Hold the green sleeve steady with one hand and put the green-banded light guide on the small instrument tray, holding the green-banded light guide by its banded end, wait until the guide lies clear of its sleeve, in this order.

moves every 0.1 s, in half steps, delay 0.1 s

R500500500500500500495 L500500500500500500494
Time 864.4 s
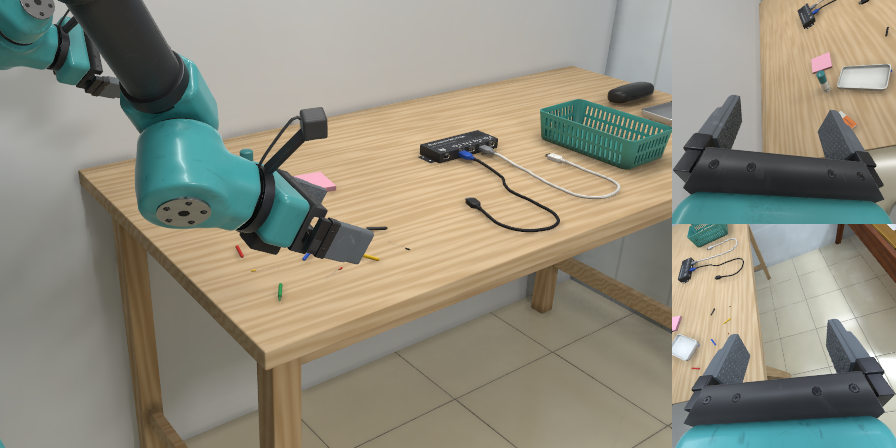C527 R504599445576546545548507412094 L416589571571536561528564429094

R497504510498496501500 L505502489498498499500
R494508523491492504491 L515506475493496496494
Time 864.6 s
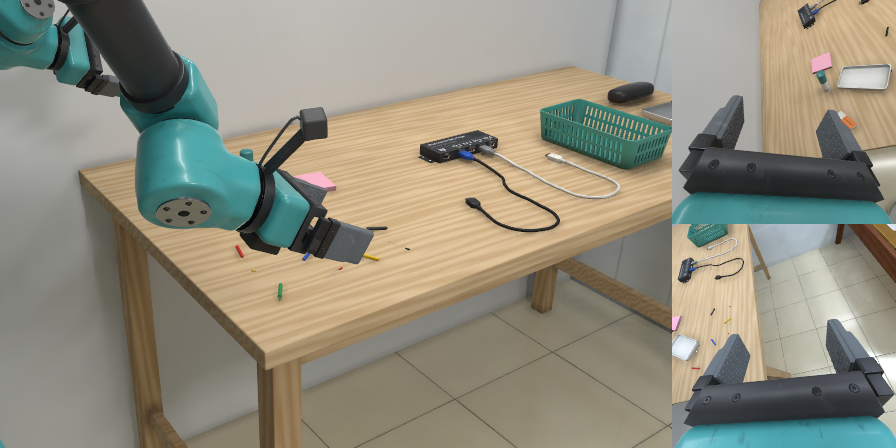C527 R504599445576546545548507413089 L416589570571536561528564429088

R489514540485486508500 L524512457489496495500
R483520555480480511496 L531518440485494494494
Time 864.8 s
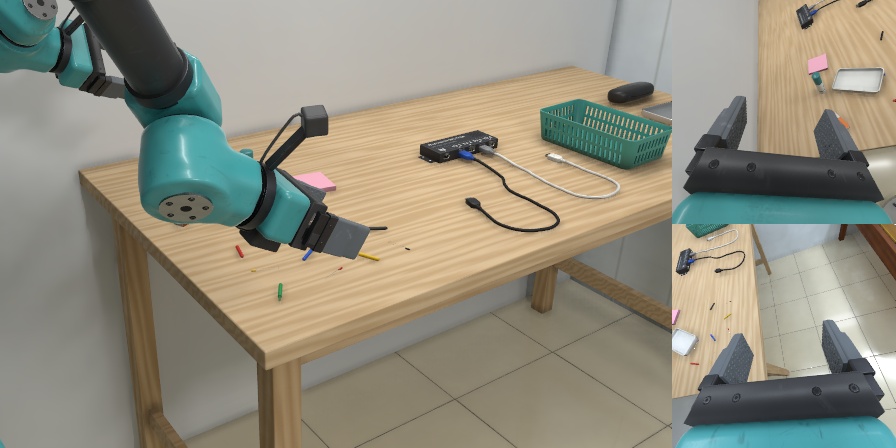C527 R503600449573550546551504414085 L418590567570537561531561427083

R480526565478476511500 L536522431484494491500
R479528569476476510495 L536522429484494491494
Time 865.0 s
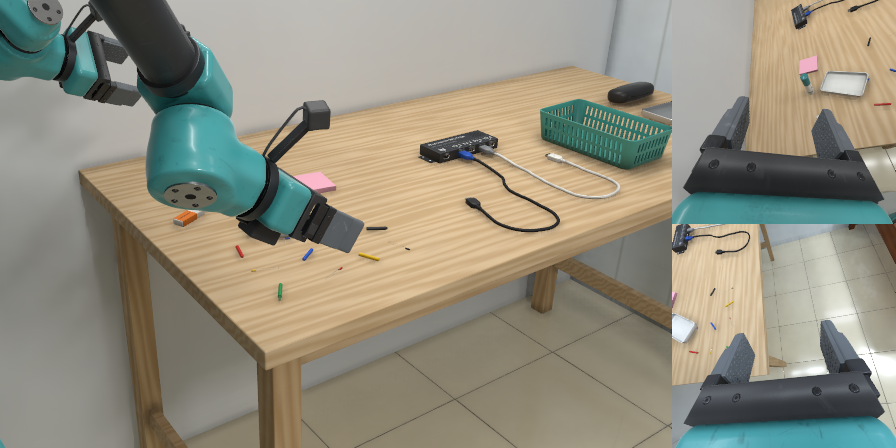C527 R501602455567557548558500419081 L422592559570539560534556424077

R479528567476476512500 L534522431486494492500
R479530569478476513496 L536524431486494492495
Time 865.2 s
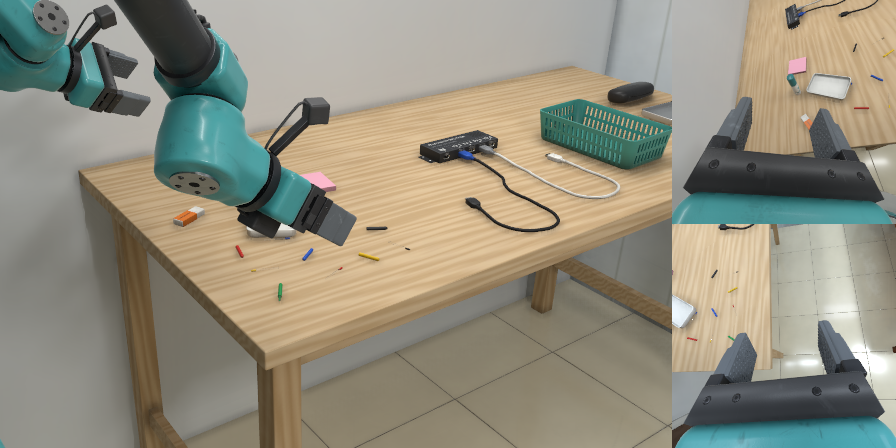C527 R499606463561564548565495424076 L426594552570540560538550422071

R480528565480478511500 L533526432485494494500
R481528559483480510495 L532526430485494494494
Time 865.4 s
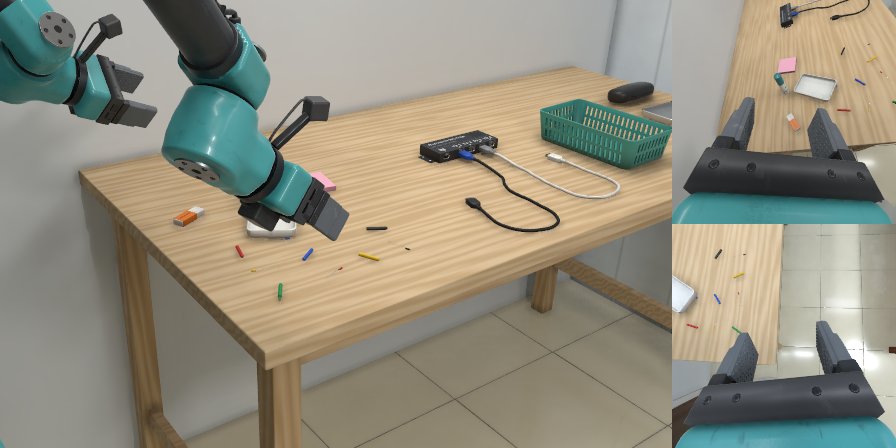C527 R497609470554570547571492431072 L429597544569542559541545421066

R483528553485482510500 L532528430485494494500
R484528551485482510496 L533528432486494492495
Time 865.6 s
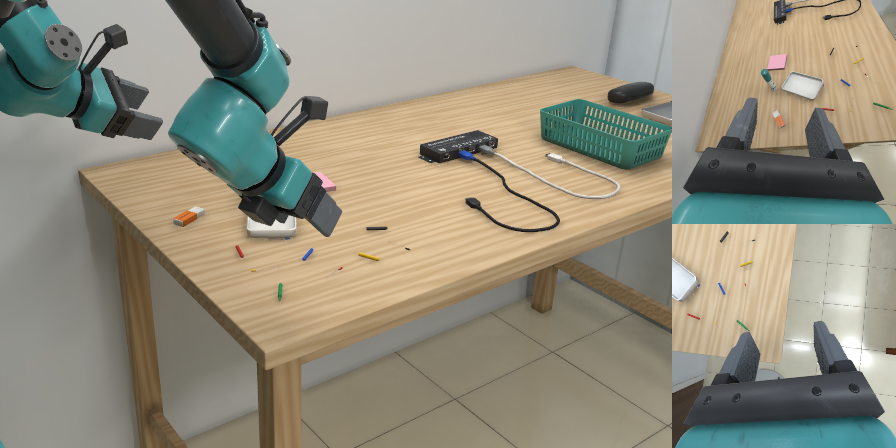C527 R495612476548575546576490436067 L433600536569543558544539419060

R485530554483480508500 L533530432486494492500
R485532554481480509496 L531530432485496494494
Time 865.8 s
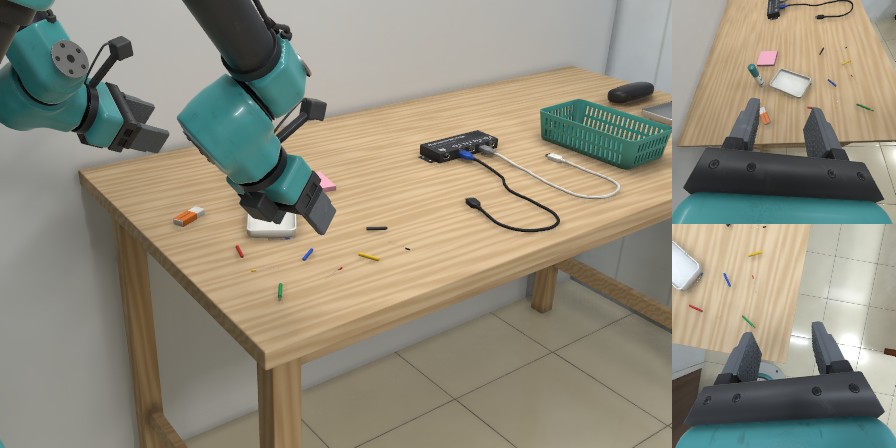C527 R493615482542579544581489442063 L436603529569544558547534418055

R483536555480478511500 L533532432485496494500
R482540557480478511495 L533532432486494492494
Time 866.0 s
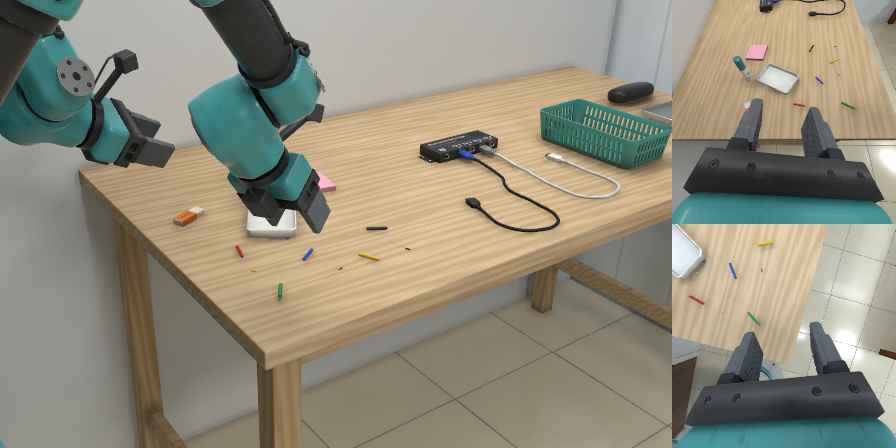C527 R491619488536584541585488449059 L440607521569546556549528418049

R481546559478476513500 L535534433486492492500
R481546555476476512495 L535536435484494491495
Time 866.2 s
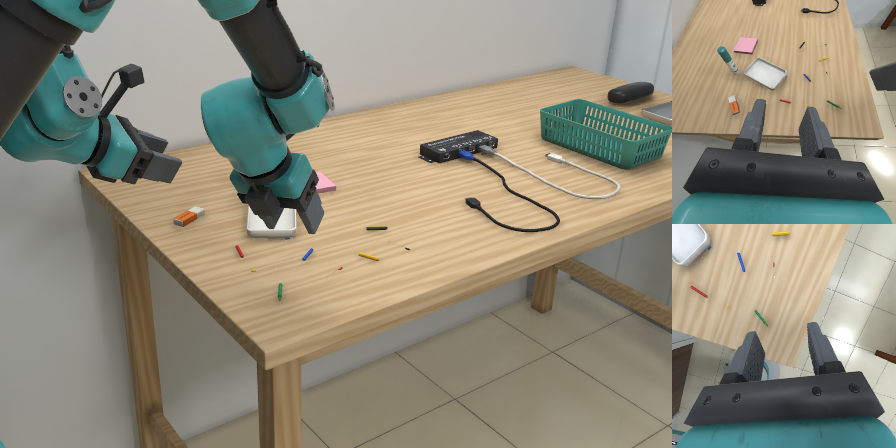C527 R489623495529588536590488458054 L443610514568547556552522418043

R482546549476476512500 L536540437484494491500
R483546545478476511496 L535540441483492493494
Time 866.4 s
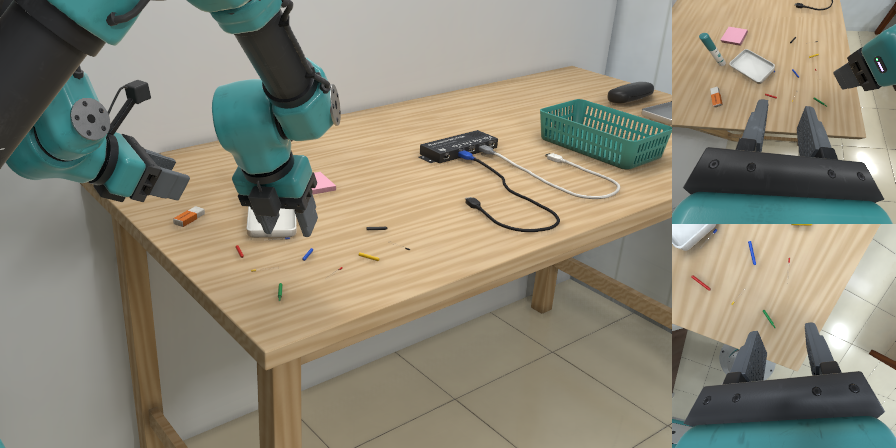C527 R487628501522593530594488468049 L447614506569548555555515418038

R485548539478476511500 L539544442481492493500
R487548534478476513496 L540546447478492490494
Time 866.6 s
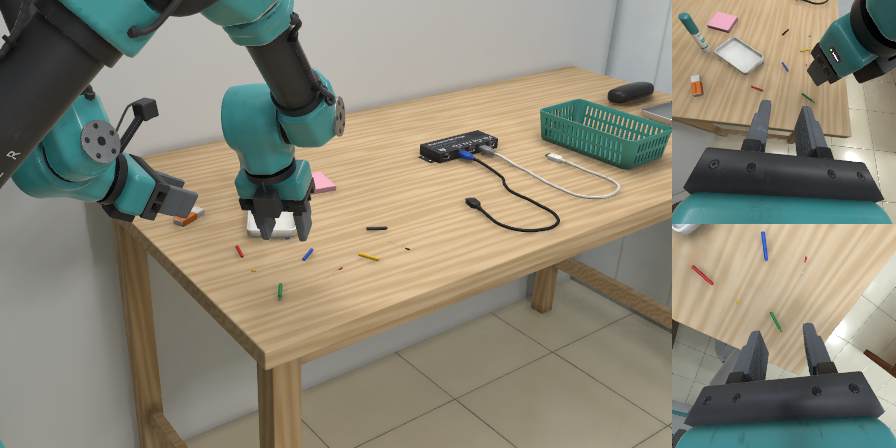C527 R486633506515596524597490477045 L451619500568550554558508419032

R489548524478476513500 L539550457477492487500
R491548518478478511500 L540550469477490487500
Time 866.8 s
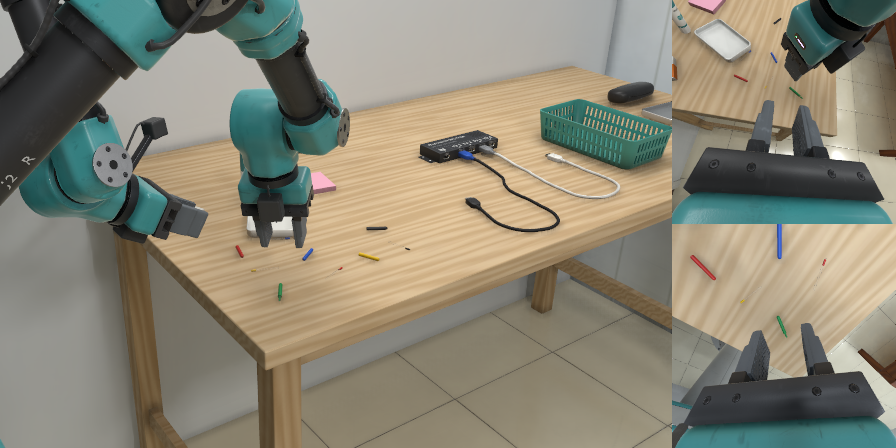C527 R484639509508598517599494487041 L456624494568551552561499421026

R493542510479480509500 L535544485480492490500
R497532503483484508500 L525534499483494493500
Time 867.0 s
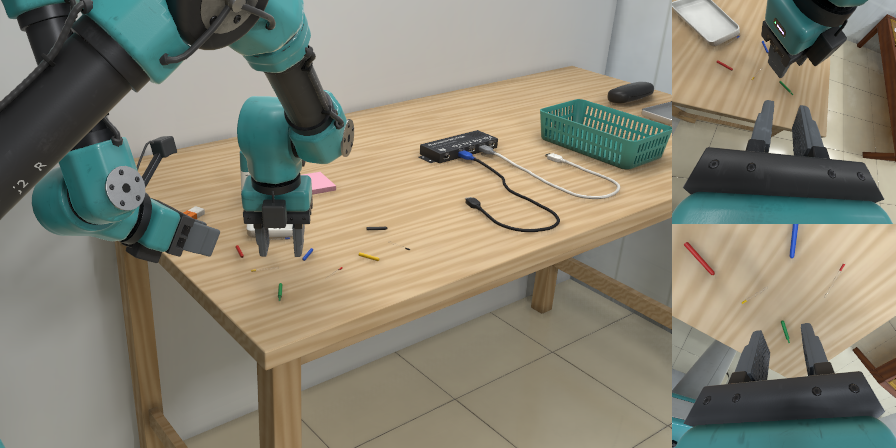C527 R483644511504600509600497496041 L460630491569553550564489424026

R499520502490490506500 L513520504491496495500
hold
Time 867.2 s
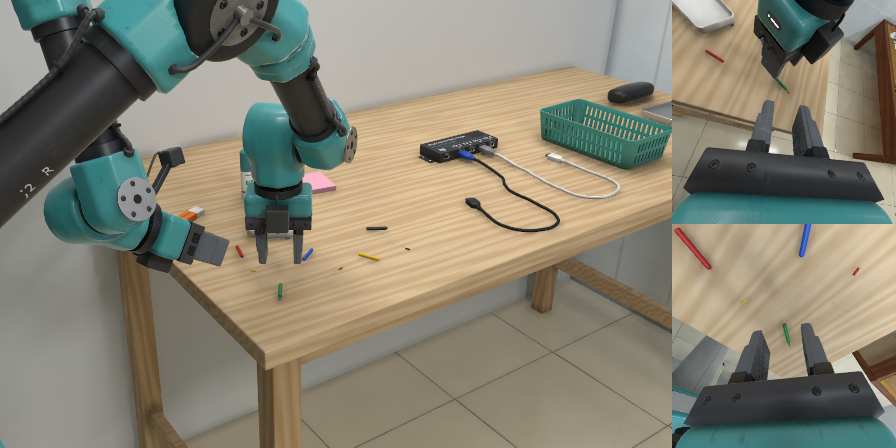C527 R483647511500600503600500502041 L462633492569554549565484426026

hold
L500500500
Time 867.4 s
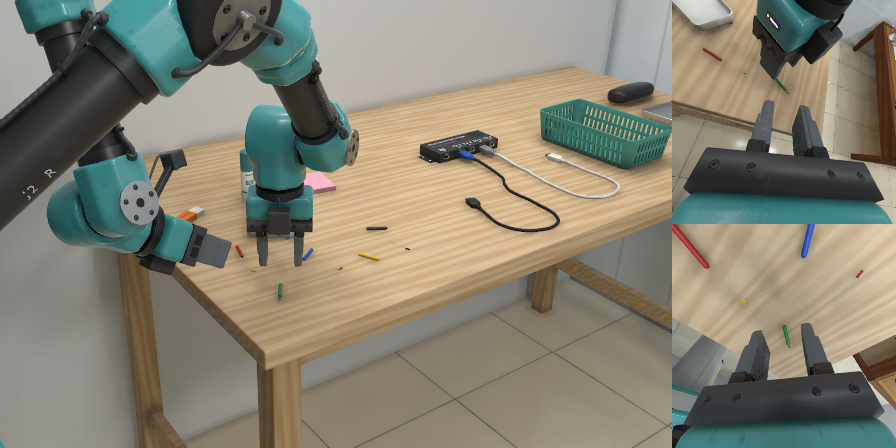C527 R483647511500600502600500502041 L463634492569553549565483426026

hold
R501504498500500500484 L500500500498500499500
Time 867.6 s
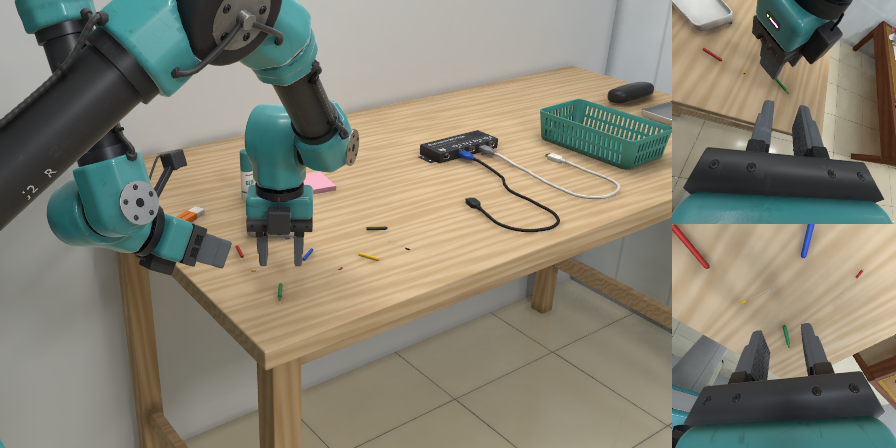C527 R483647511500600502600500502041 L463634492569553549565483426026

R499518498
R499530498500498500482
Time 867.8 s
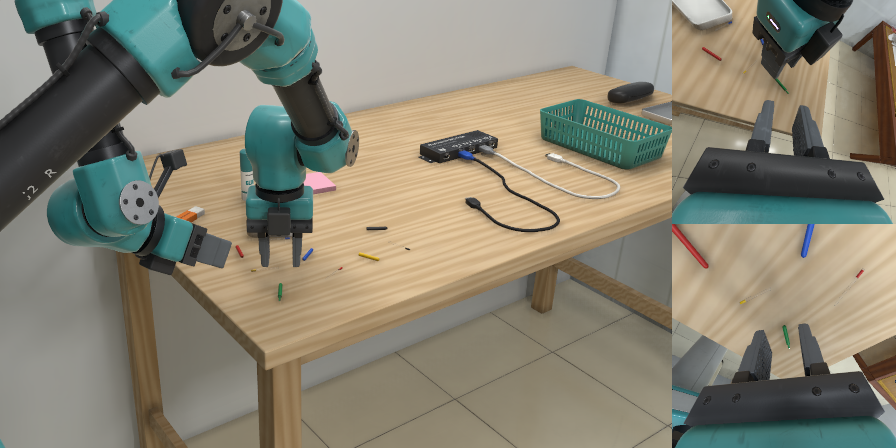C527 R483648511500600502600500502031 L463634492569554548565482426026

R499536496
R499536498
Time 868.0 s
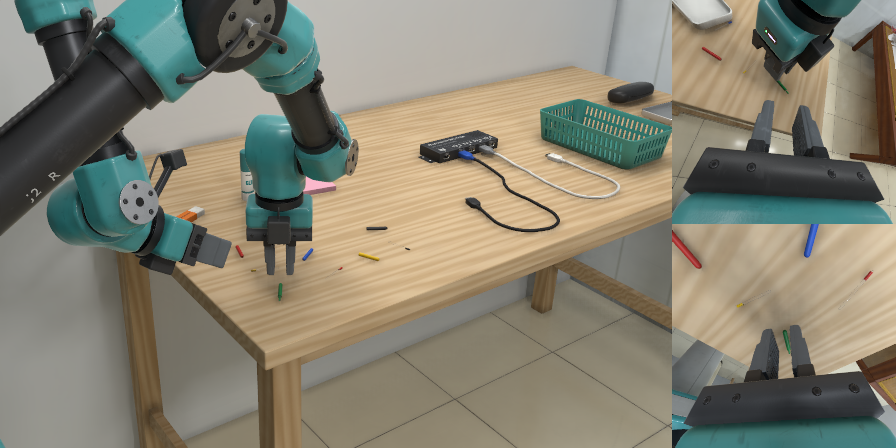C527 R483652511500600502600500503017 L463634492569554548565482426026

R500528500
R500520500
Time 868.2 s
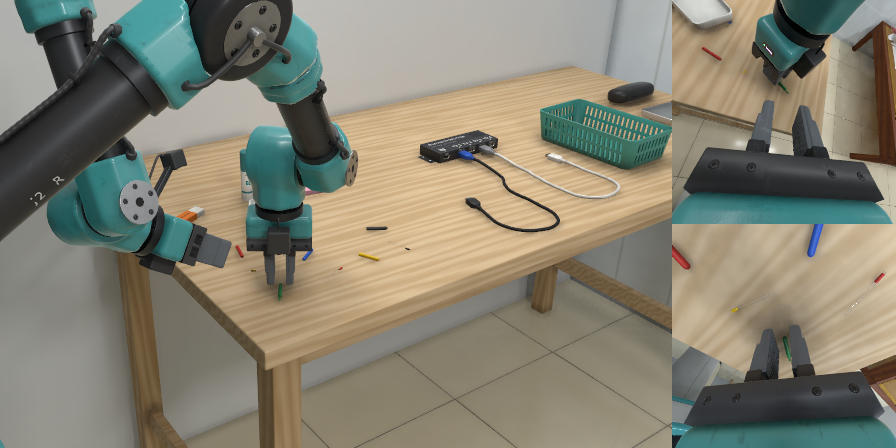C527 R483656510500600502600500503017 L463634492569554548565482426026

R500512500
R500506500
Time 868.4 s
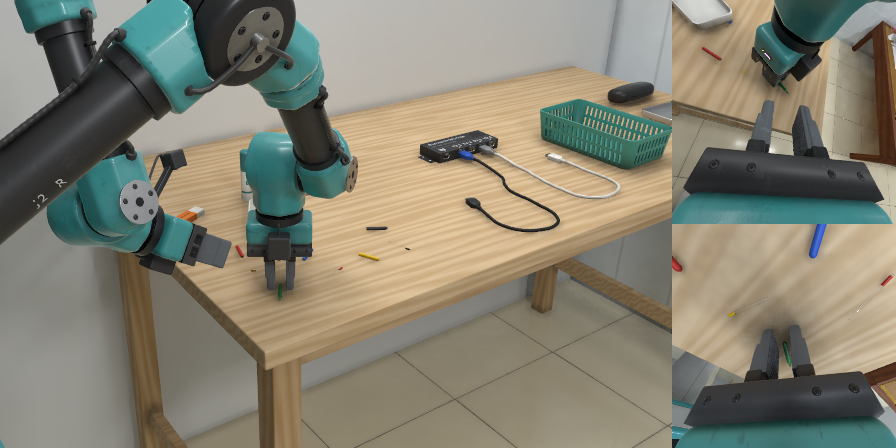C527 R483658510500600502600500503017 L463634492569554548565482426026

hold
R500504500500500500483
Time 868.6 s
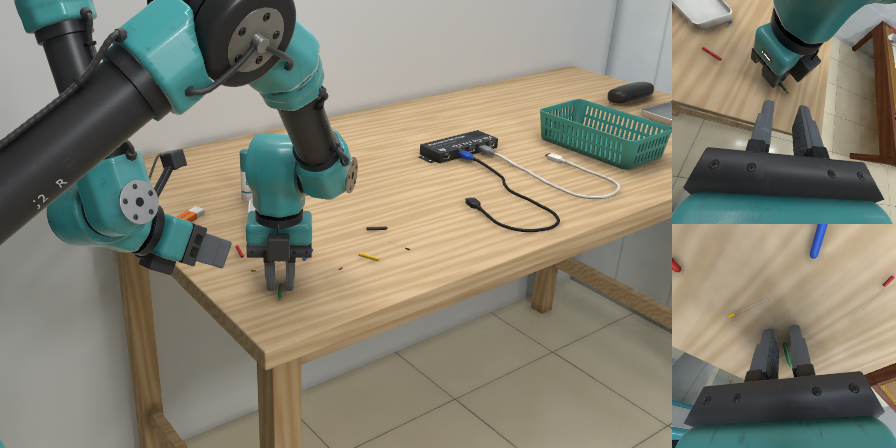C527 R483658510500600502600500503017 L463634492569554548565482426026

hold
hold
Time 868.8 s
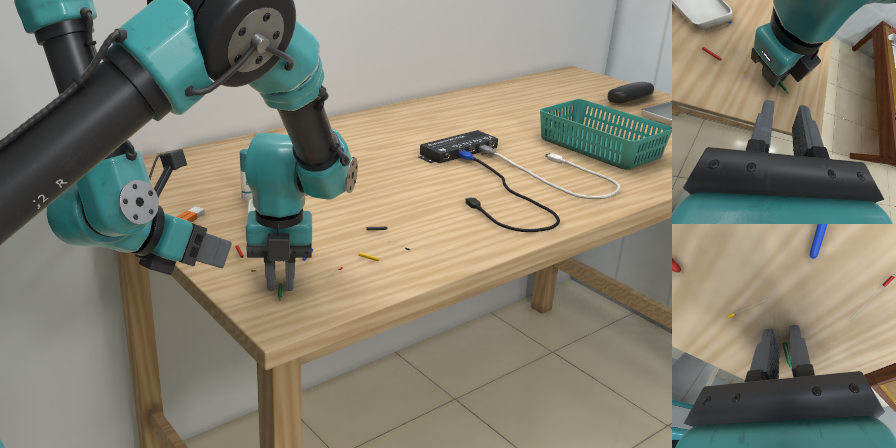C527 R483658510500600502600500503012 L463634492569554548565482426026

hold
hold
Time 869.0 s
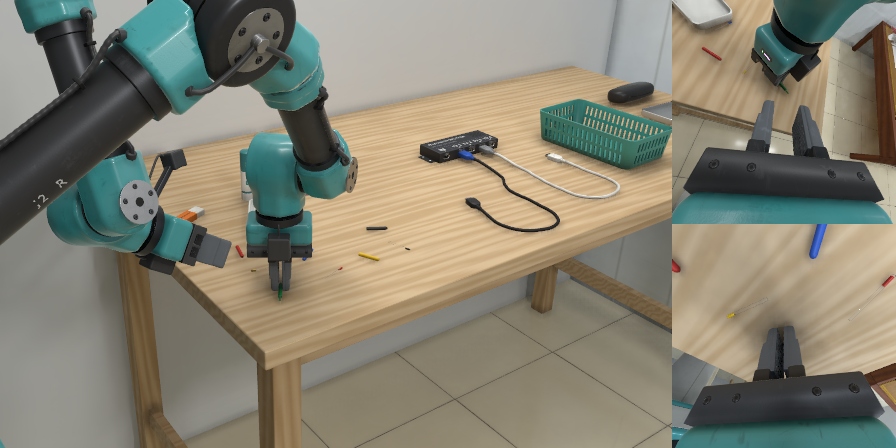C527 R483658510500600502600500503005 L463634492569554548565482426026

hold
hold
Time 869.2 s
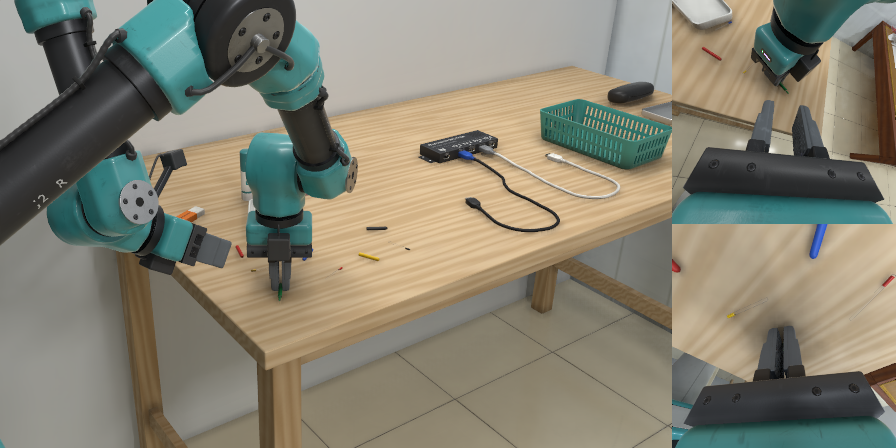C527 R483658510500600502600500503005 L463634492569554548565482426026

hold
R500494500
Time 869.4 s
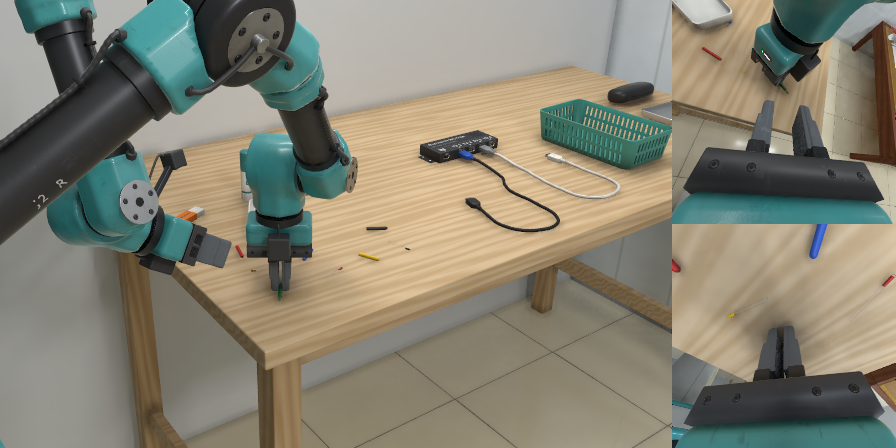C527 R483658510500600502600500503005 L463634492569554548565482426026

R500486500502502501500
R502484499500510500500
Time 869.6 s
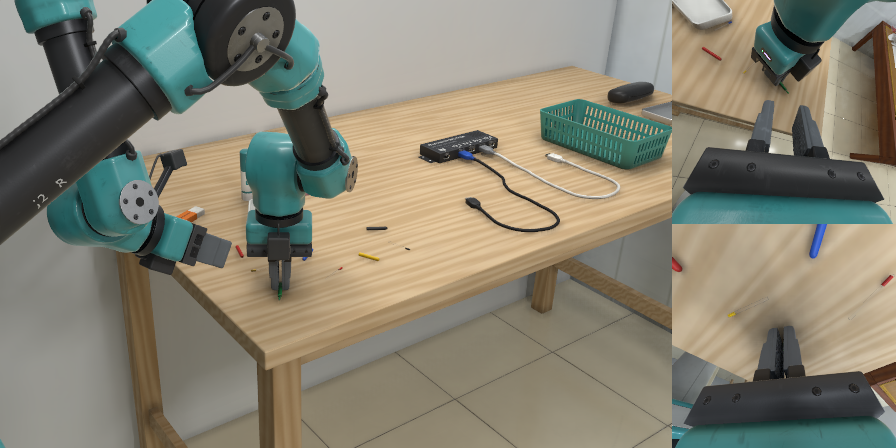C527 R483657510500600502600500503005 L463634492569554548565482426026

R504488499500520500500
R506494500500530500500
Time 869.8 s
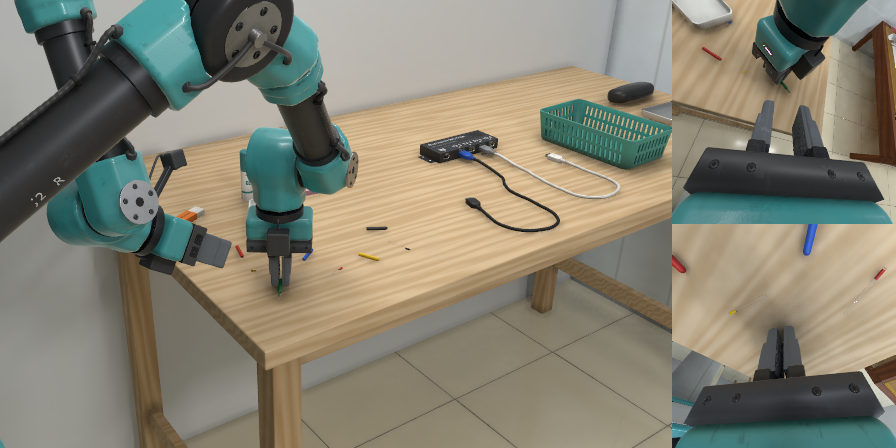C527 R483655510500600502600500498005 L463634492569554548565482426026

R506498500500534500500
R506500500500536500500
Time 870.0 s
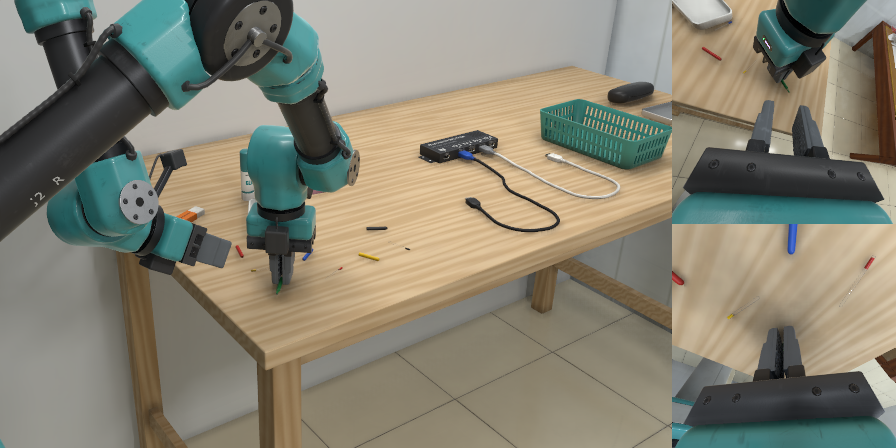C527 R484655510500600503599500485005 L463634492569554548565482426026

R507500498500536500500
R507500498500536500500
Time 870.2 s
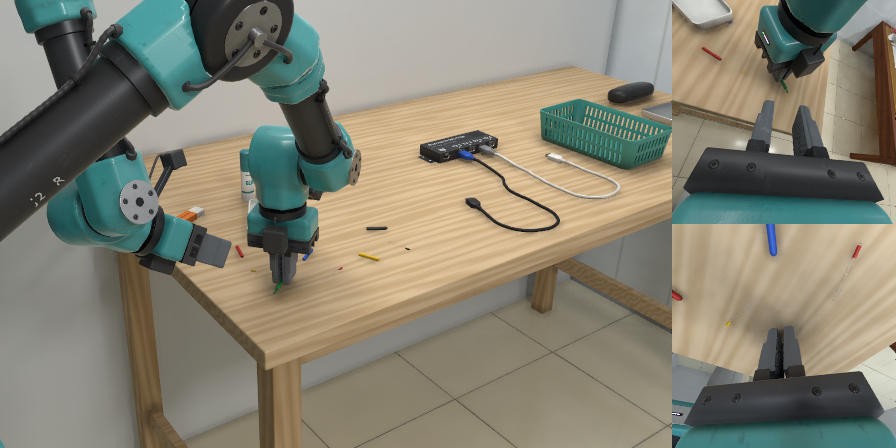C527 R484655510501600503596500472005 L463634492569554548565482426026

R507500498500536500500
R505500497500534500500
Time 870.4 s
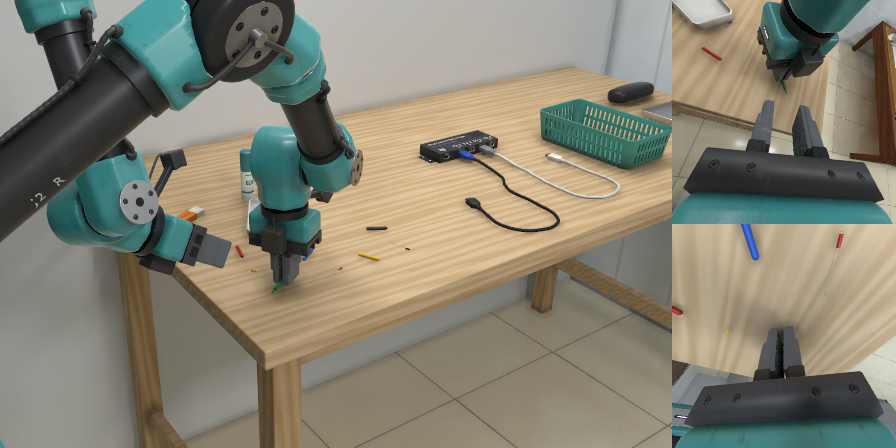C527 R485655510501600503591500459005 L463634492569554548565482426026

R505500495500536500500
R505500495500536500500
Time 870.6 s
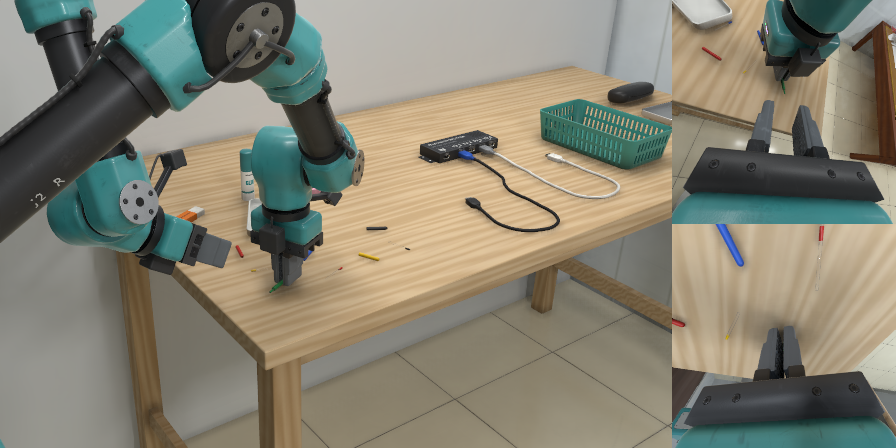C527 R486655510501600502585500447005 L463634492569554548565482426026

R505500497500534500500
R505500497500530500500
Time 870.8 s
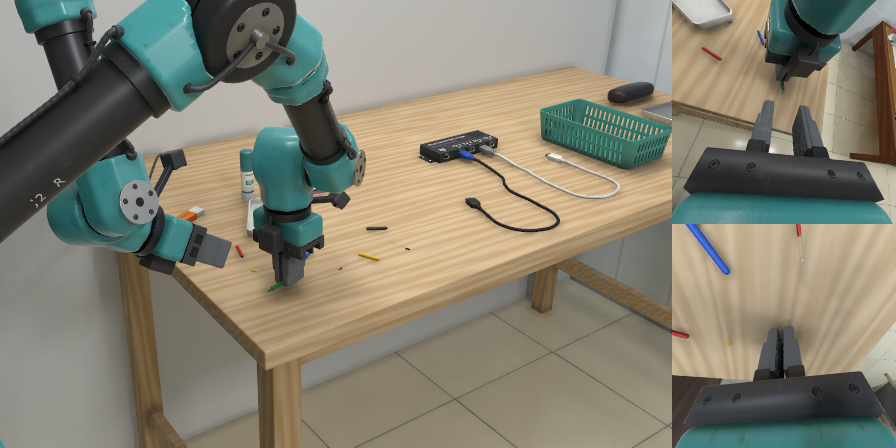C527 R486655509501600502577500436005 L463634492569554548565482426026

R503500497500526500500
hold
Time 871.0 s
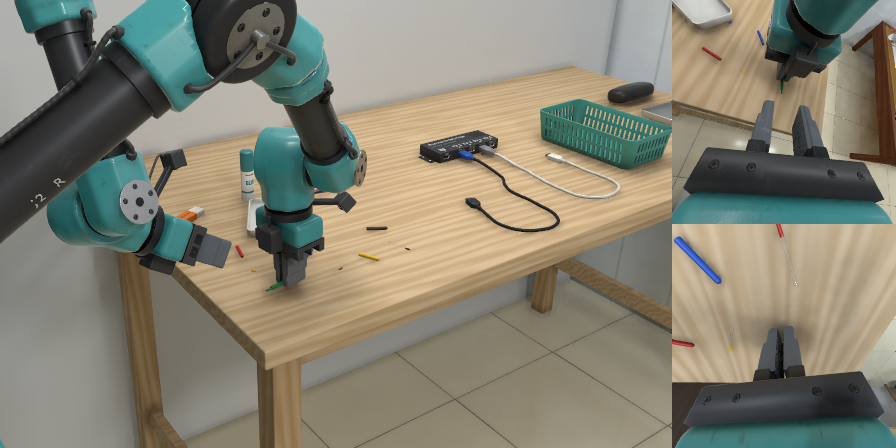C527 R487655509502600502569500428005 L463634492569554548565482426026

R500500500498504499500
hold
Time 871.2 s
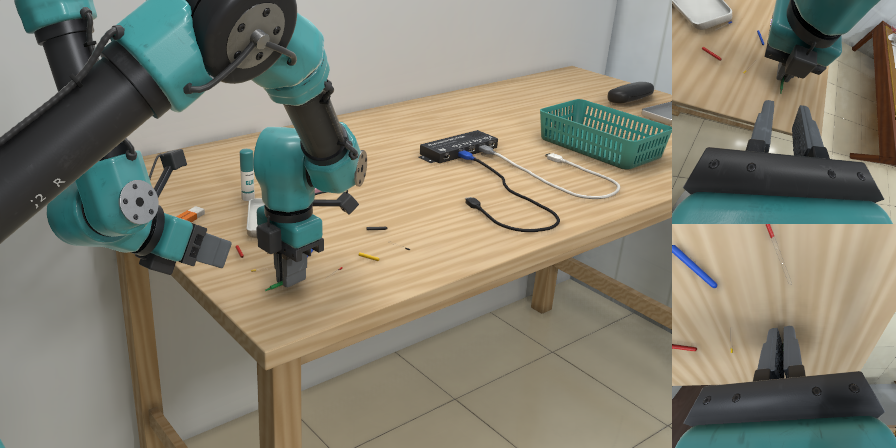C527 R487655509502600502566500425005 L463634492569554548565482426026

R500500500500500500500
L504502501
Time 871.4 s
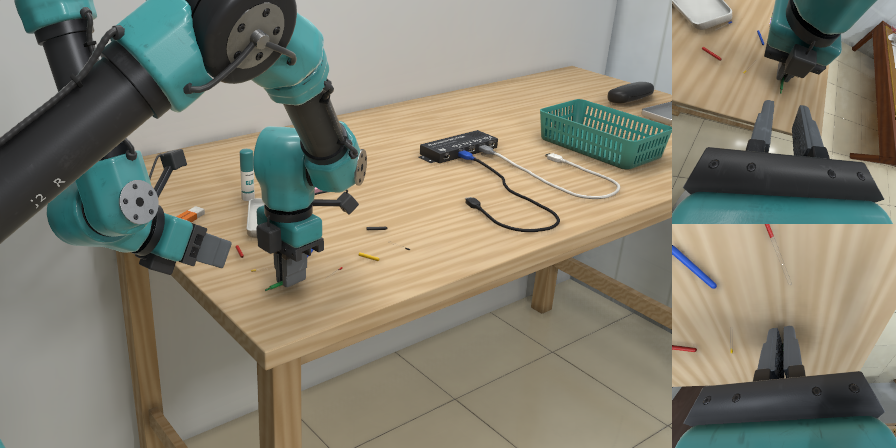C527 R487655509502600501566500425005 L463634492569554548565482426026

L520520512
L535538522
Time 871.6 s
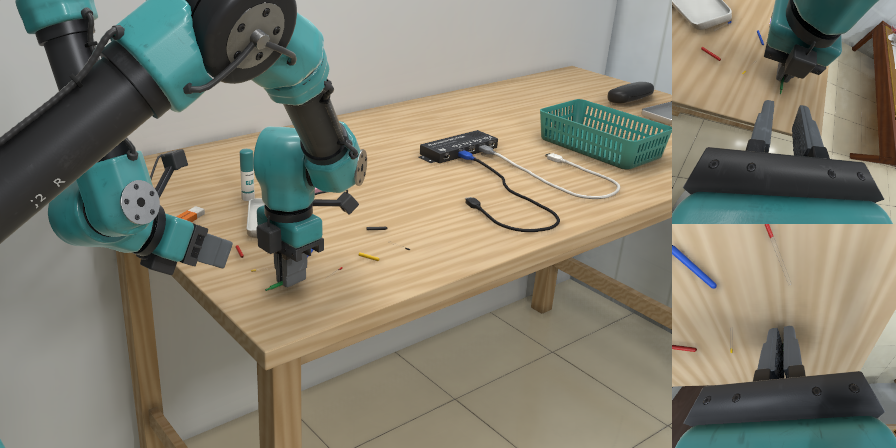C527 R487655508502600501566500425005 L464634492569554548565482426026

L542546528
L544544529
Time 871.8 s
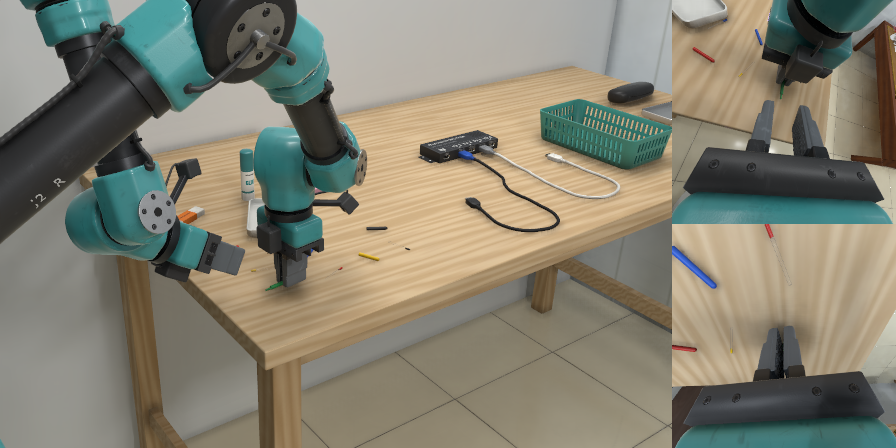C527 R487655509502600501566500425005 L468639495569554548565482426026

L546544529
L542542528
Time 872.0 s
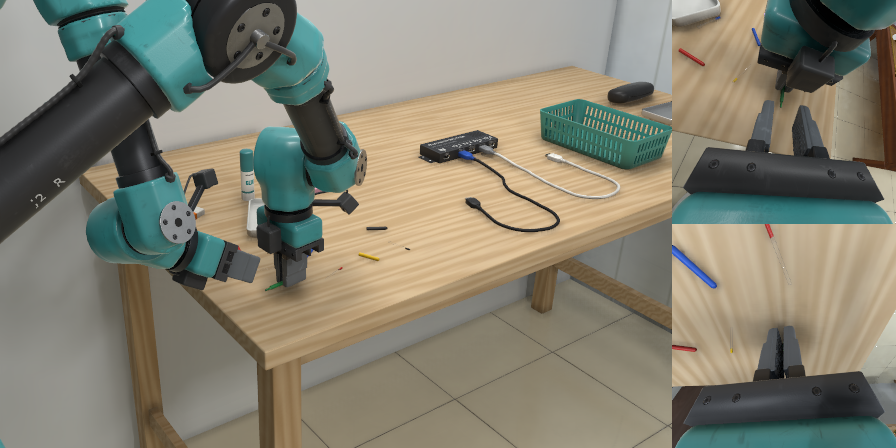C527 R487655509502600501566500425005 L473644498569554548565482426026

L531532521
L521518514
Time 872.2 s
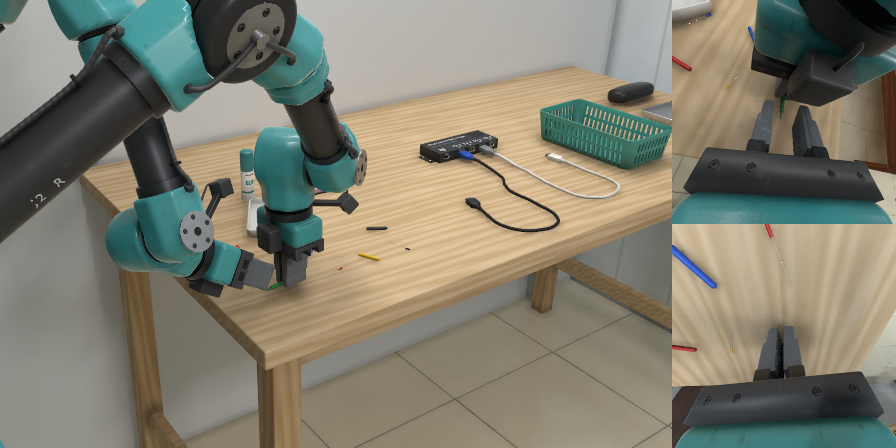C527 R487655509502600501566500425005 L477648501569554548565482426026

L512510508
L507506506
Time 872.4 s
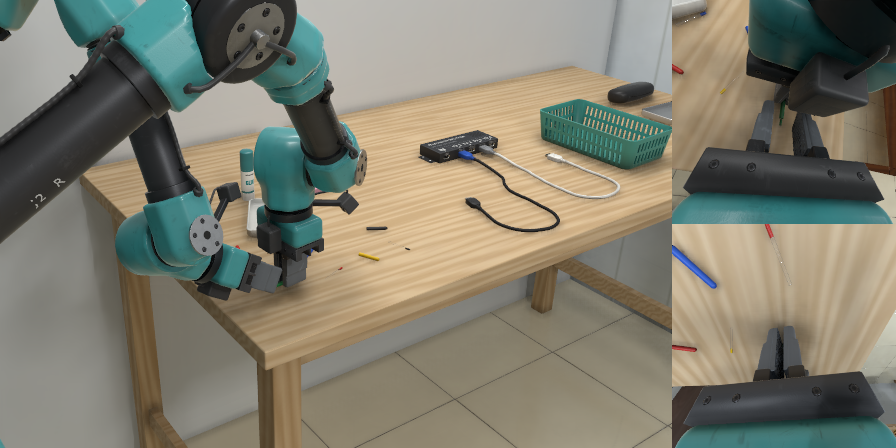C527 R487655509502600501566500425005 L479650502569554548565482426026

hold
hold
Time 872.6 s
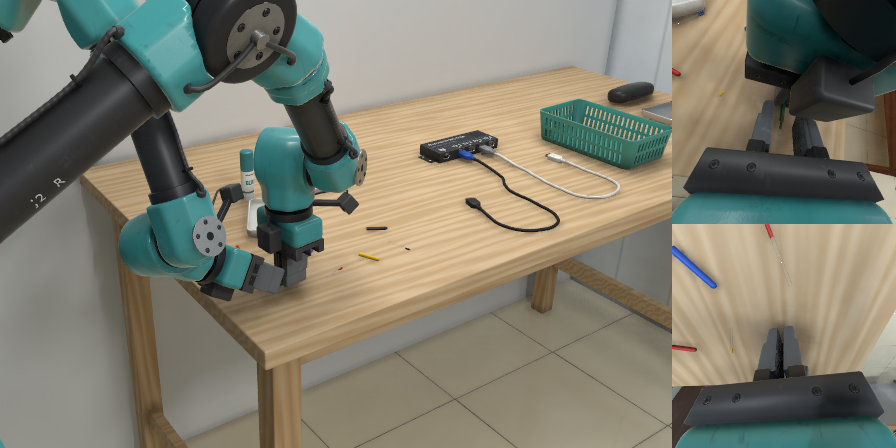C527 R487655509502600501566500425005 L480650503569554548565482426026

L500502500
hold
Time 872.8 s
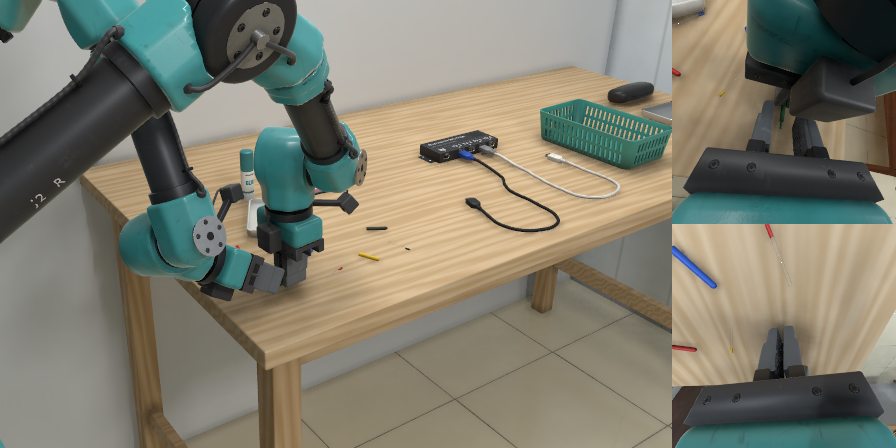C527 R487655509502600501566500425005 L480650503569554548565482426026

L500500500
hold
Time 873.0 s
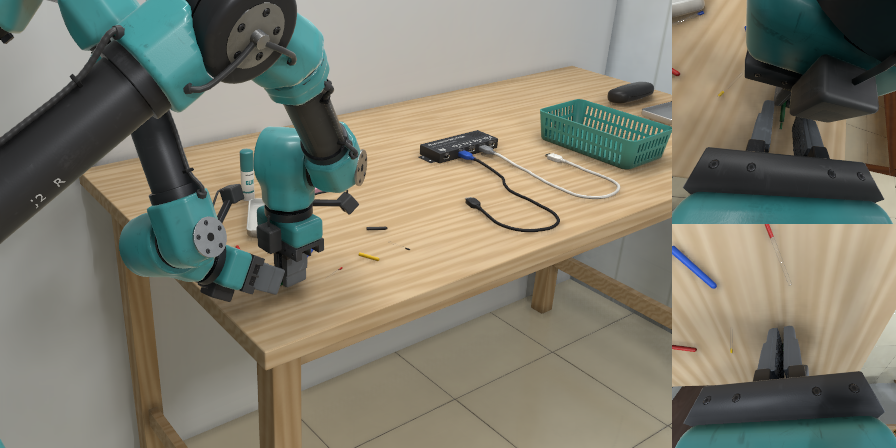C527 R487655509502600501566500425005 L480651503569554548565482426026

L500500500500500500488
hold
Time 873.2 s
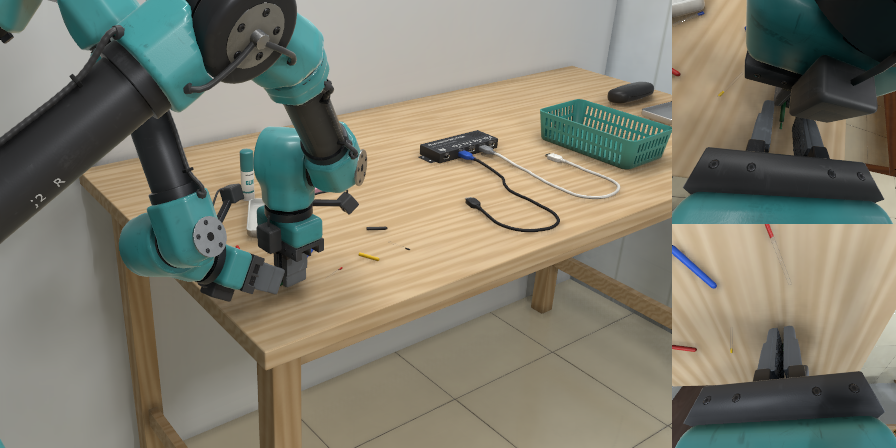C527 R487655509502600501566500425005 L480651503569554548565482426025

hold
L498498499
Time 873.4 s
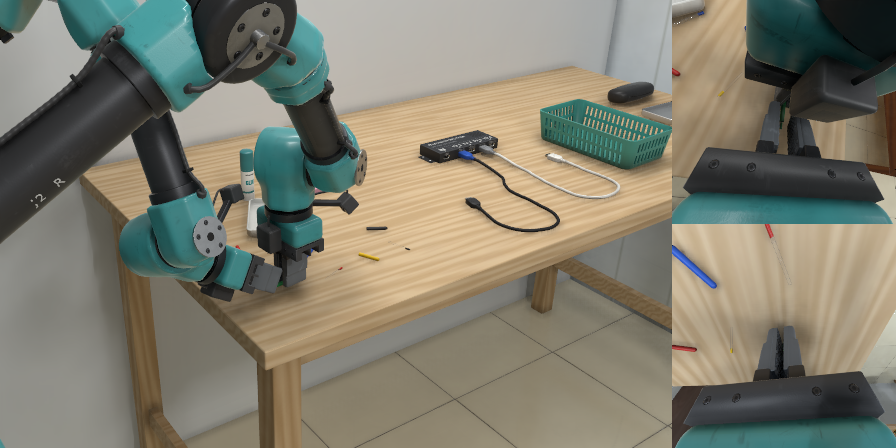C527 R487655509502600501566500425005 L480651503569554548565482426014

L498498499500500500486
L500500500
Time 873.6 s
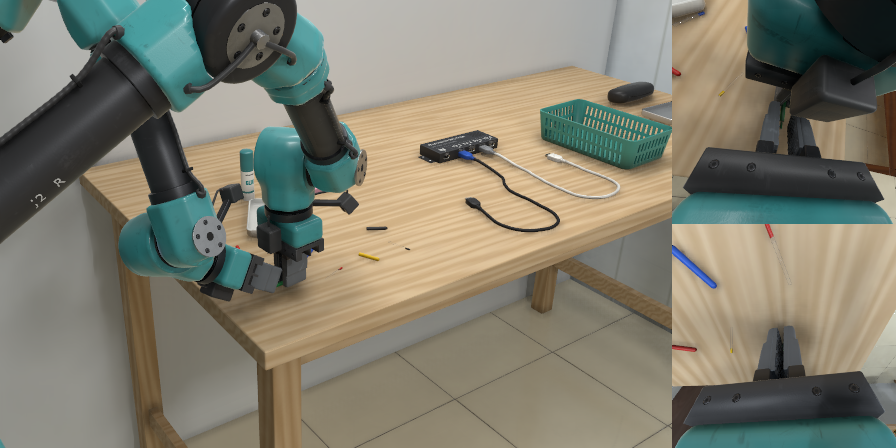C527 R487655509502600501566500425005 L480650503569554548565482426009

hold
hold
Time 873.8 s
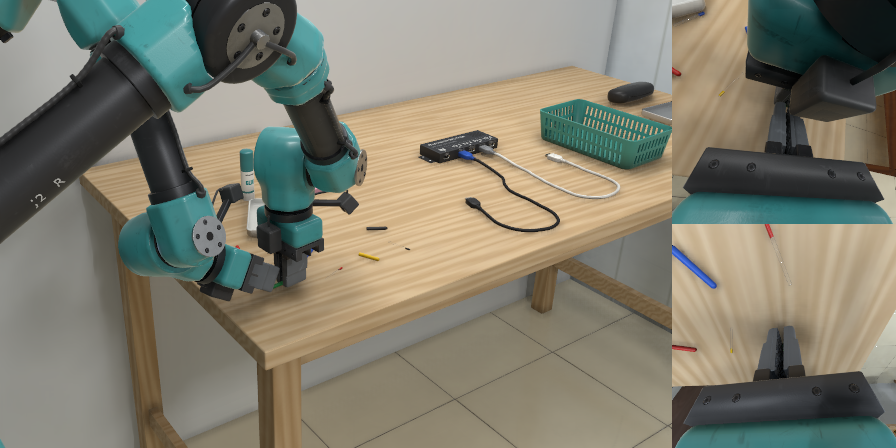C527 R487655509502600502566500425005 L480650503569554548565482426002

L498500499
L493500496
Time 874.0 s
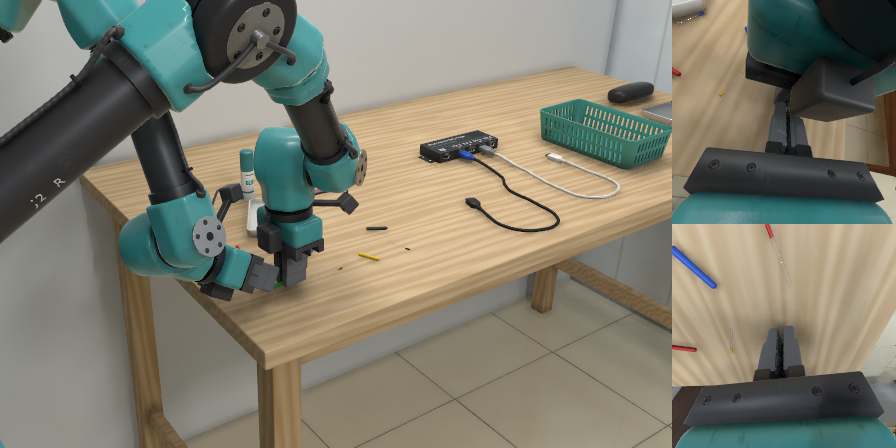C527 R487655509502600501566500425005 L480650503569554548565482426002

L488500490
L483500485
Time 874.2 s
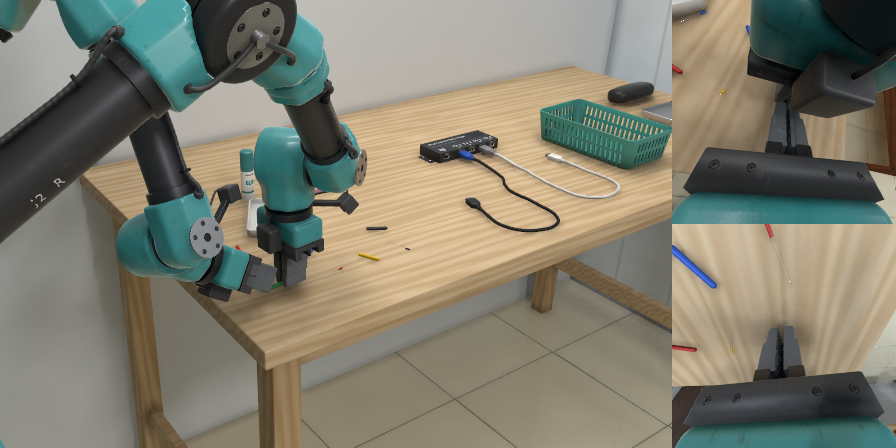C527 R487655509502600501566500425005 L479650502569554548565482426002

L480500482
L479500480
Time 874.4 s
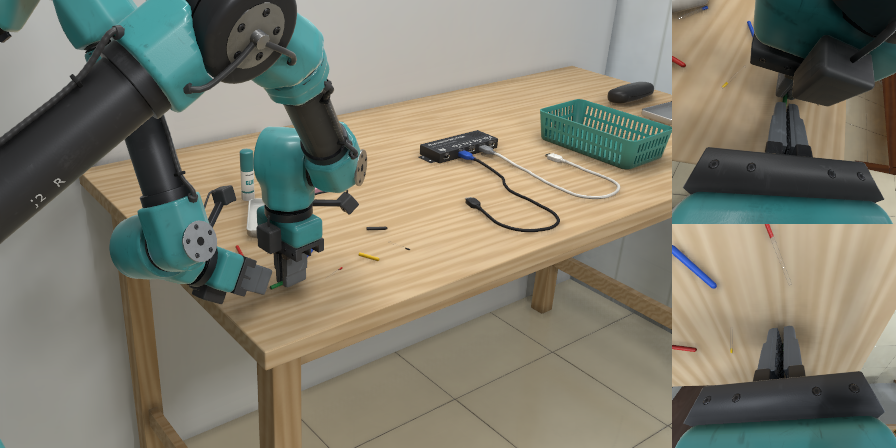C527 R487655509502600501566500425005 L477650500569554548565482426002

L477500479
L477500479
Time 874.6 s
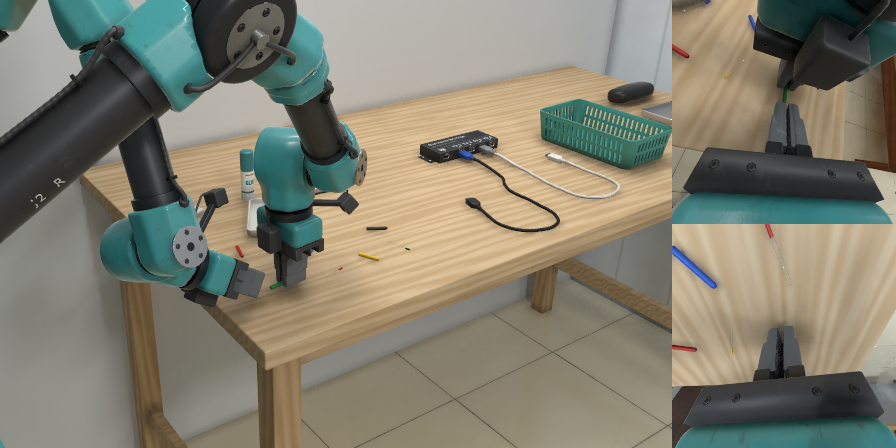C527 R487655509502600501566500425005 L474650498569554548565482426002

L472492480501498502500
L466474482503494503500
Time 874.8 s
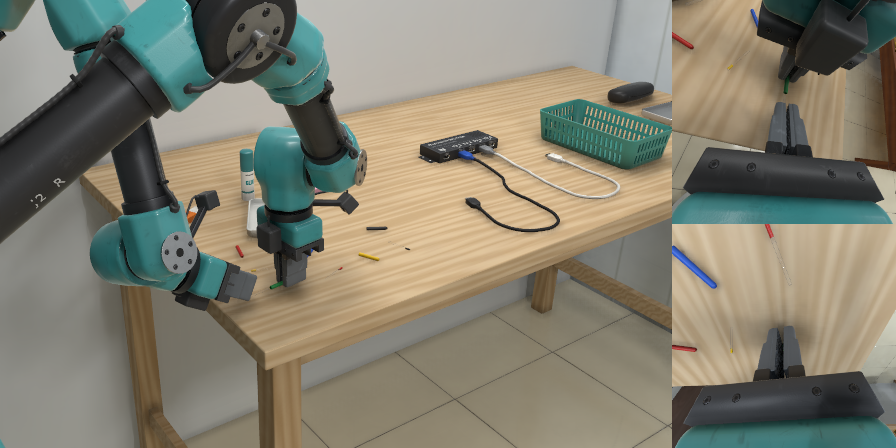C527 R487655509502600501566500425005 L471650496569554548565482426002

L460452495505492505500
L454428514507492506500
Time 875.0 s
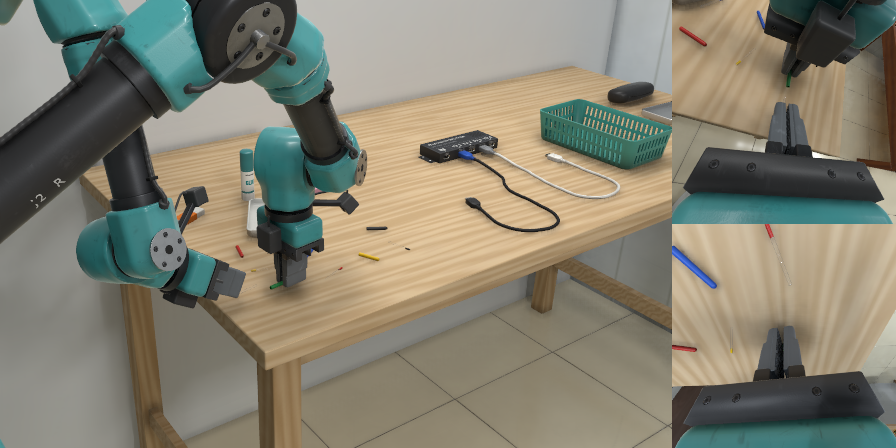C527 R487655509502600501566500425005 L467646494567554551567485428002

L459422543505492505500
L474432570505490505500
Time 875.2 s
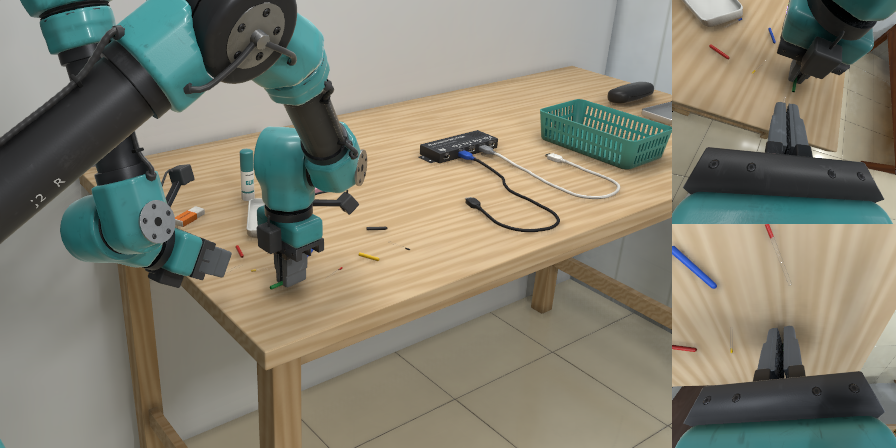C527 R487655509502600501566500425005 L462638497564554554570488429002

L489450592505490505500
L503470602505492505500
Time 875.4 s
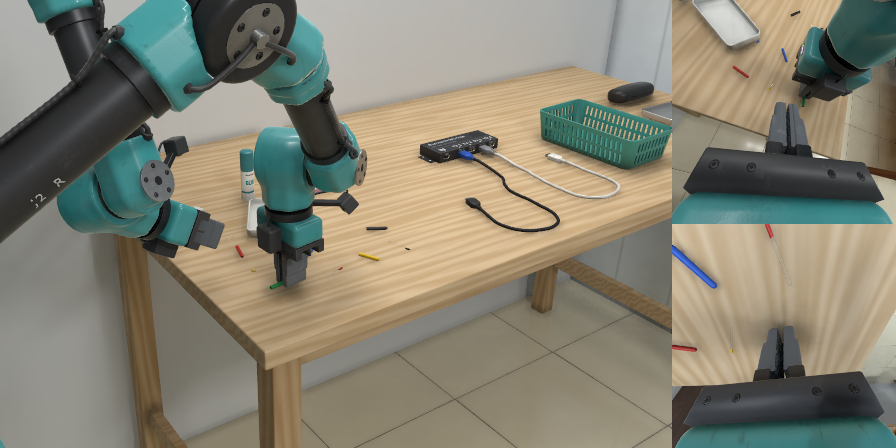C527 R487655509502600502566500425005 L460631505561555557572490432002

L514486608503494503500
L521500605503496503500
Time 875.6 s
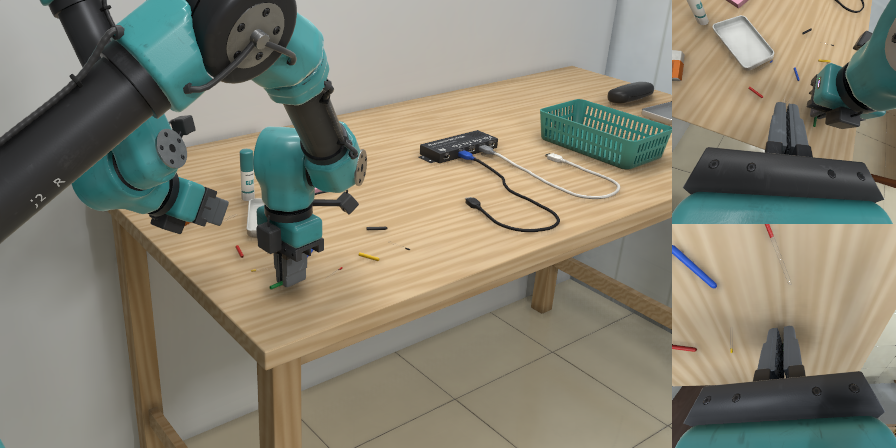C527 R487655509502600502566500425005 L461629517559555560574493434002

L524512606503496503500
L527520603503496503500
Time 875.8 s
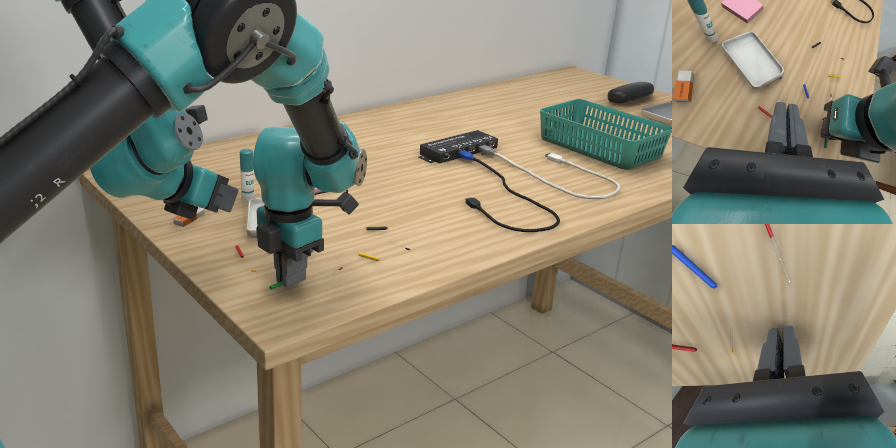C527 R487655509502600502566500425005 L464629529557555561575494435002

L529528597503494503500
L533536598
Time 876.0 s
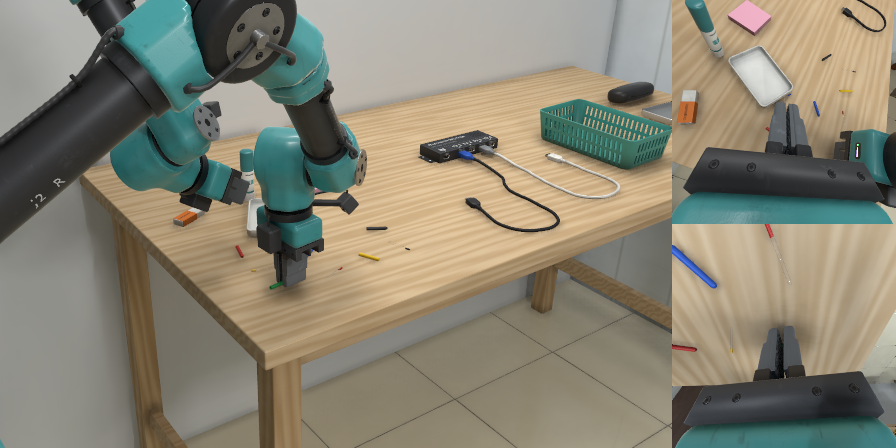C527 R487655509502600502566500425005 L467632540555555563577496436002

L534542595501496502500
L533548590503496503500
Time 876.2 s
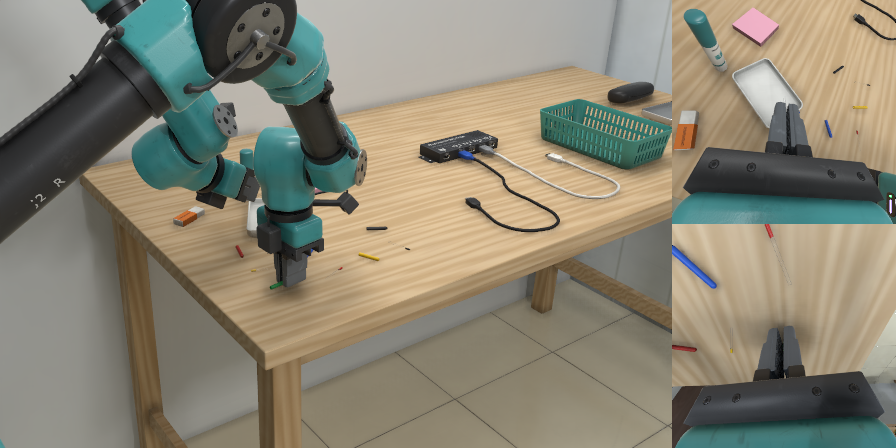C527 R487655509502600502566500425005 L470636551554555564578497437002

L529548576504496501500
L523544558502496501500
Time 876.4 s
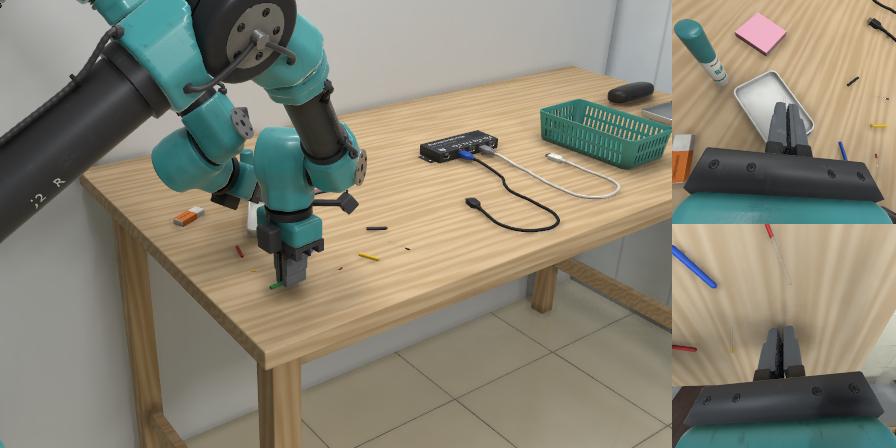C527 R487655509502600501566500425005 L474641560552555566579499439002

L516530533
L507514512
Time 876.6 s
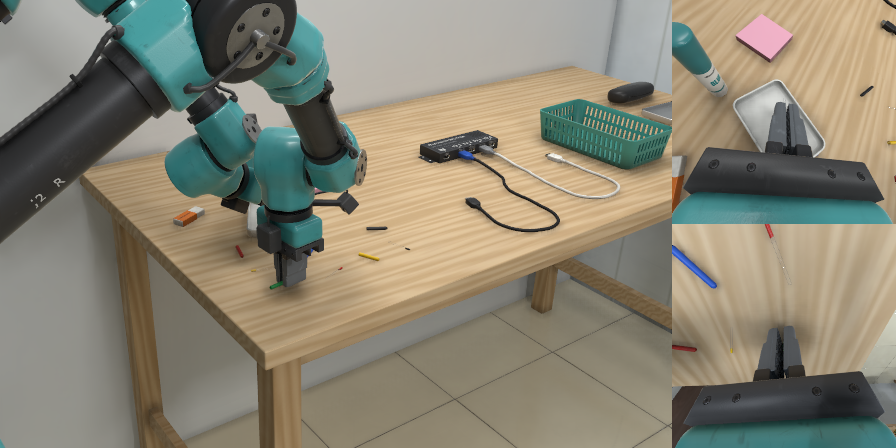C527 R487655509502600501566500425005 L476646566551555567580499440002

hold
hold
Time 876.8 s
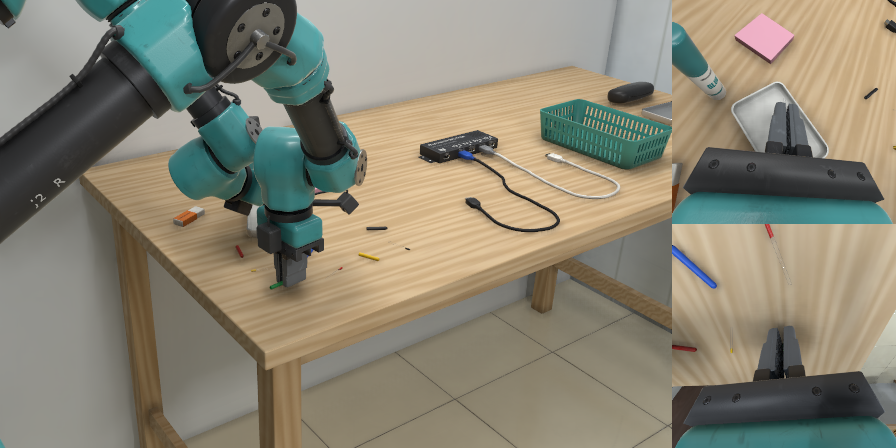C527 R487655509502600501566500425005 L477646567551554567580499440002

hold
hold
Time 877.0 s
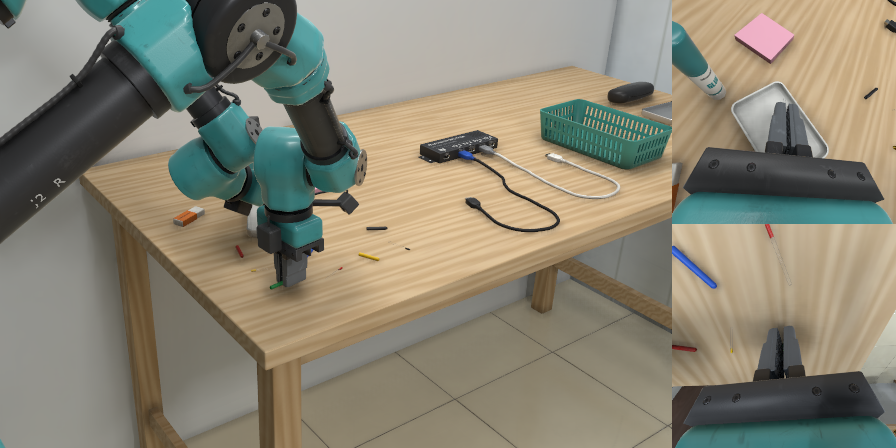C527 R487655509502600501566500425005 L477646567551554567580499440002

L499514496
L500526494
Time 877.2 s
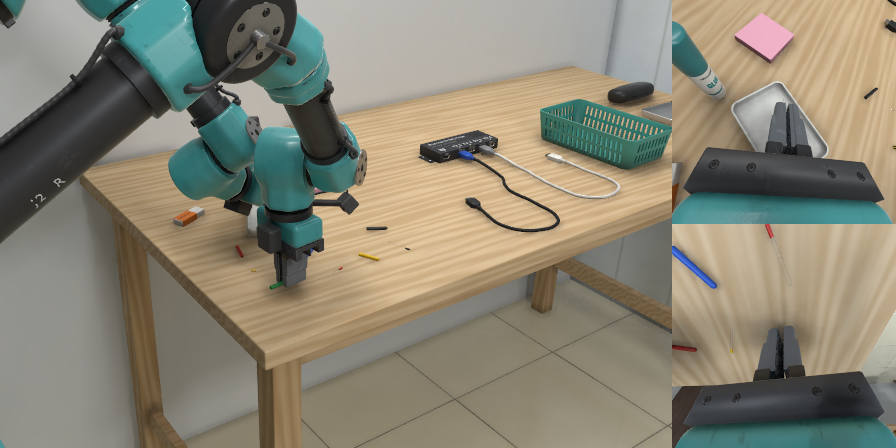C527 R487655509502600501566500425005 L477647567551554567580499440002

L499526496
L499520498
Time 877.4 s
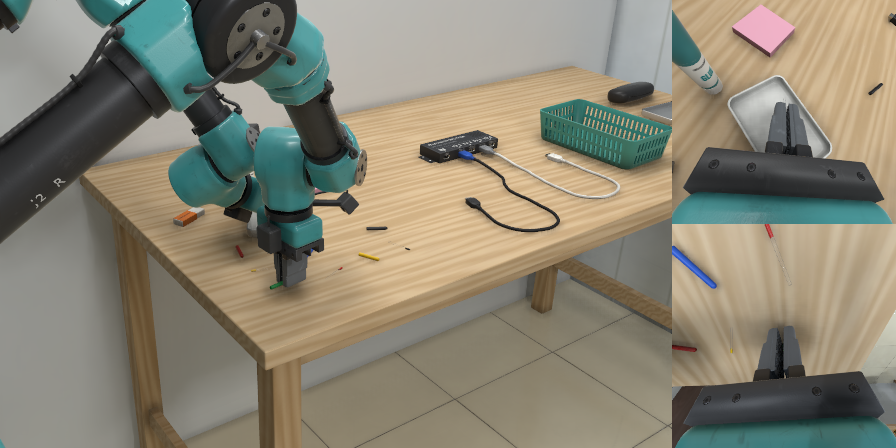C527 R487655509502600501566500425005 L477650566551554567580499440002

L499514498
L500508500
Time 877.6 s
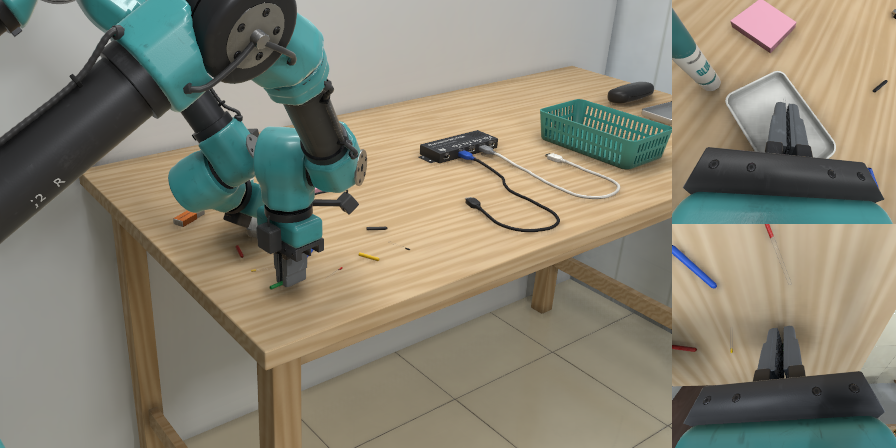C527 R487655509502600501566500425005 L477652566551554567580499440002

hold
hold
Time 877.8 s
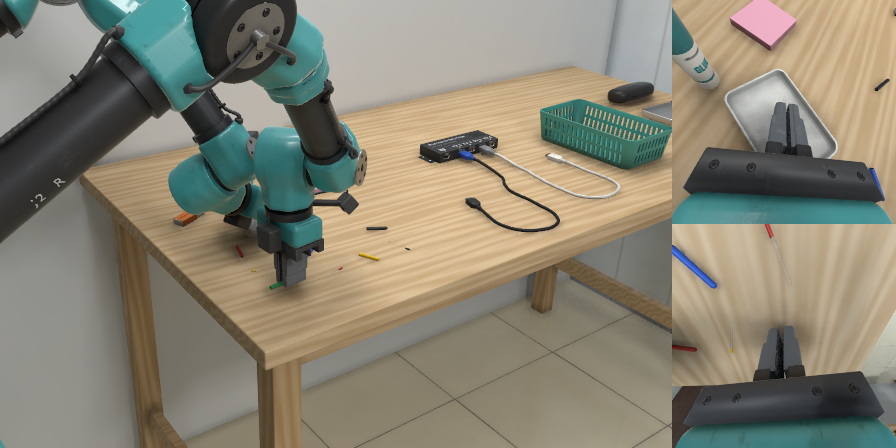C527 R487655509502600501566500425005 L477652566551554567580499440002

hold
L500500500499500502514
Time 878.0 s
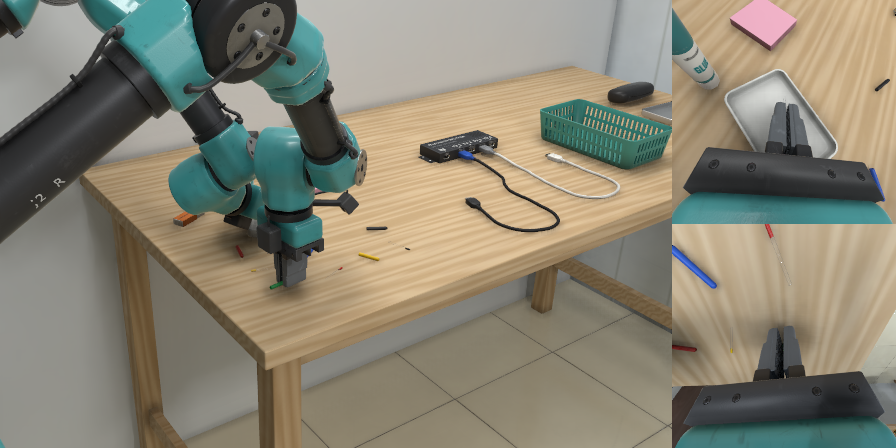C527 R487655509502600501566500425005 L477652566551554567580499440002

hold
hold
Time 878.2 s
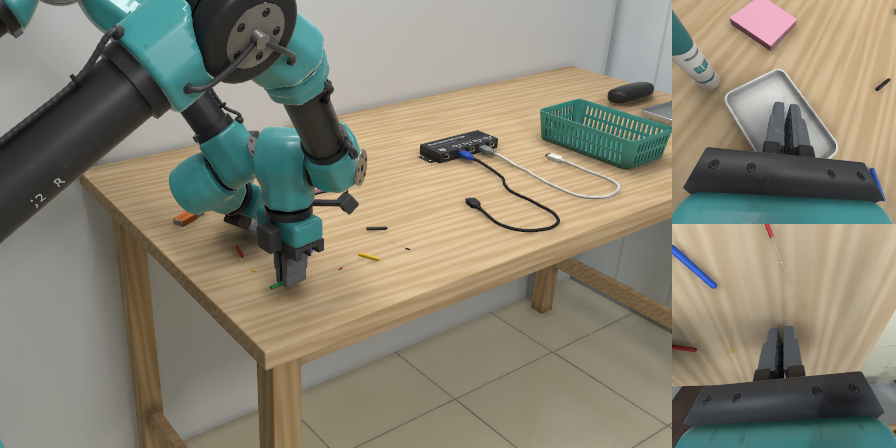C527 R487655509502600501566500425005 L477652566551555567580500440010

hold
L501494498
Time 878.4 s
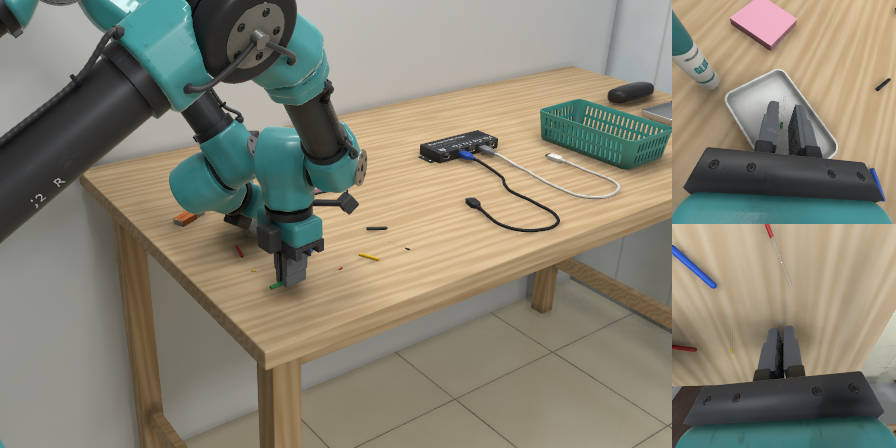C527 R487655509502600501566500425005 L477652566550555567580500440016

L499482498
L495468495500500500510
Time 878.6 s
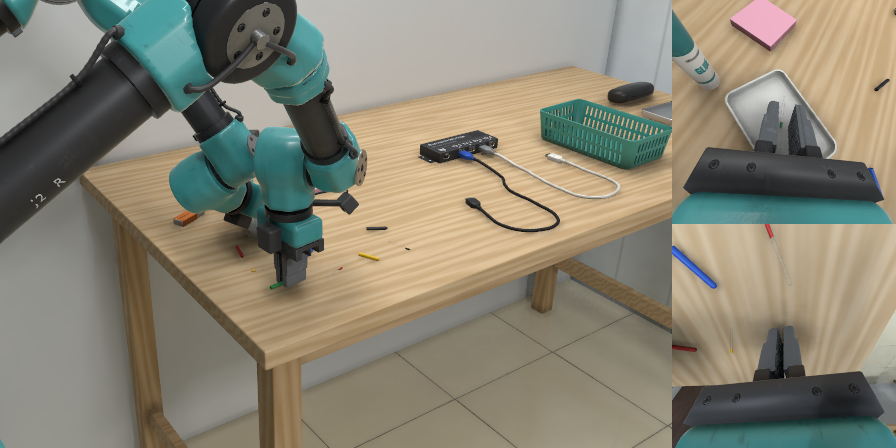C527 R487655509502600501566500425005 L477651566550555567580500440016

L493456490
L486446482502500499521
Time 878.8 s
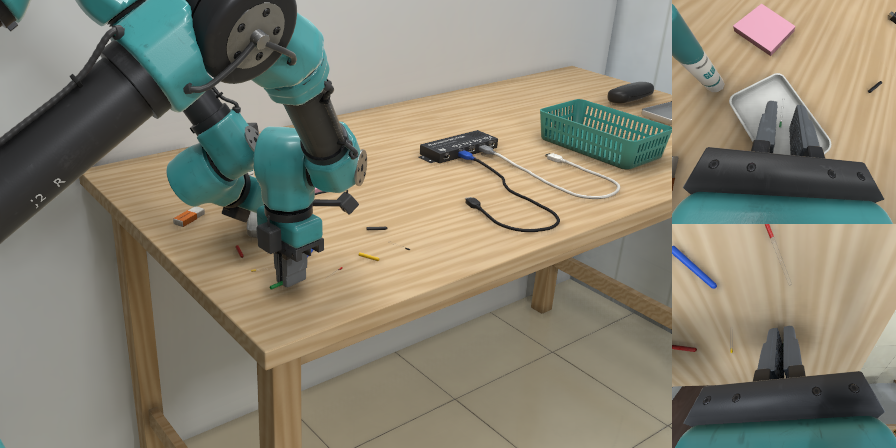C527 R487655509502600501566500425005 L476647565550555567580500440024

L478438469
L469438460500500500515
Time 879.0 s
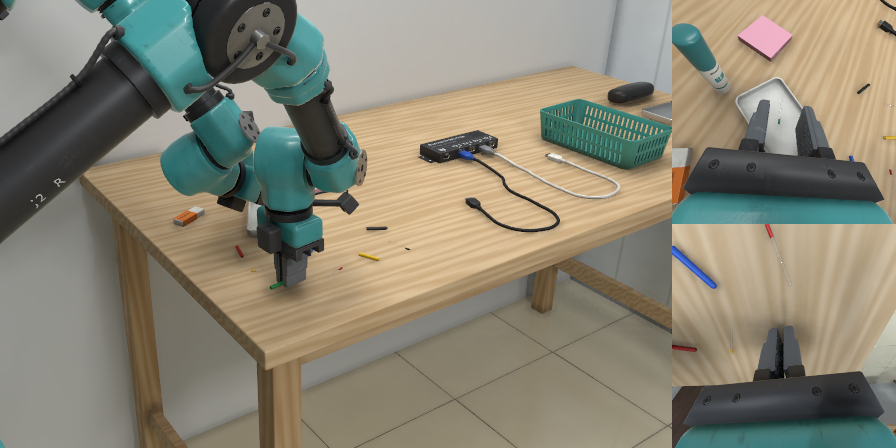C527 R487655509502600501566500425005 L474641562551554567580500440039

L467444455
L468454458
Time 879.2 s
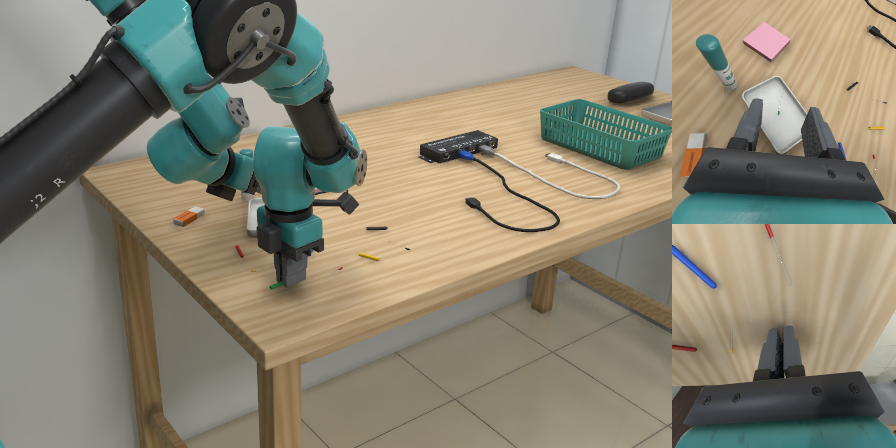C527 R487655509502600501566500425005 L470634558551554567580500440050

L473464463
L482476474
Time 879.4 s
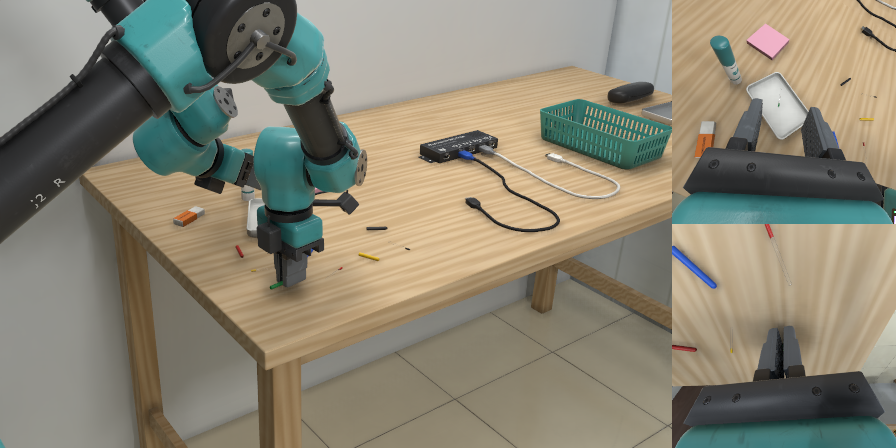C527 R487655509502600501566500425005 L467630553551554567580500440050

L493490488
hold
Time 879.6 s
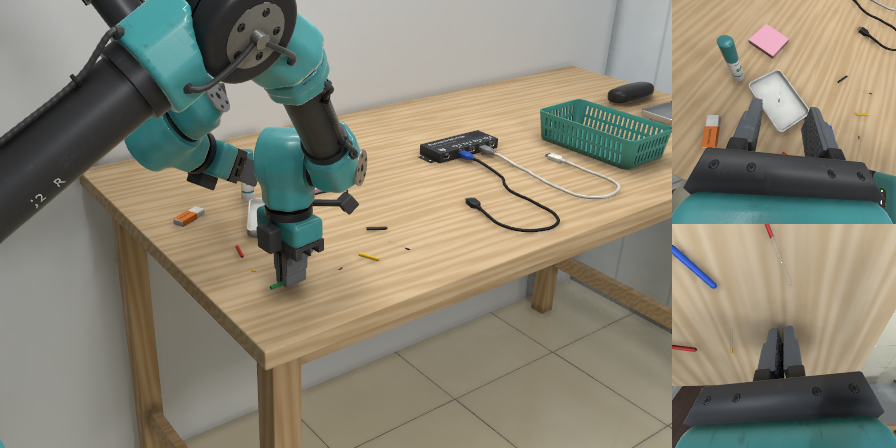C527 R487655509502600501566500425005 L465627551551554567580500440050

hold
hold
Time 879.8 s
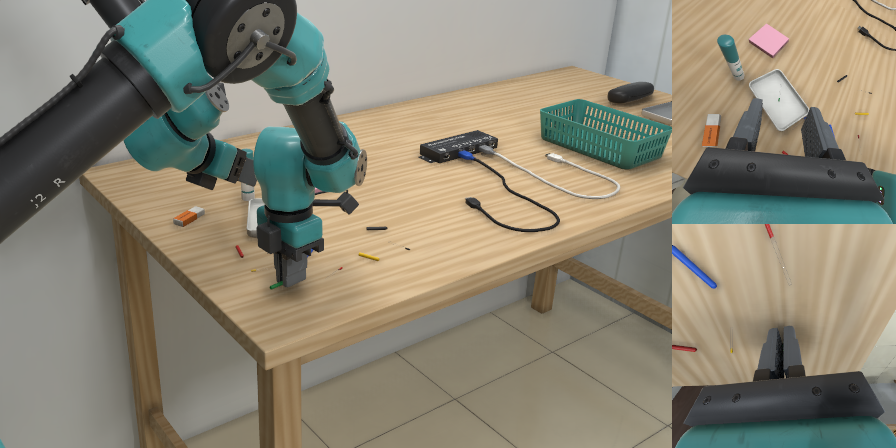C527 R487655509502600501566500425005 L465627551551554567580500440050

R499500502500490500500
R497500503500478500500
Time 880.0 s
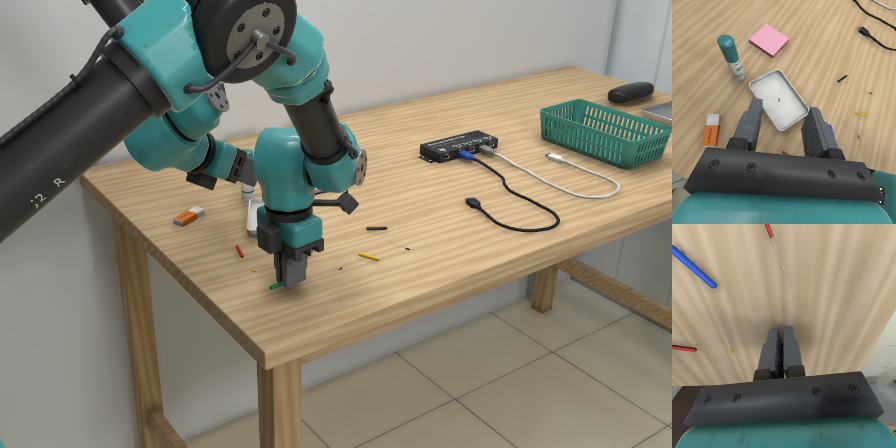C527 R487655509502600501567500426005 L465627551551554567580500440050

R495500505500470500500
R495500505500466500500
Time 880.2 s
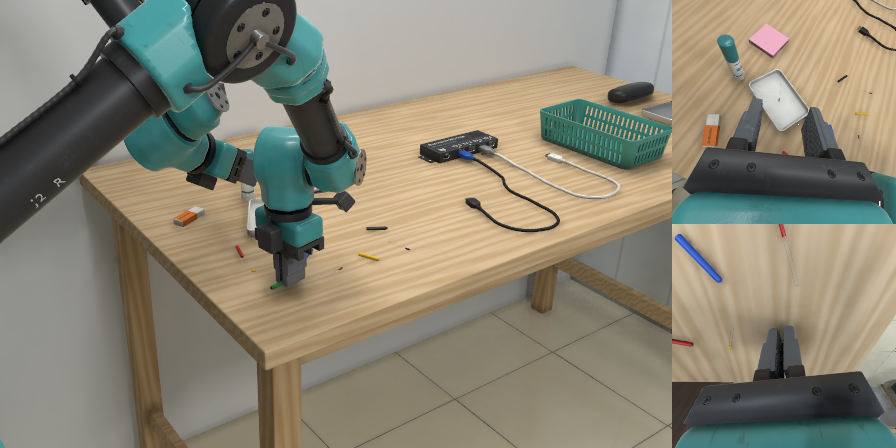C527 R486655509502600502574500433005 L465627551551554567580500440050

R495500503500466500500
R495500503500464500500
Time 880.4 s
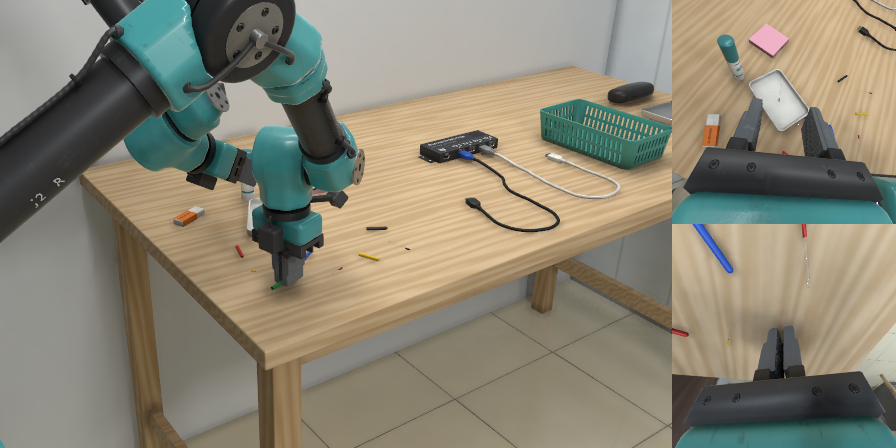C527 R486655510502600502582500443005 L465627551551554567580500440050

R495500503500464500500
R493500502500464500500
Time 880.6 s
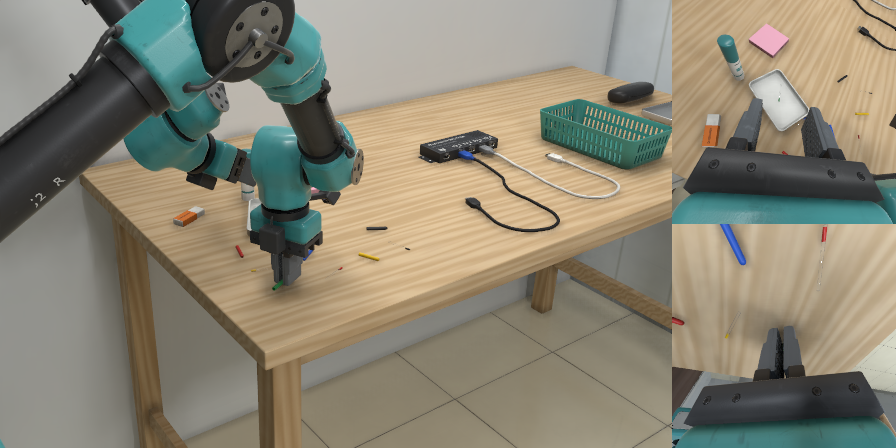C527 R485655510501600502589500455005 L465627551551554567580500440050

R493500502500464500500
R493500502500464500500
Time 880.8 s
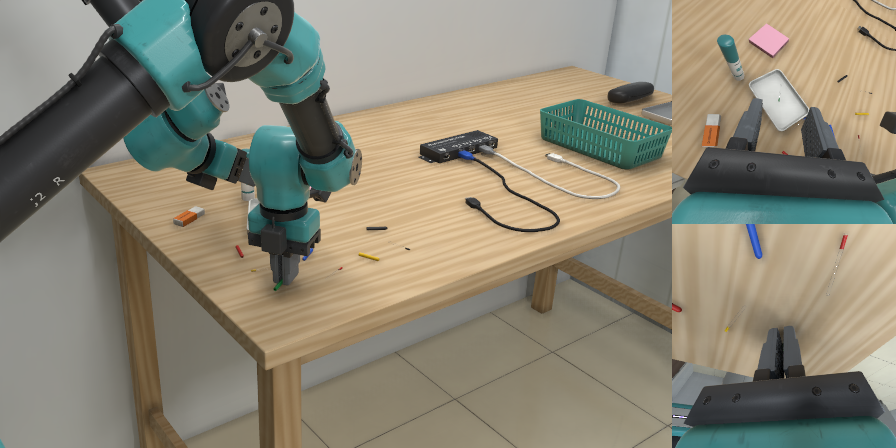C527 R485655510501600502595500468005 L465627551551554567580500440050

R494500500500464500500
R494502500500466500500
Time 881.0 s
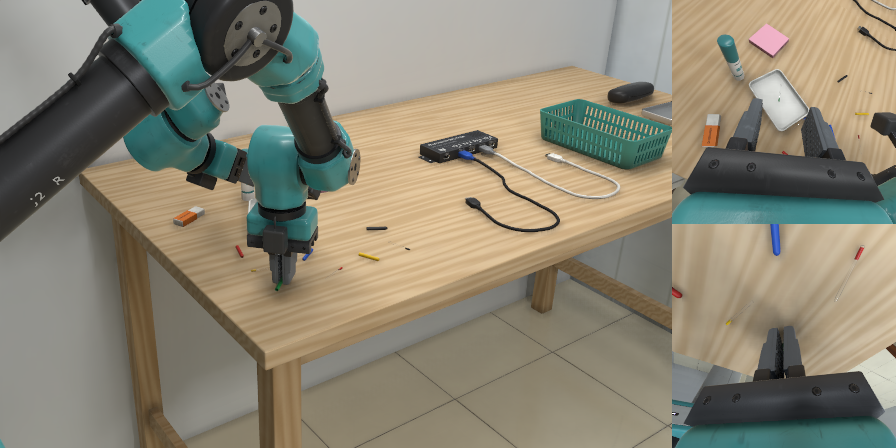C527 R484655510501600502598500481005 L465627551551554567580500440050

R494504500500470500500
R496508501500474500500
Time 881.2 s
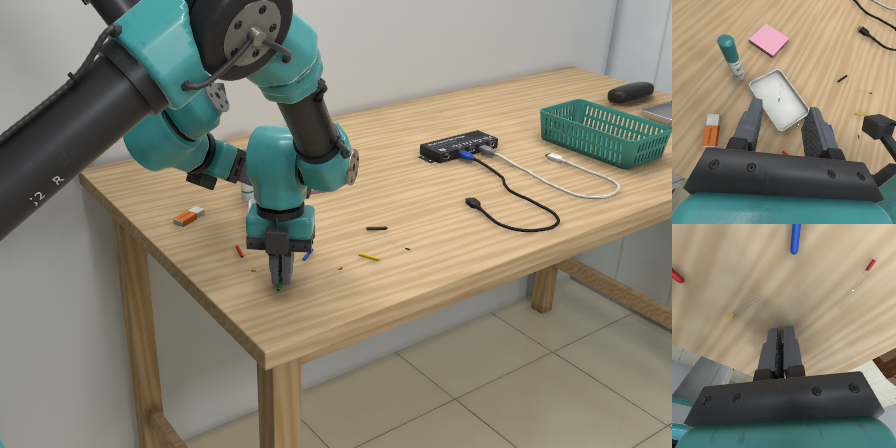C527 R483655510500600502600500494005 L465627551551554567580500440050

R498512499
R500516500500496500500
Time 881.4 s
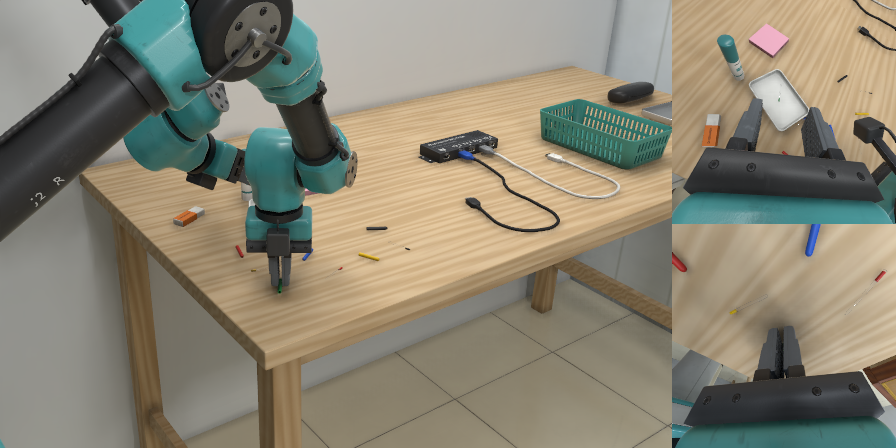C527 R483656510500600502600500502005 L465627551551554567580500440050

hold
hold
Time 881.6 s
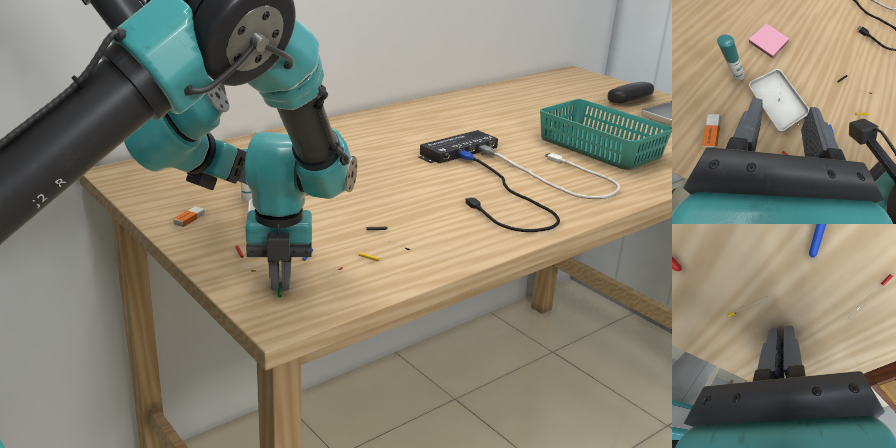C527 R483658510500600502600500503005 L465627551551554567580500440050

R500502500
hold
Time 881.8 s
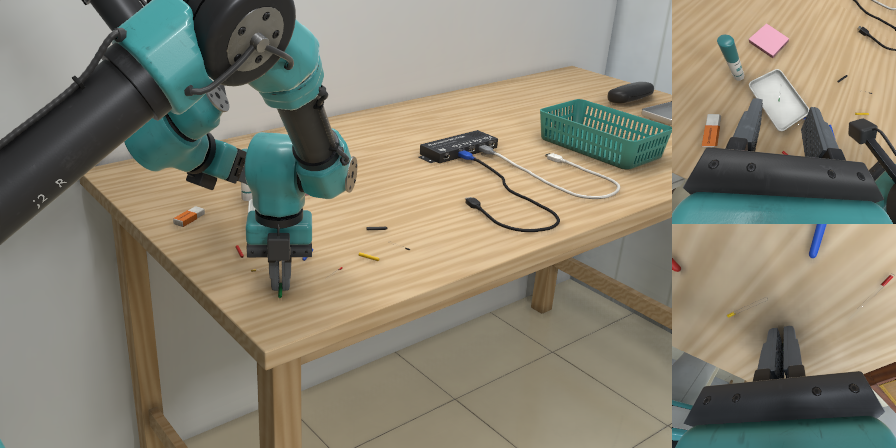C527 R483658510500600502600500503005 L465627551551554567580500440050

R500500500500500500510
R500500500500500500509
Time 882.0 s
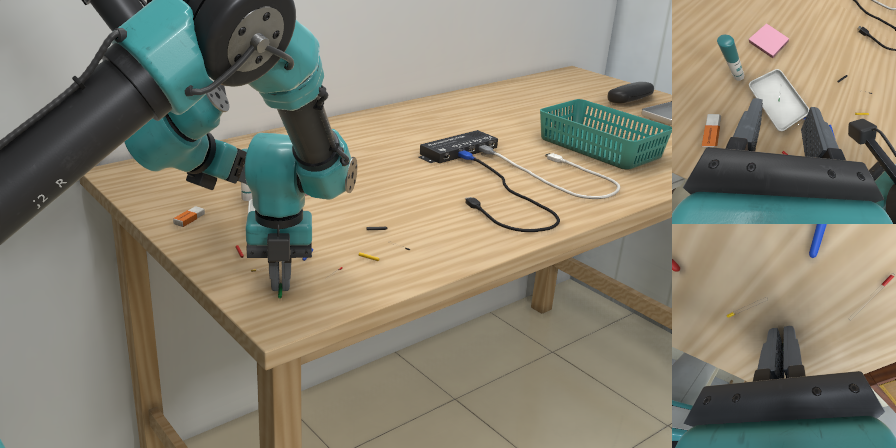C527 R483658510500600502600500503005 L465627551551554567580500440050

hold
hold
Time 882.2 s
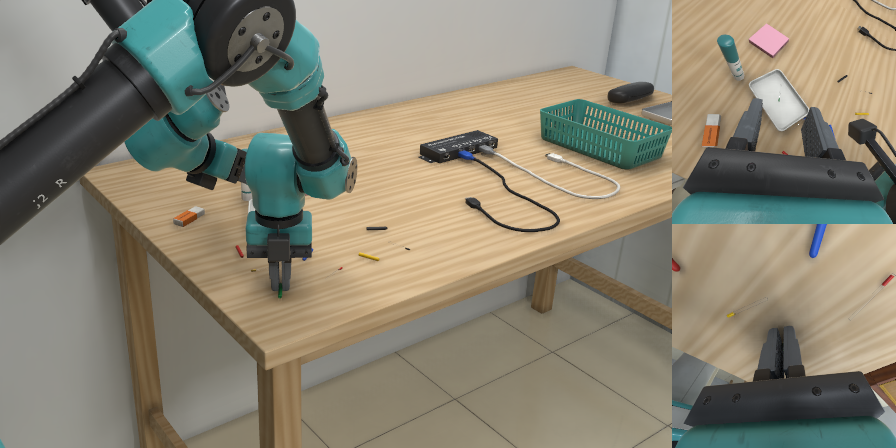C527 R483658510500600502600500503005 L465627551551554567580500440050

hold
hold
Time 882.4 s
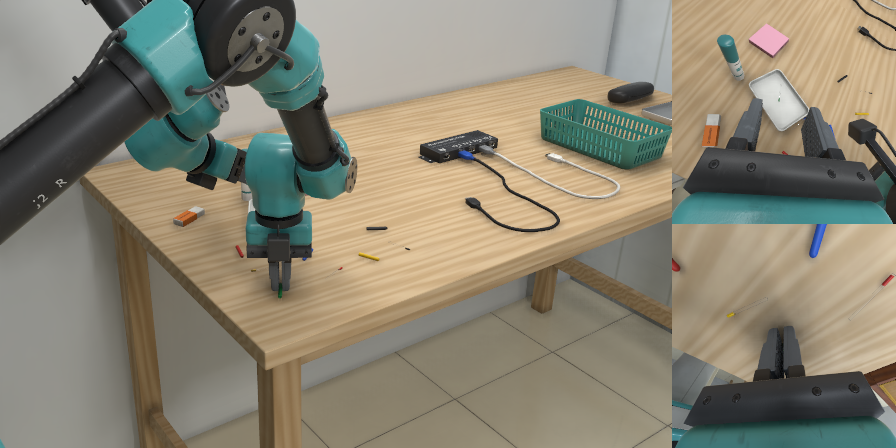C527 R483658510500600502600500503009 L465627551551554567580500440050

R500498500
R500490500
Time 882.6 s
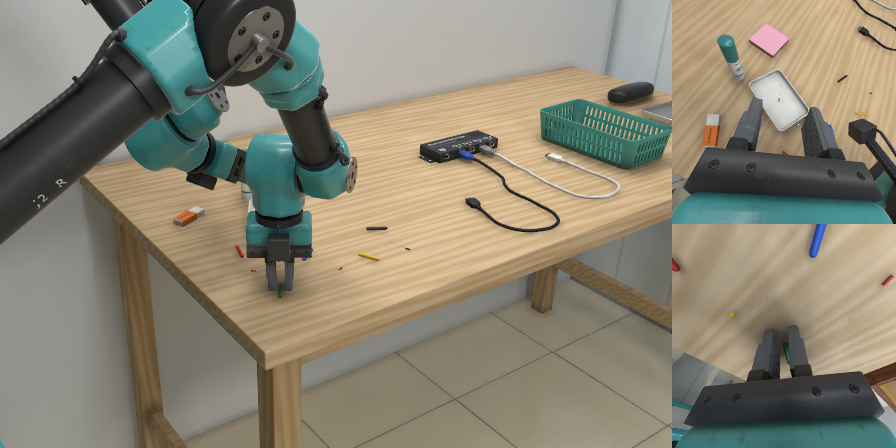C527 R483658510500600502600500503014 L465627551551554567580500440050

R498476499502500501506
R499462498505500497500
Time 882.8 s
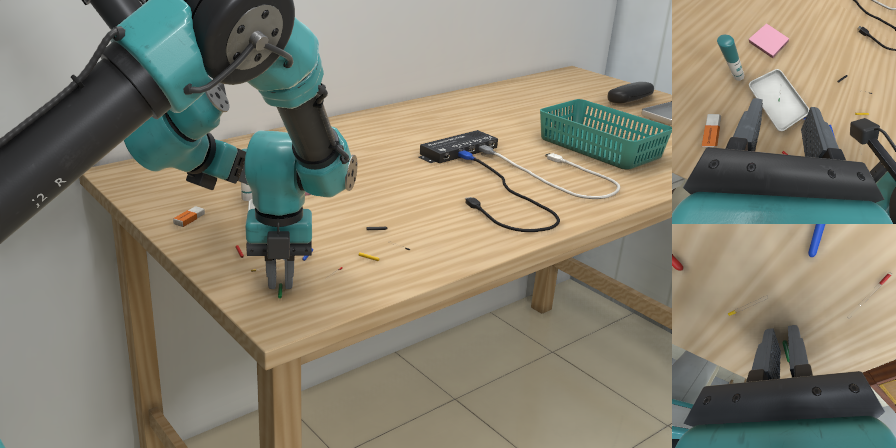C527 R483656510500600503600500503014 L465627551551554567580500440050

R497454495508500494519
R493444490511500491500
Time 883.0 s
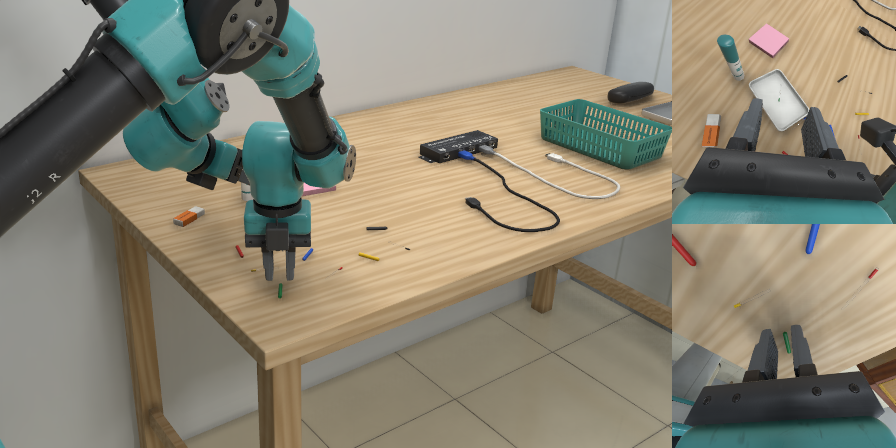C527 R483652510502600505600498503024 L465627551551554567580500440050

R486438484513500489517
R483442479515500490500
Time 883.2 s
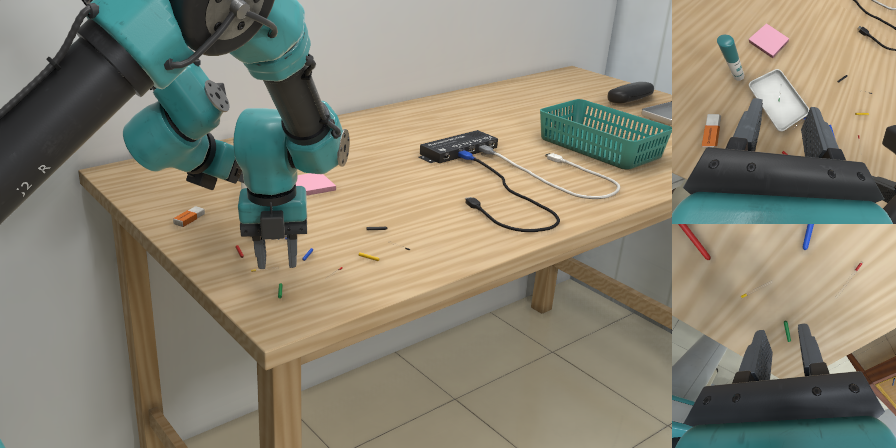C527 R481645509506599510600494503039 L465627551551554567580500440050

R482450474515500490507
R482460476513500491500
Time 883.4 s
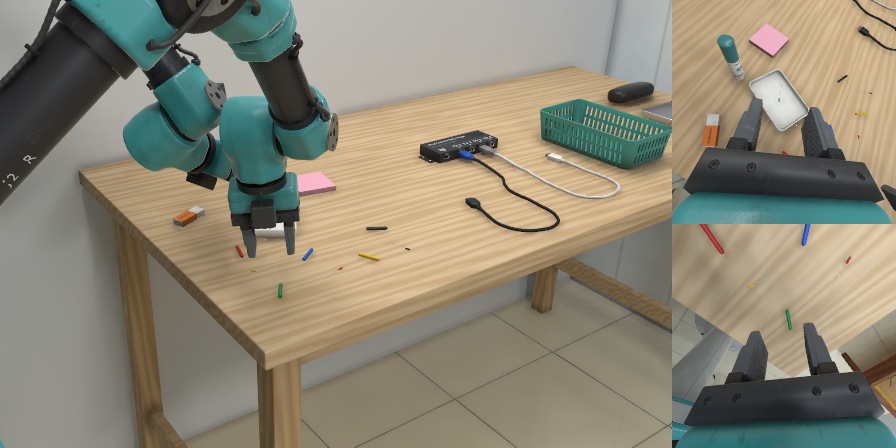C527 R480639506510598515599490502050 L465627551551554567580500440050

R483472481510500493500
R491486489508500494500
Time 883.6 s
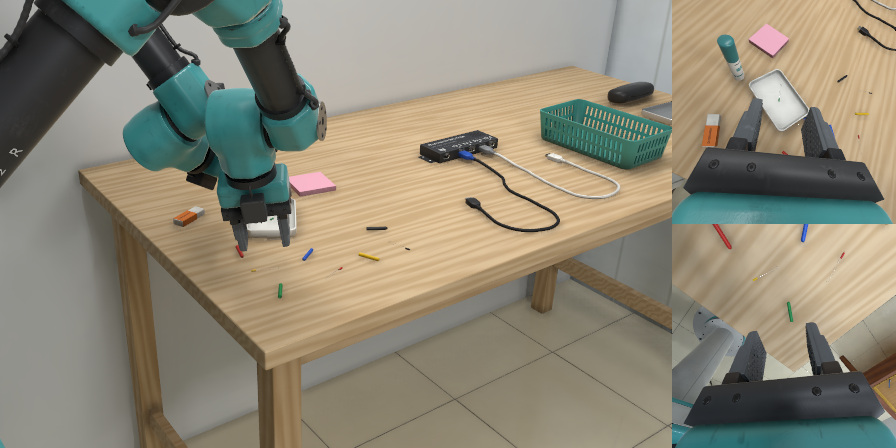C527 R478635504513597520599486502050 L465627551551554567580500440050

R497496495
hold
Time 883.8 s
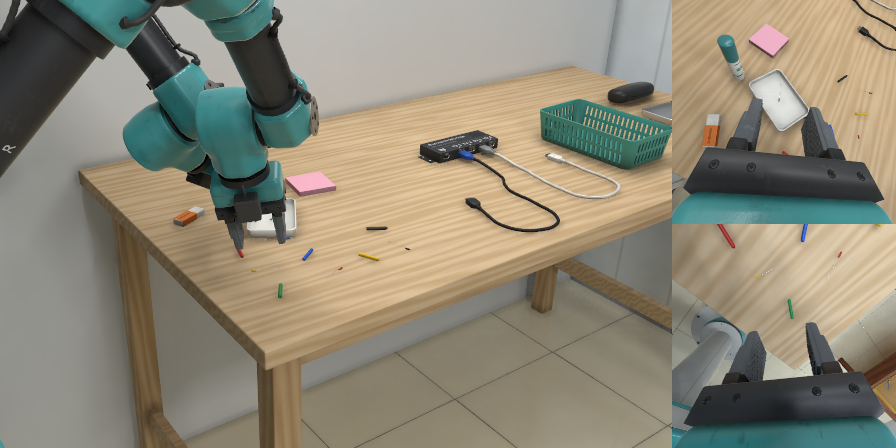C527 R477634503515596523599484501050 L465627551551554567580500440050

hold
hold
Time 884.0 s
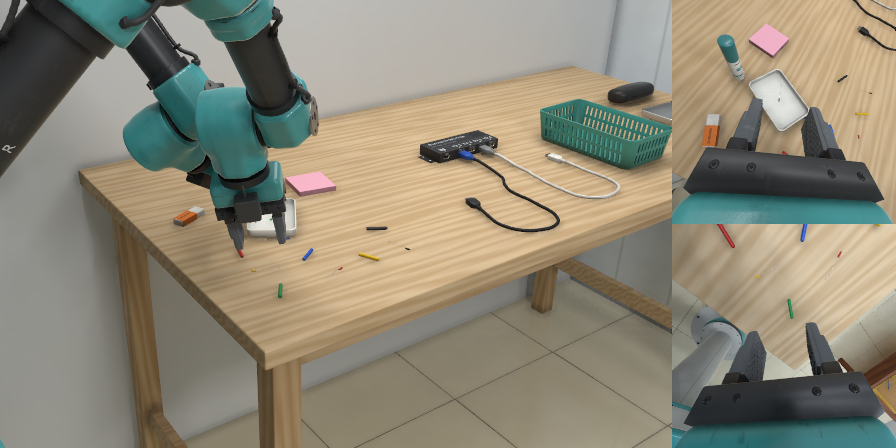C527 R477634503515596523599484501050 L465627551551554567580500440050

hold
hold
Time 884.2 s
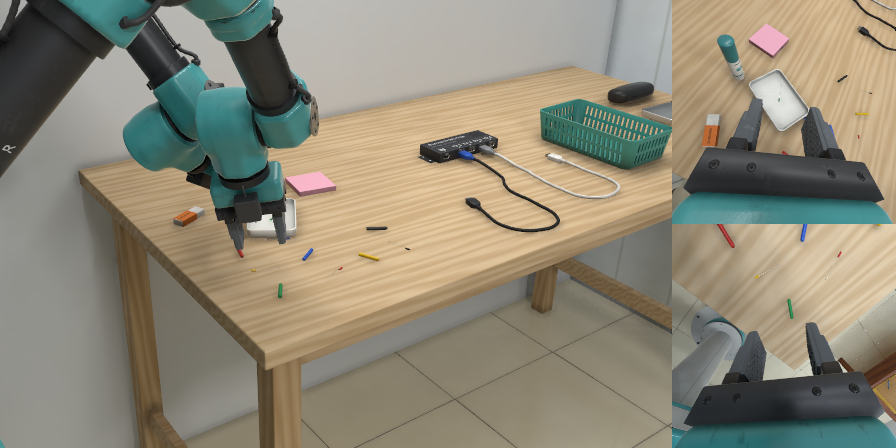C527 R477634503515596522599484501050 L465627551551554567580500440050

hold
hold
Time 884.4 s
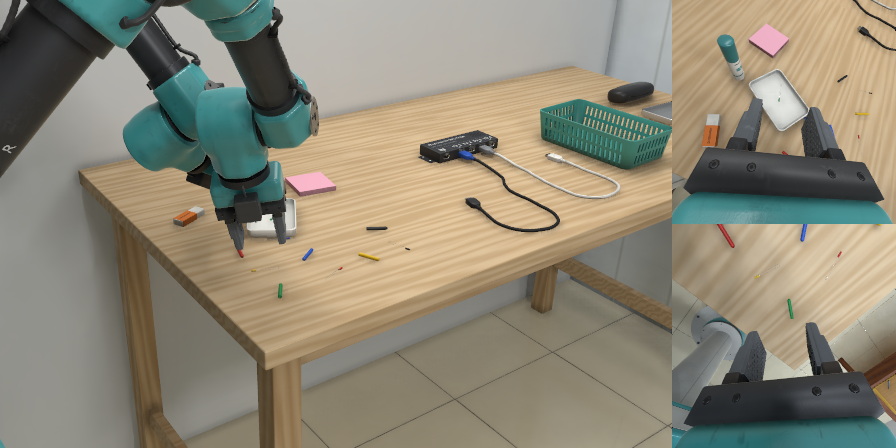C527 R477634503515596522599484501050 L465627551551554567580500440050

hold
hold
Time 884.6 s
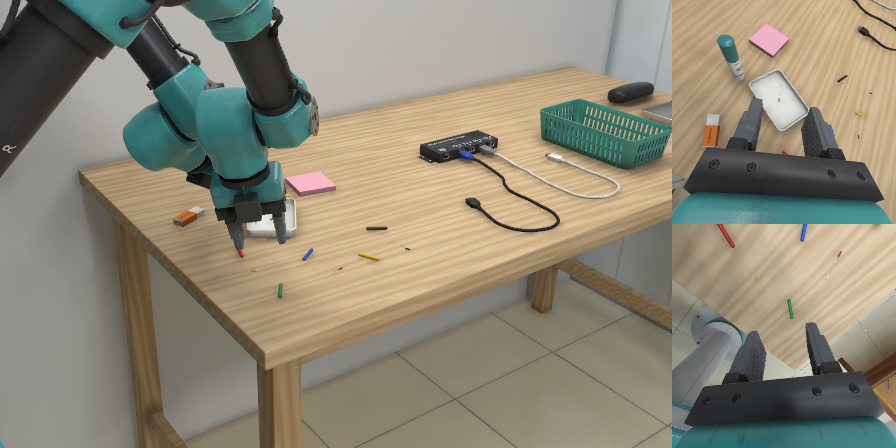C527 R477634503515596522599484501050 L465627551551554567580500440050

hold
hold
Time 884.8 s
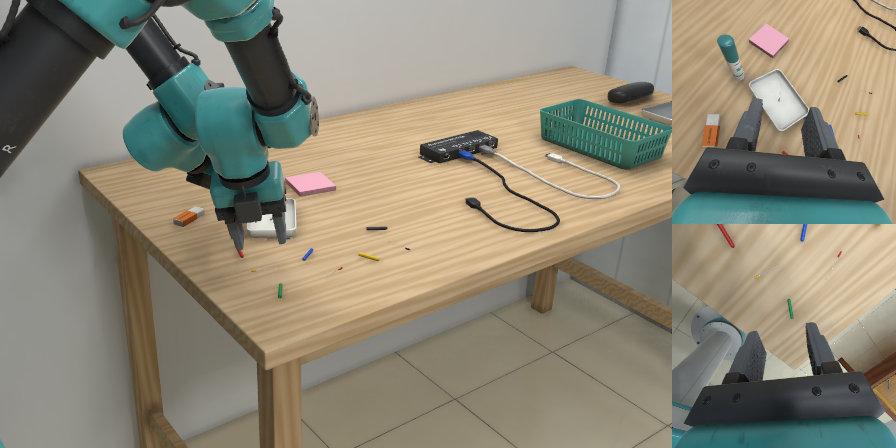C527 R477634503515596522599484501050 L465627551551554567580500440050

hold
hold
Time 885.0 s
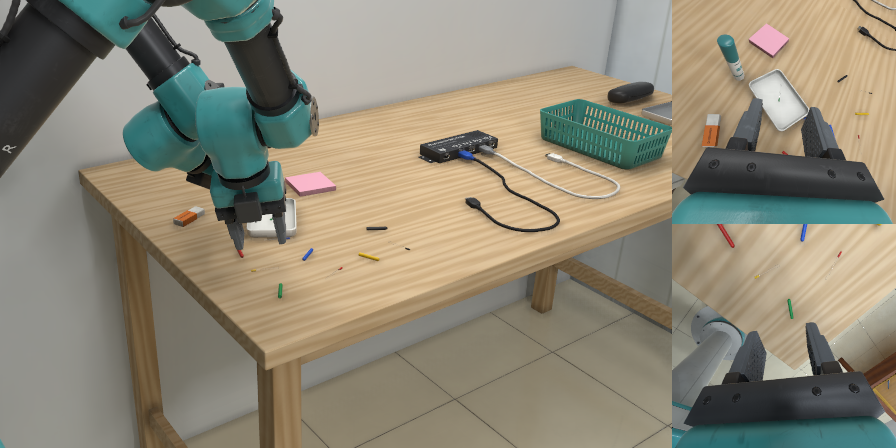C527 R477634503515596522599484501050 L465627551551554567580500440050

hold
hold
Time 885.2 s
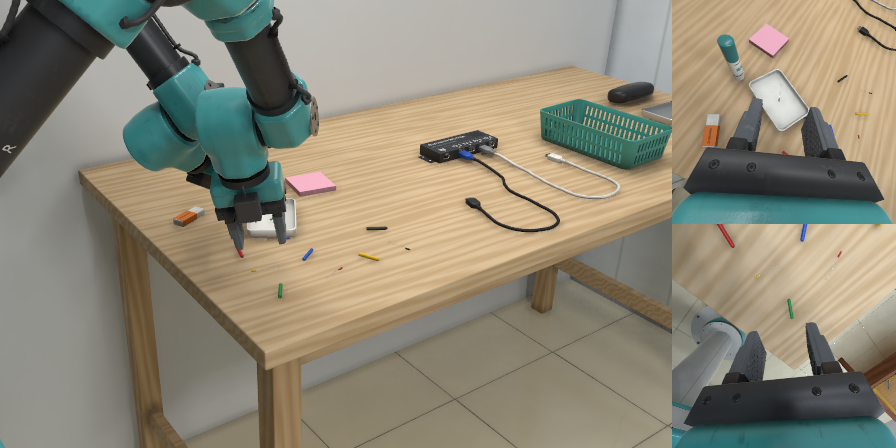C527 R477634503515596522599484501050 L465627551551554567580500440050

done
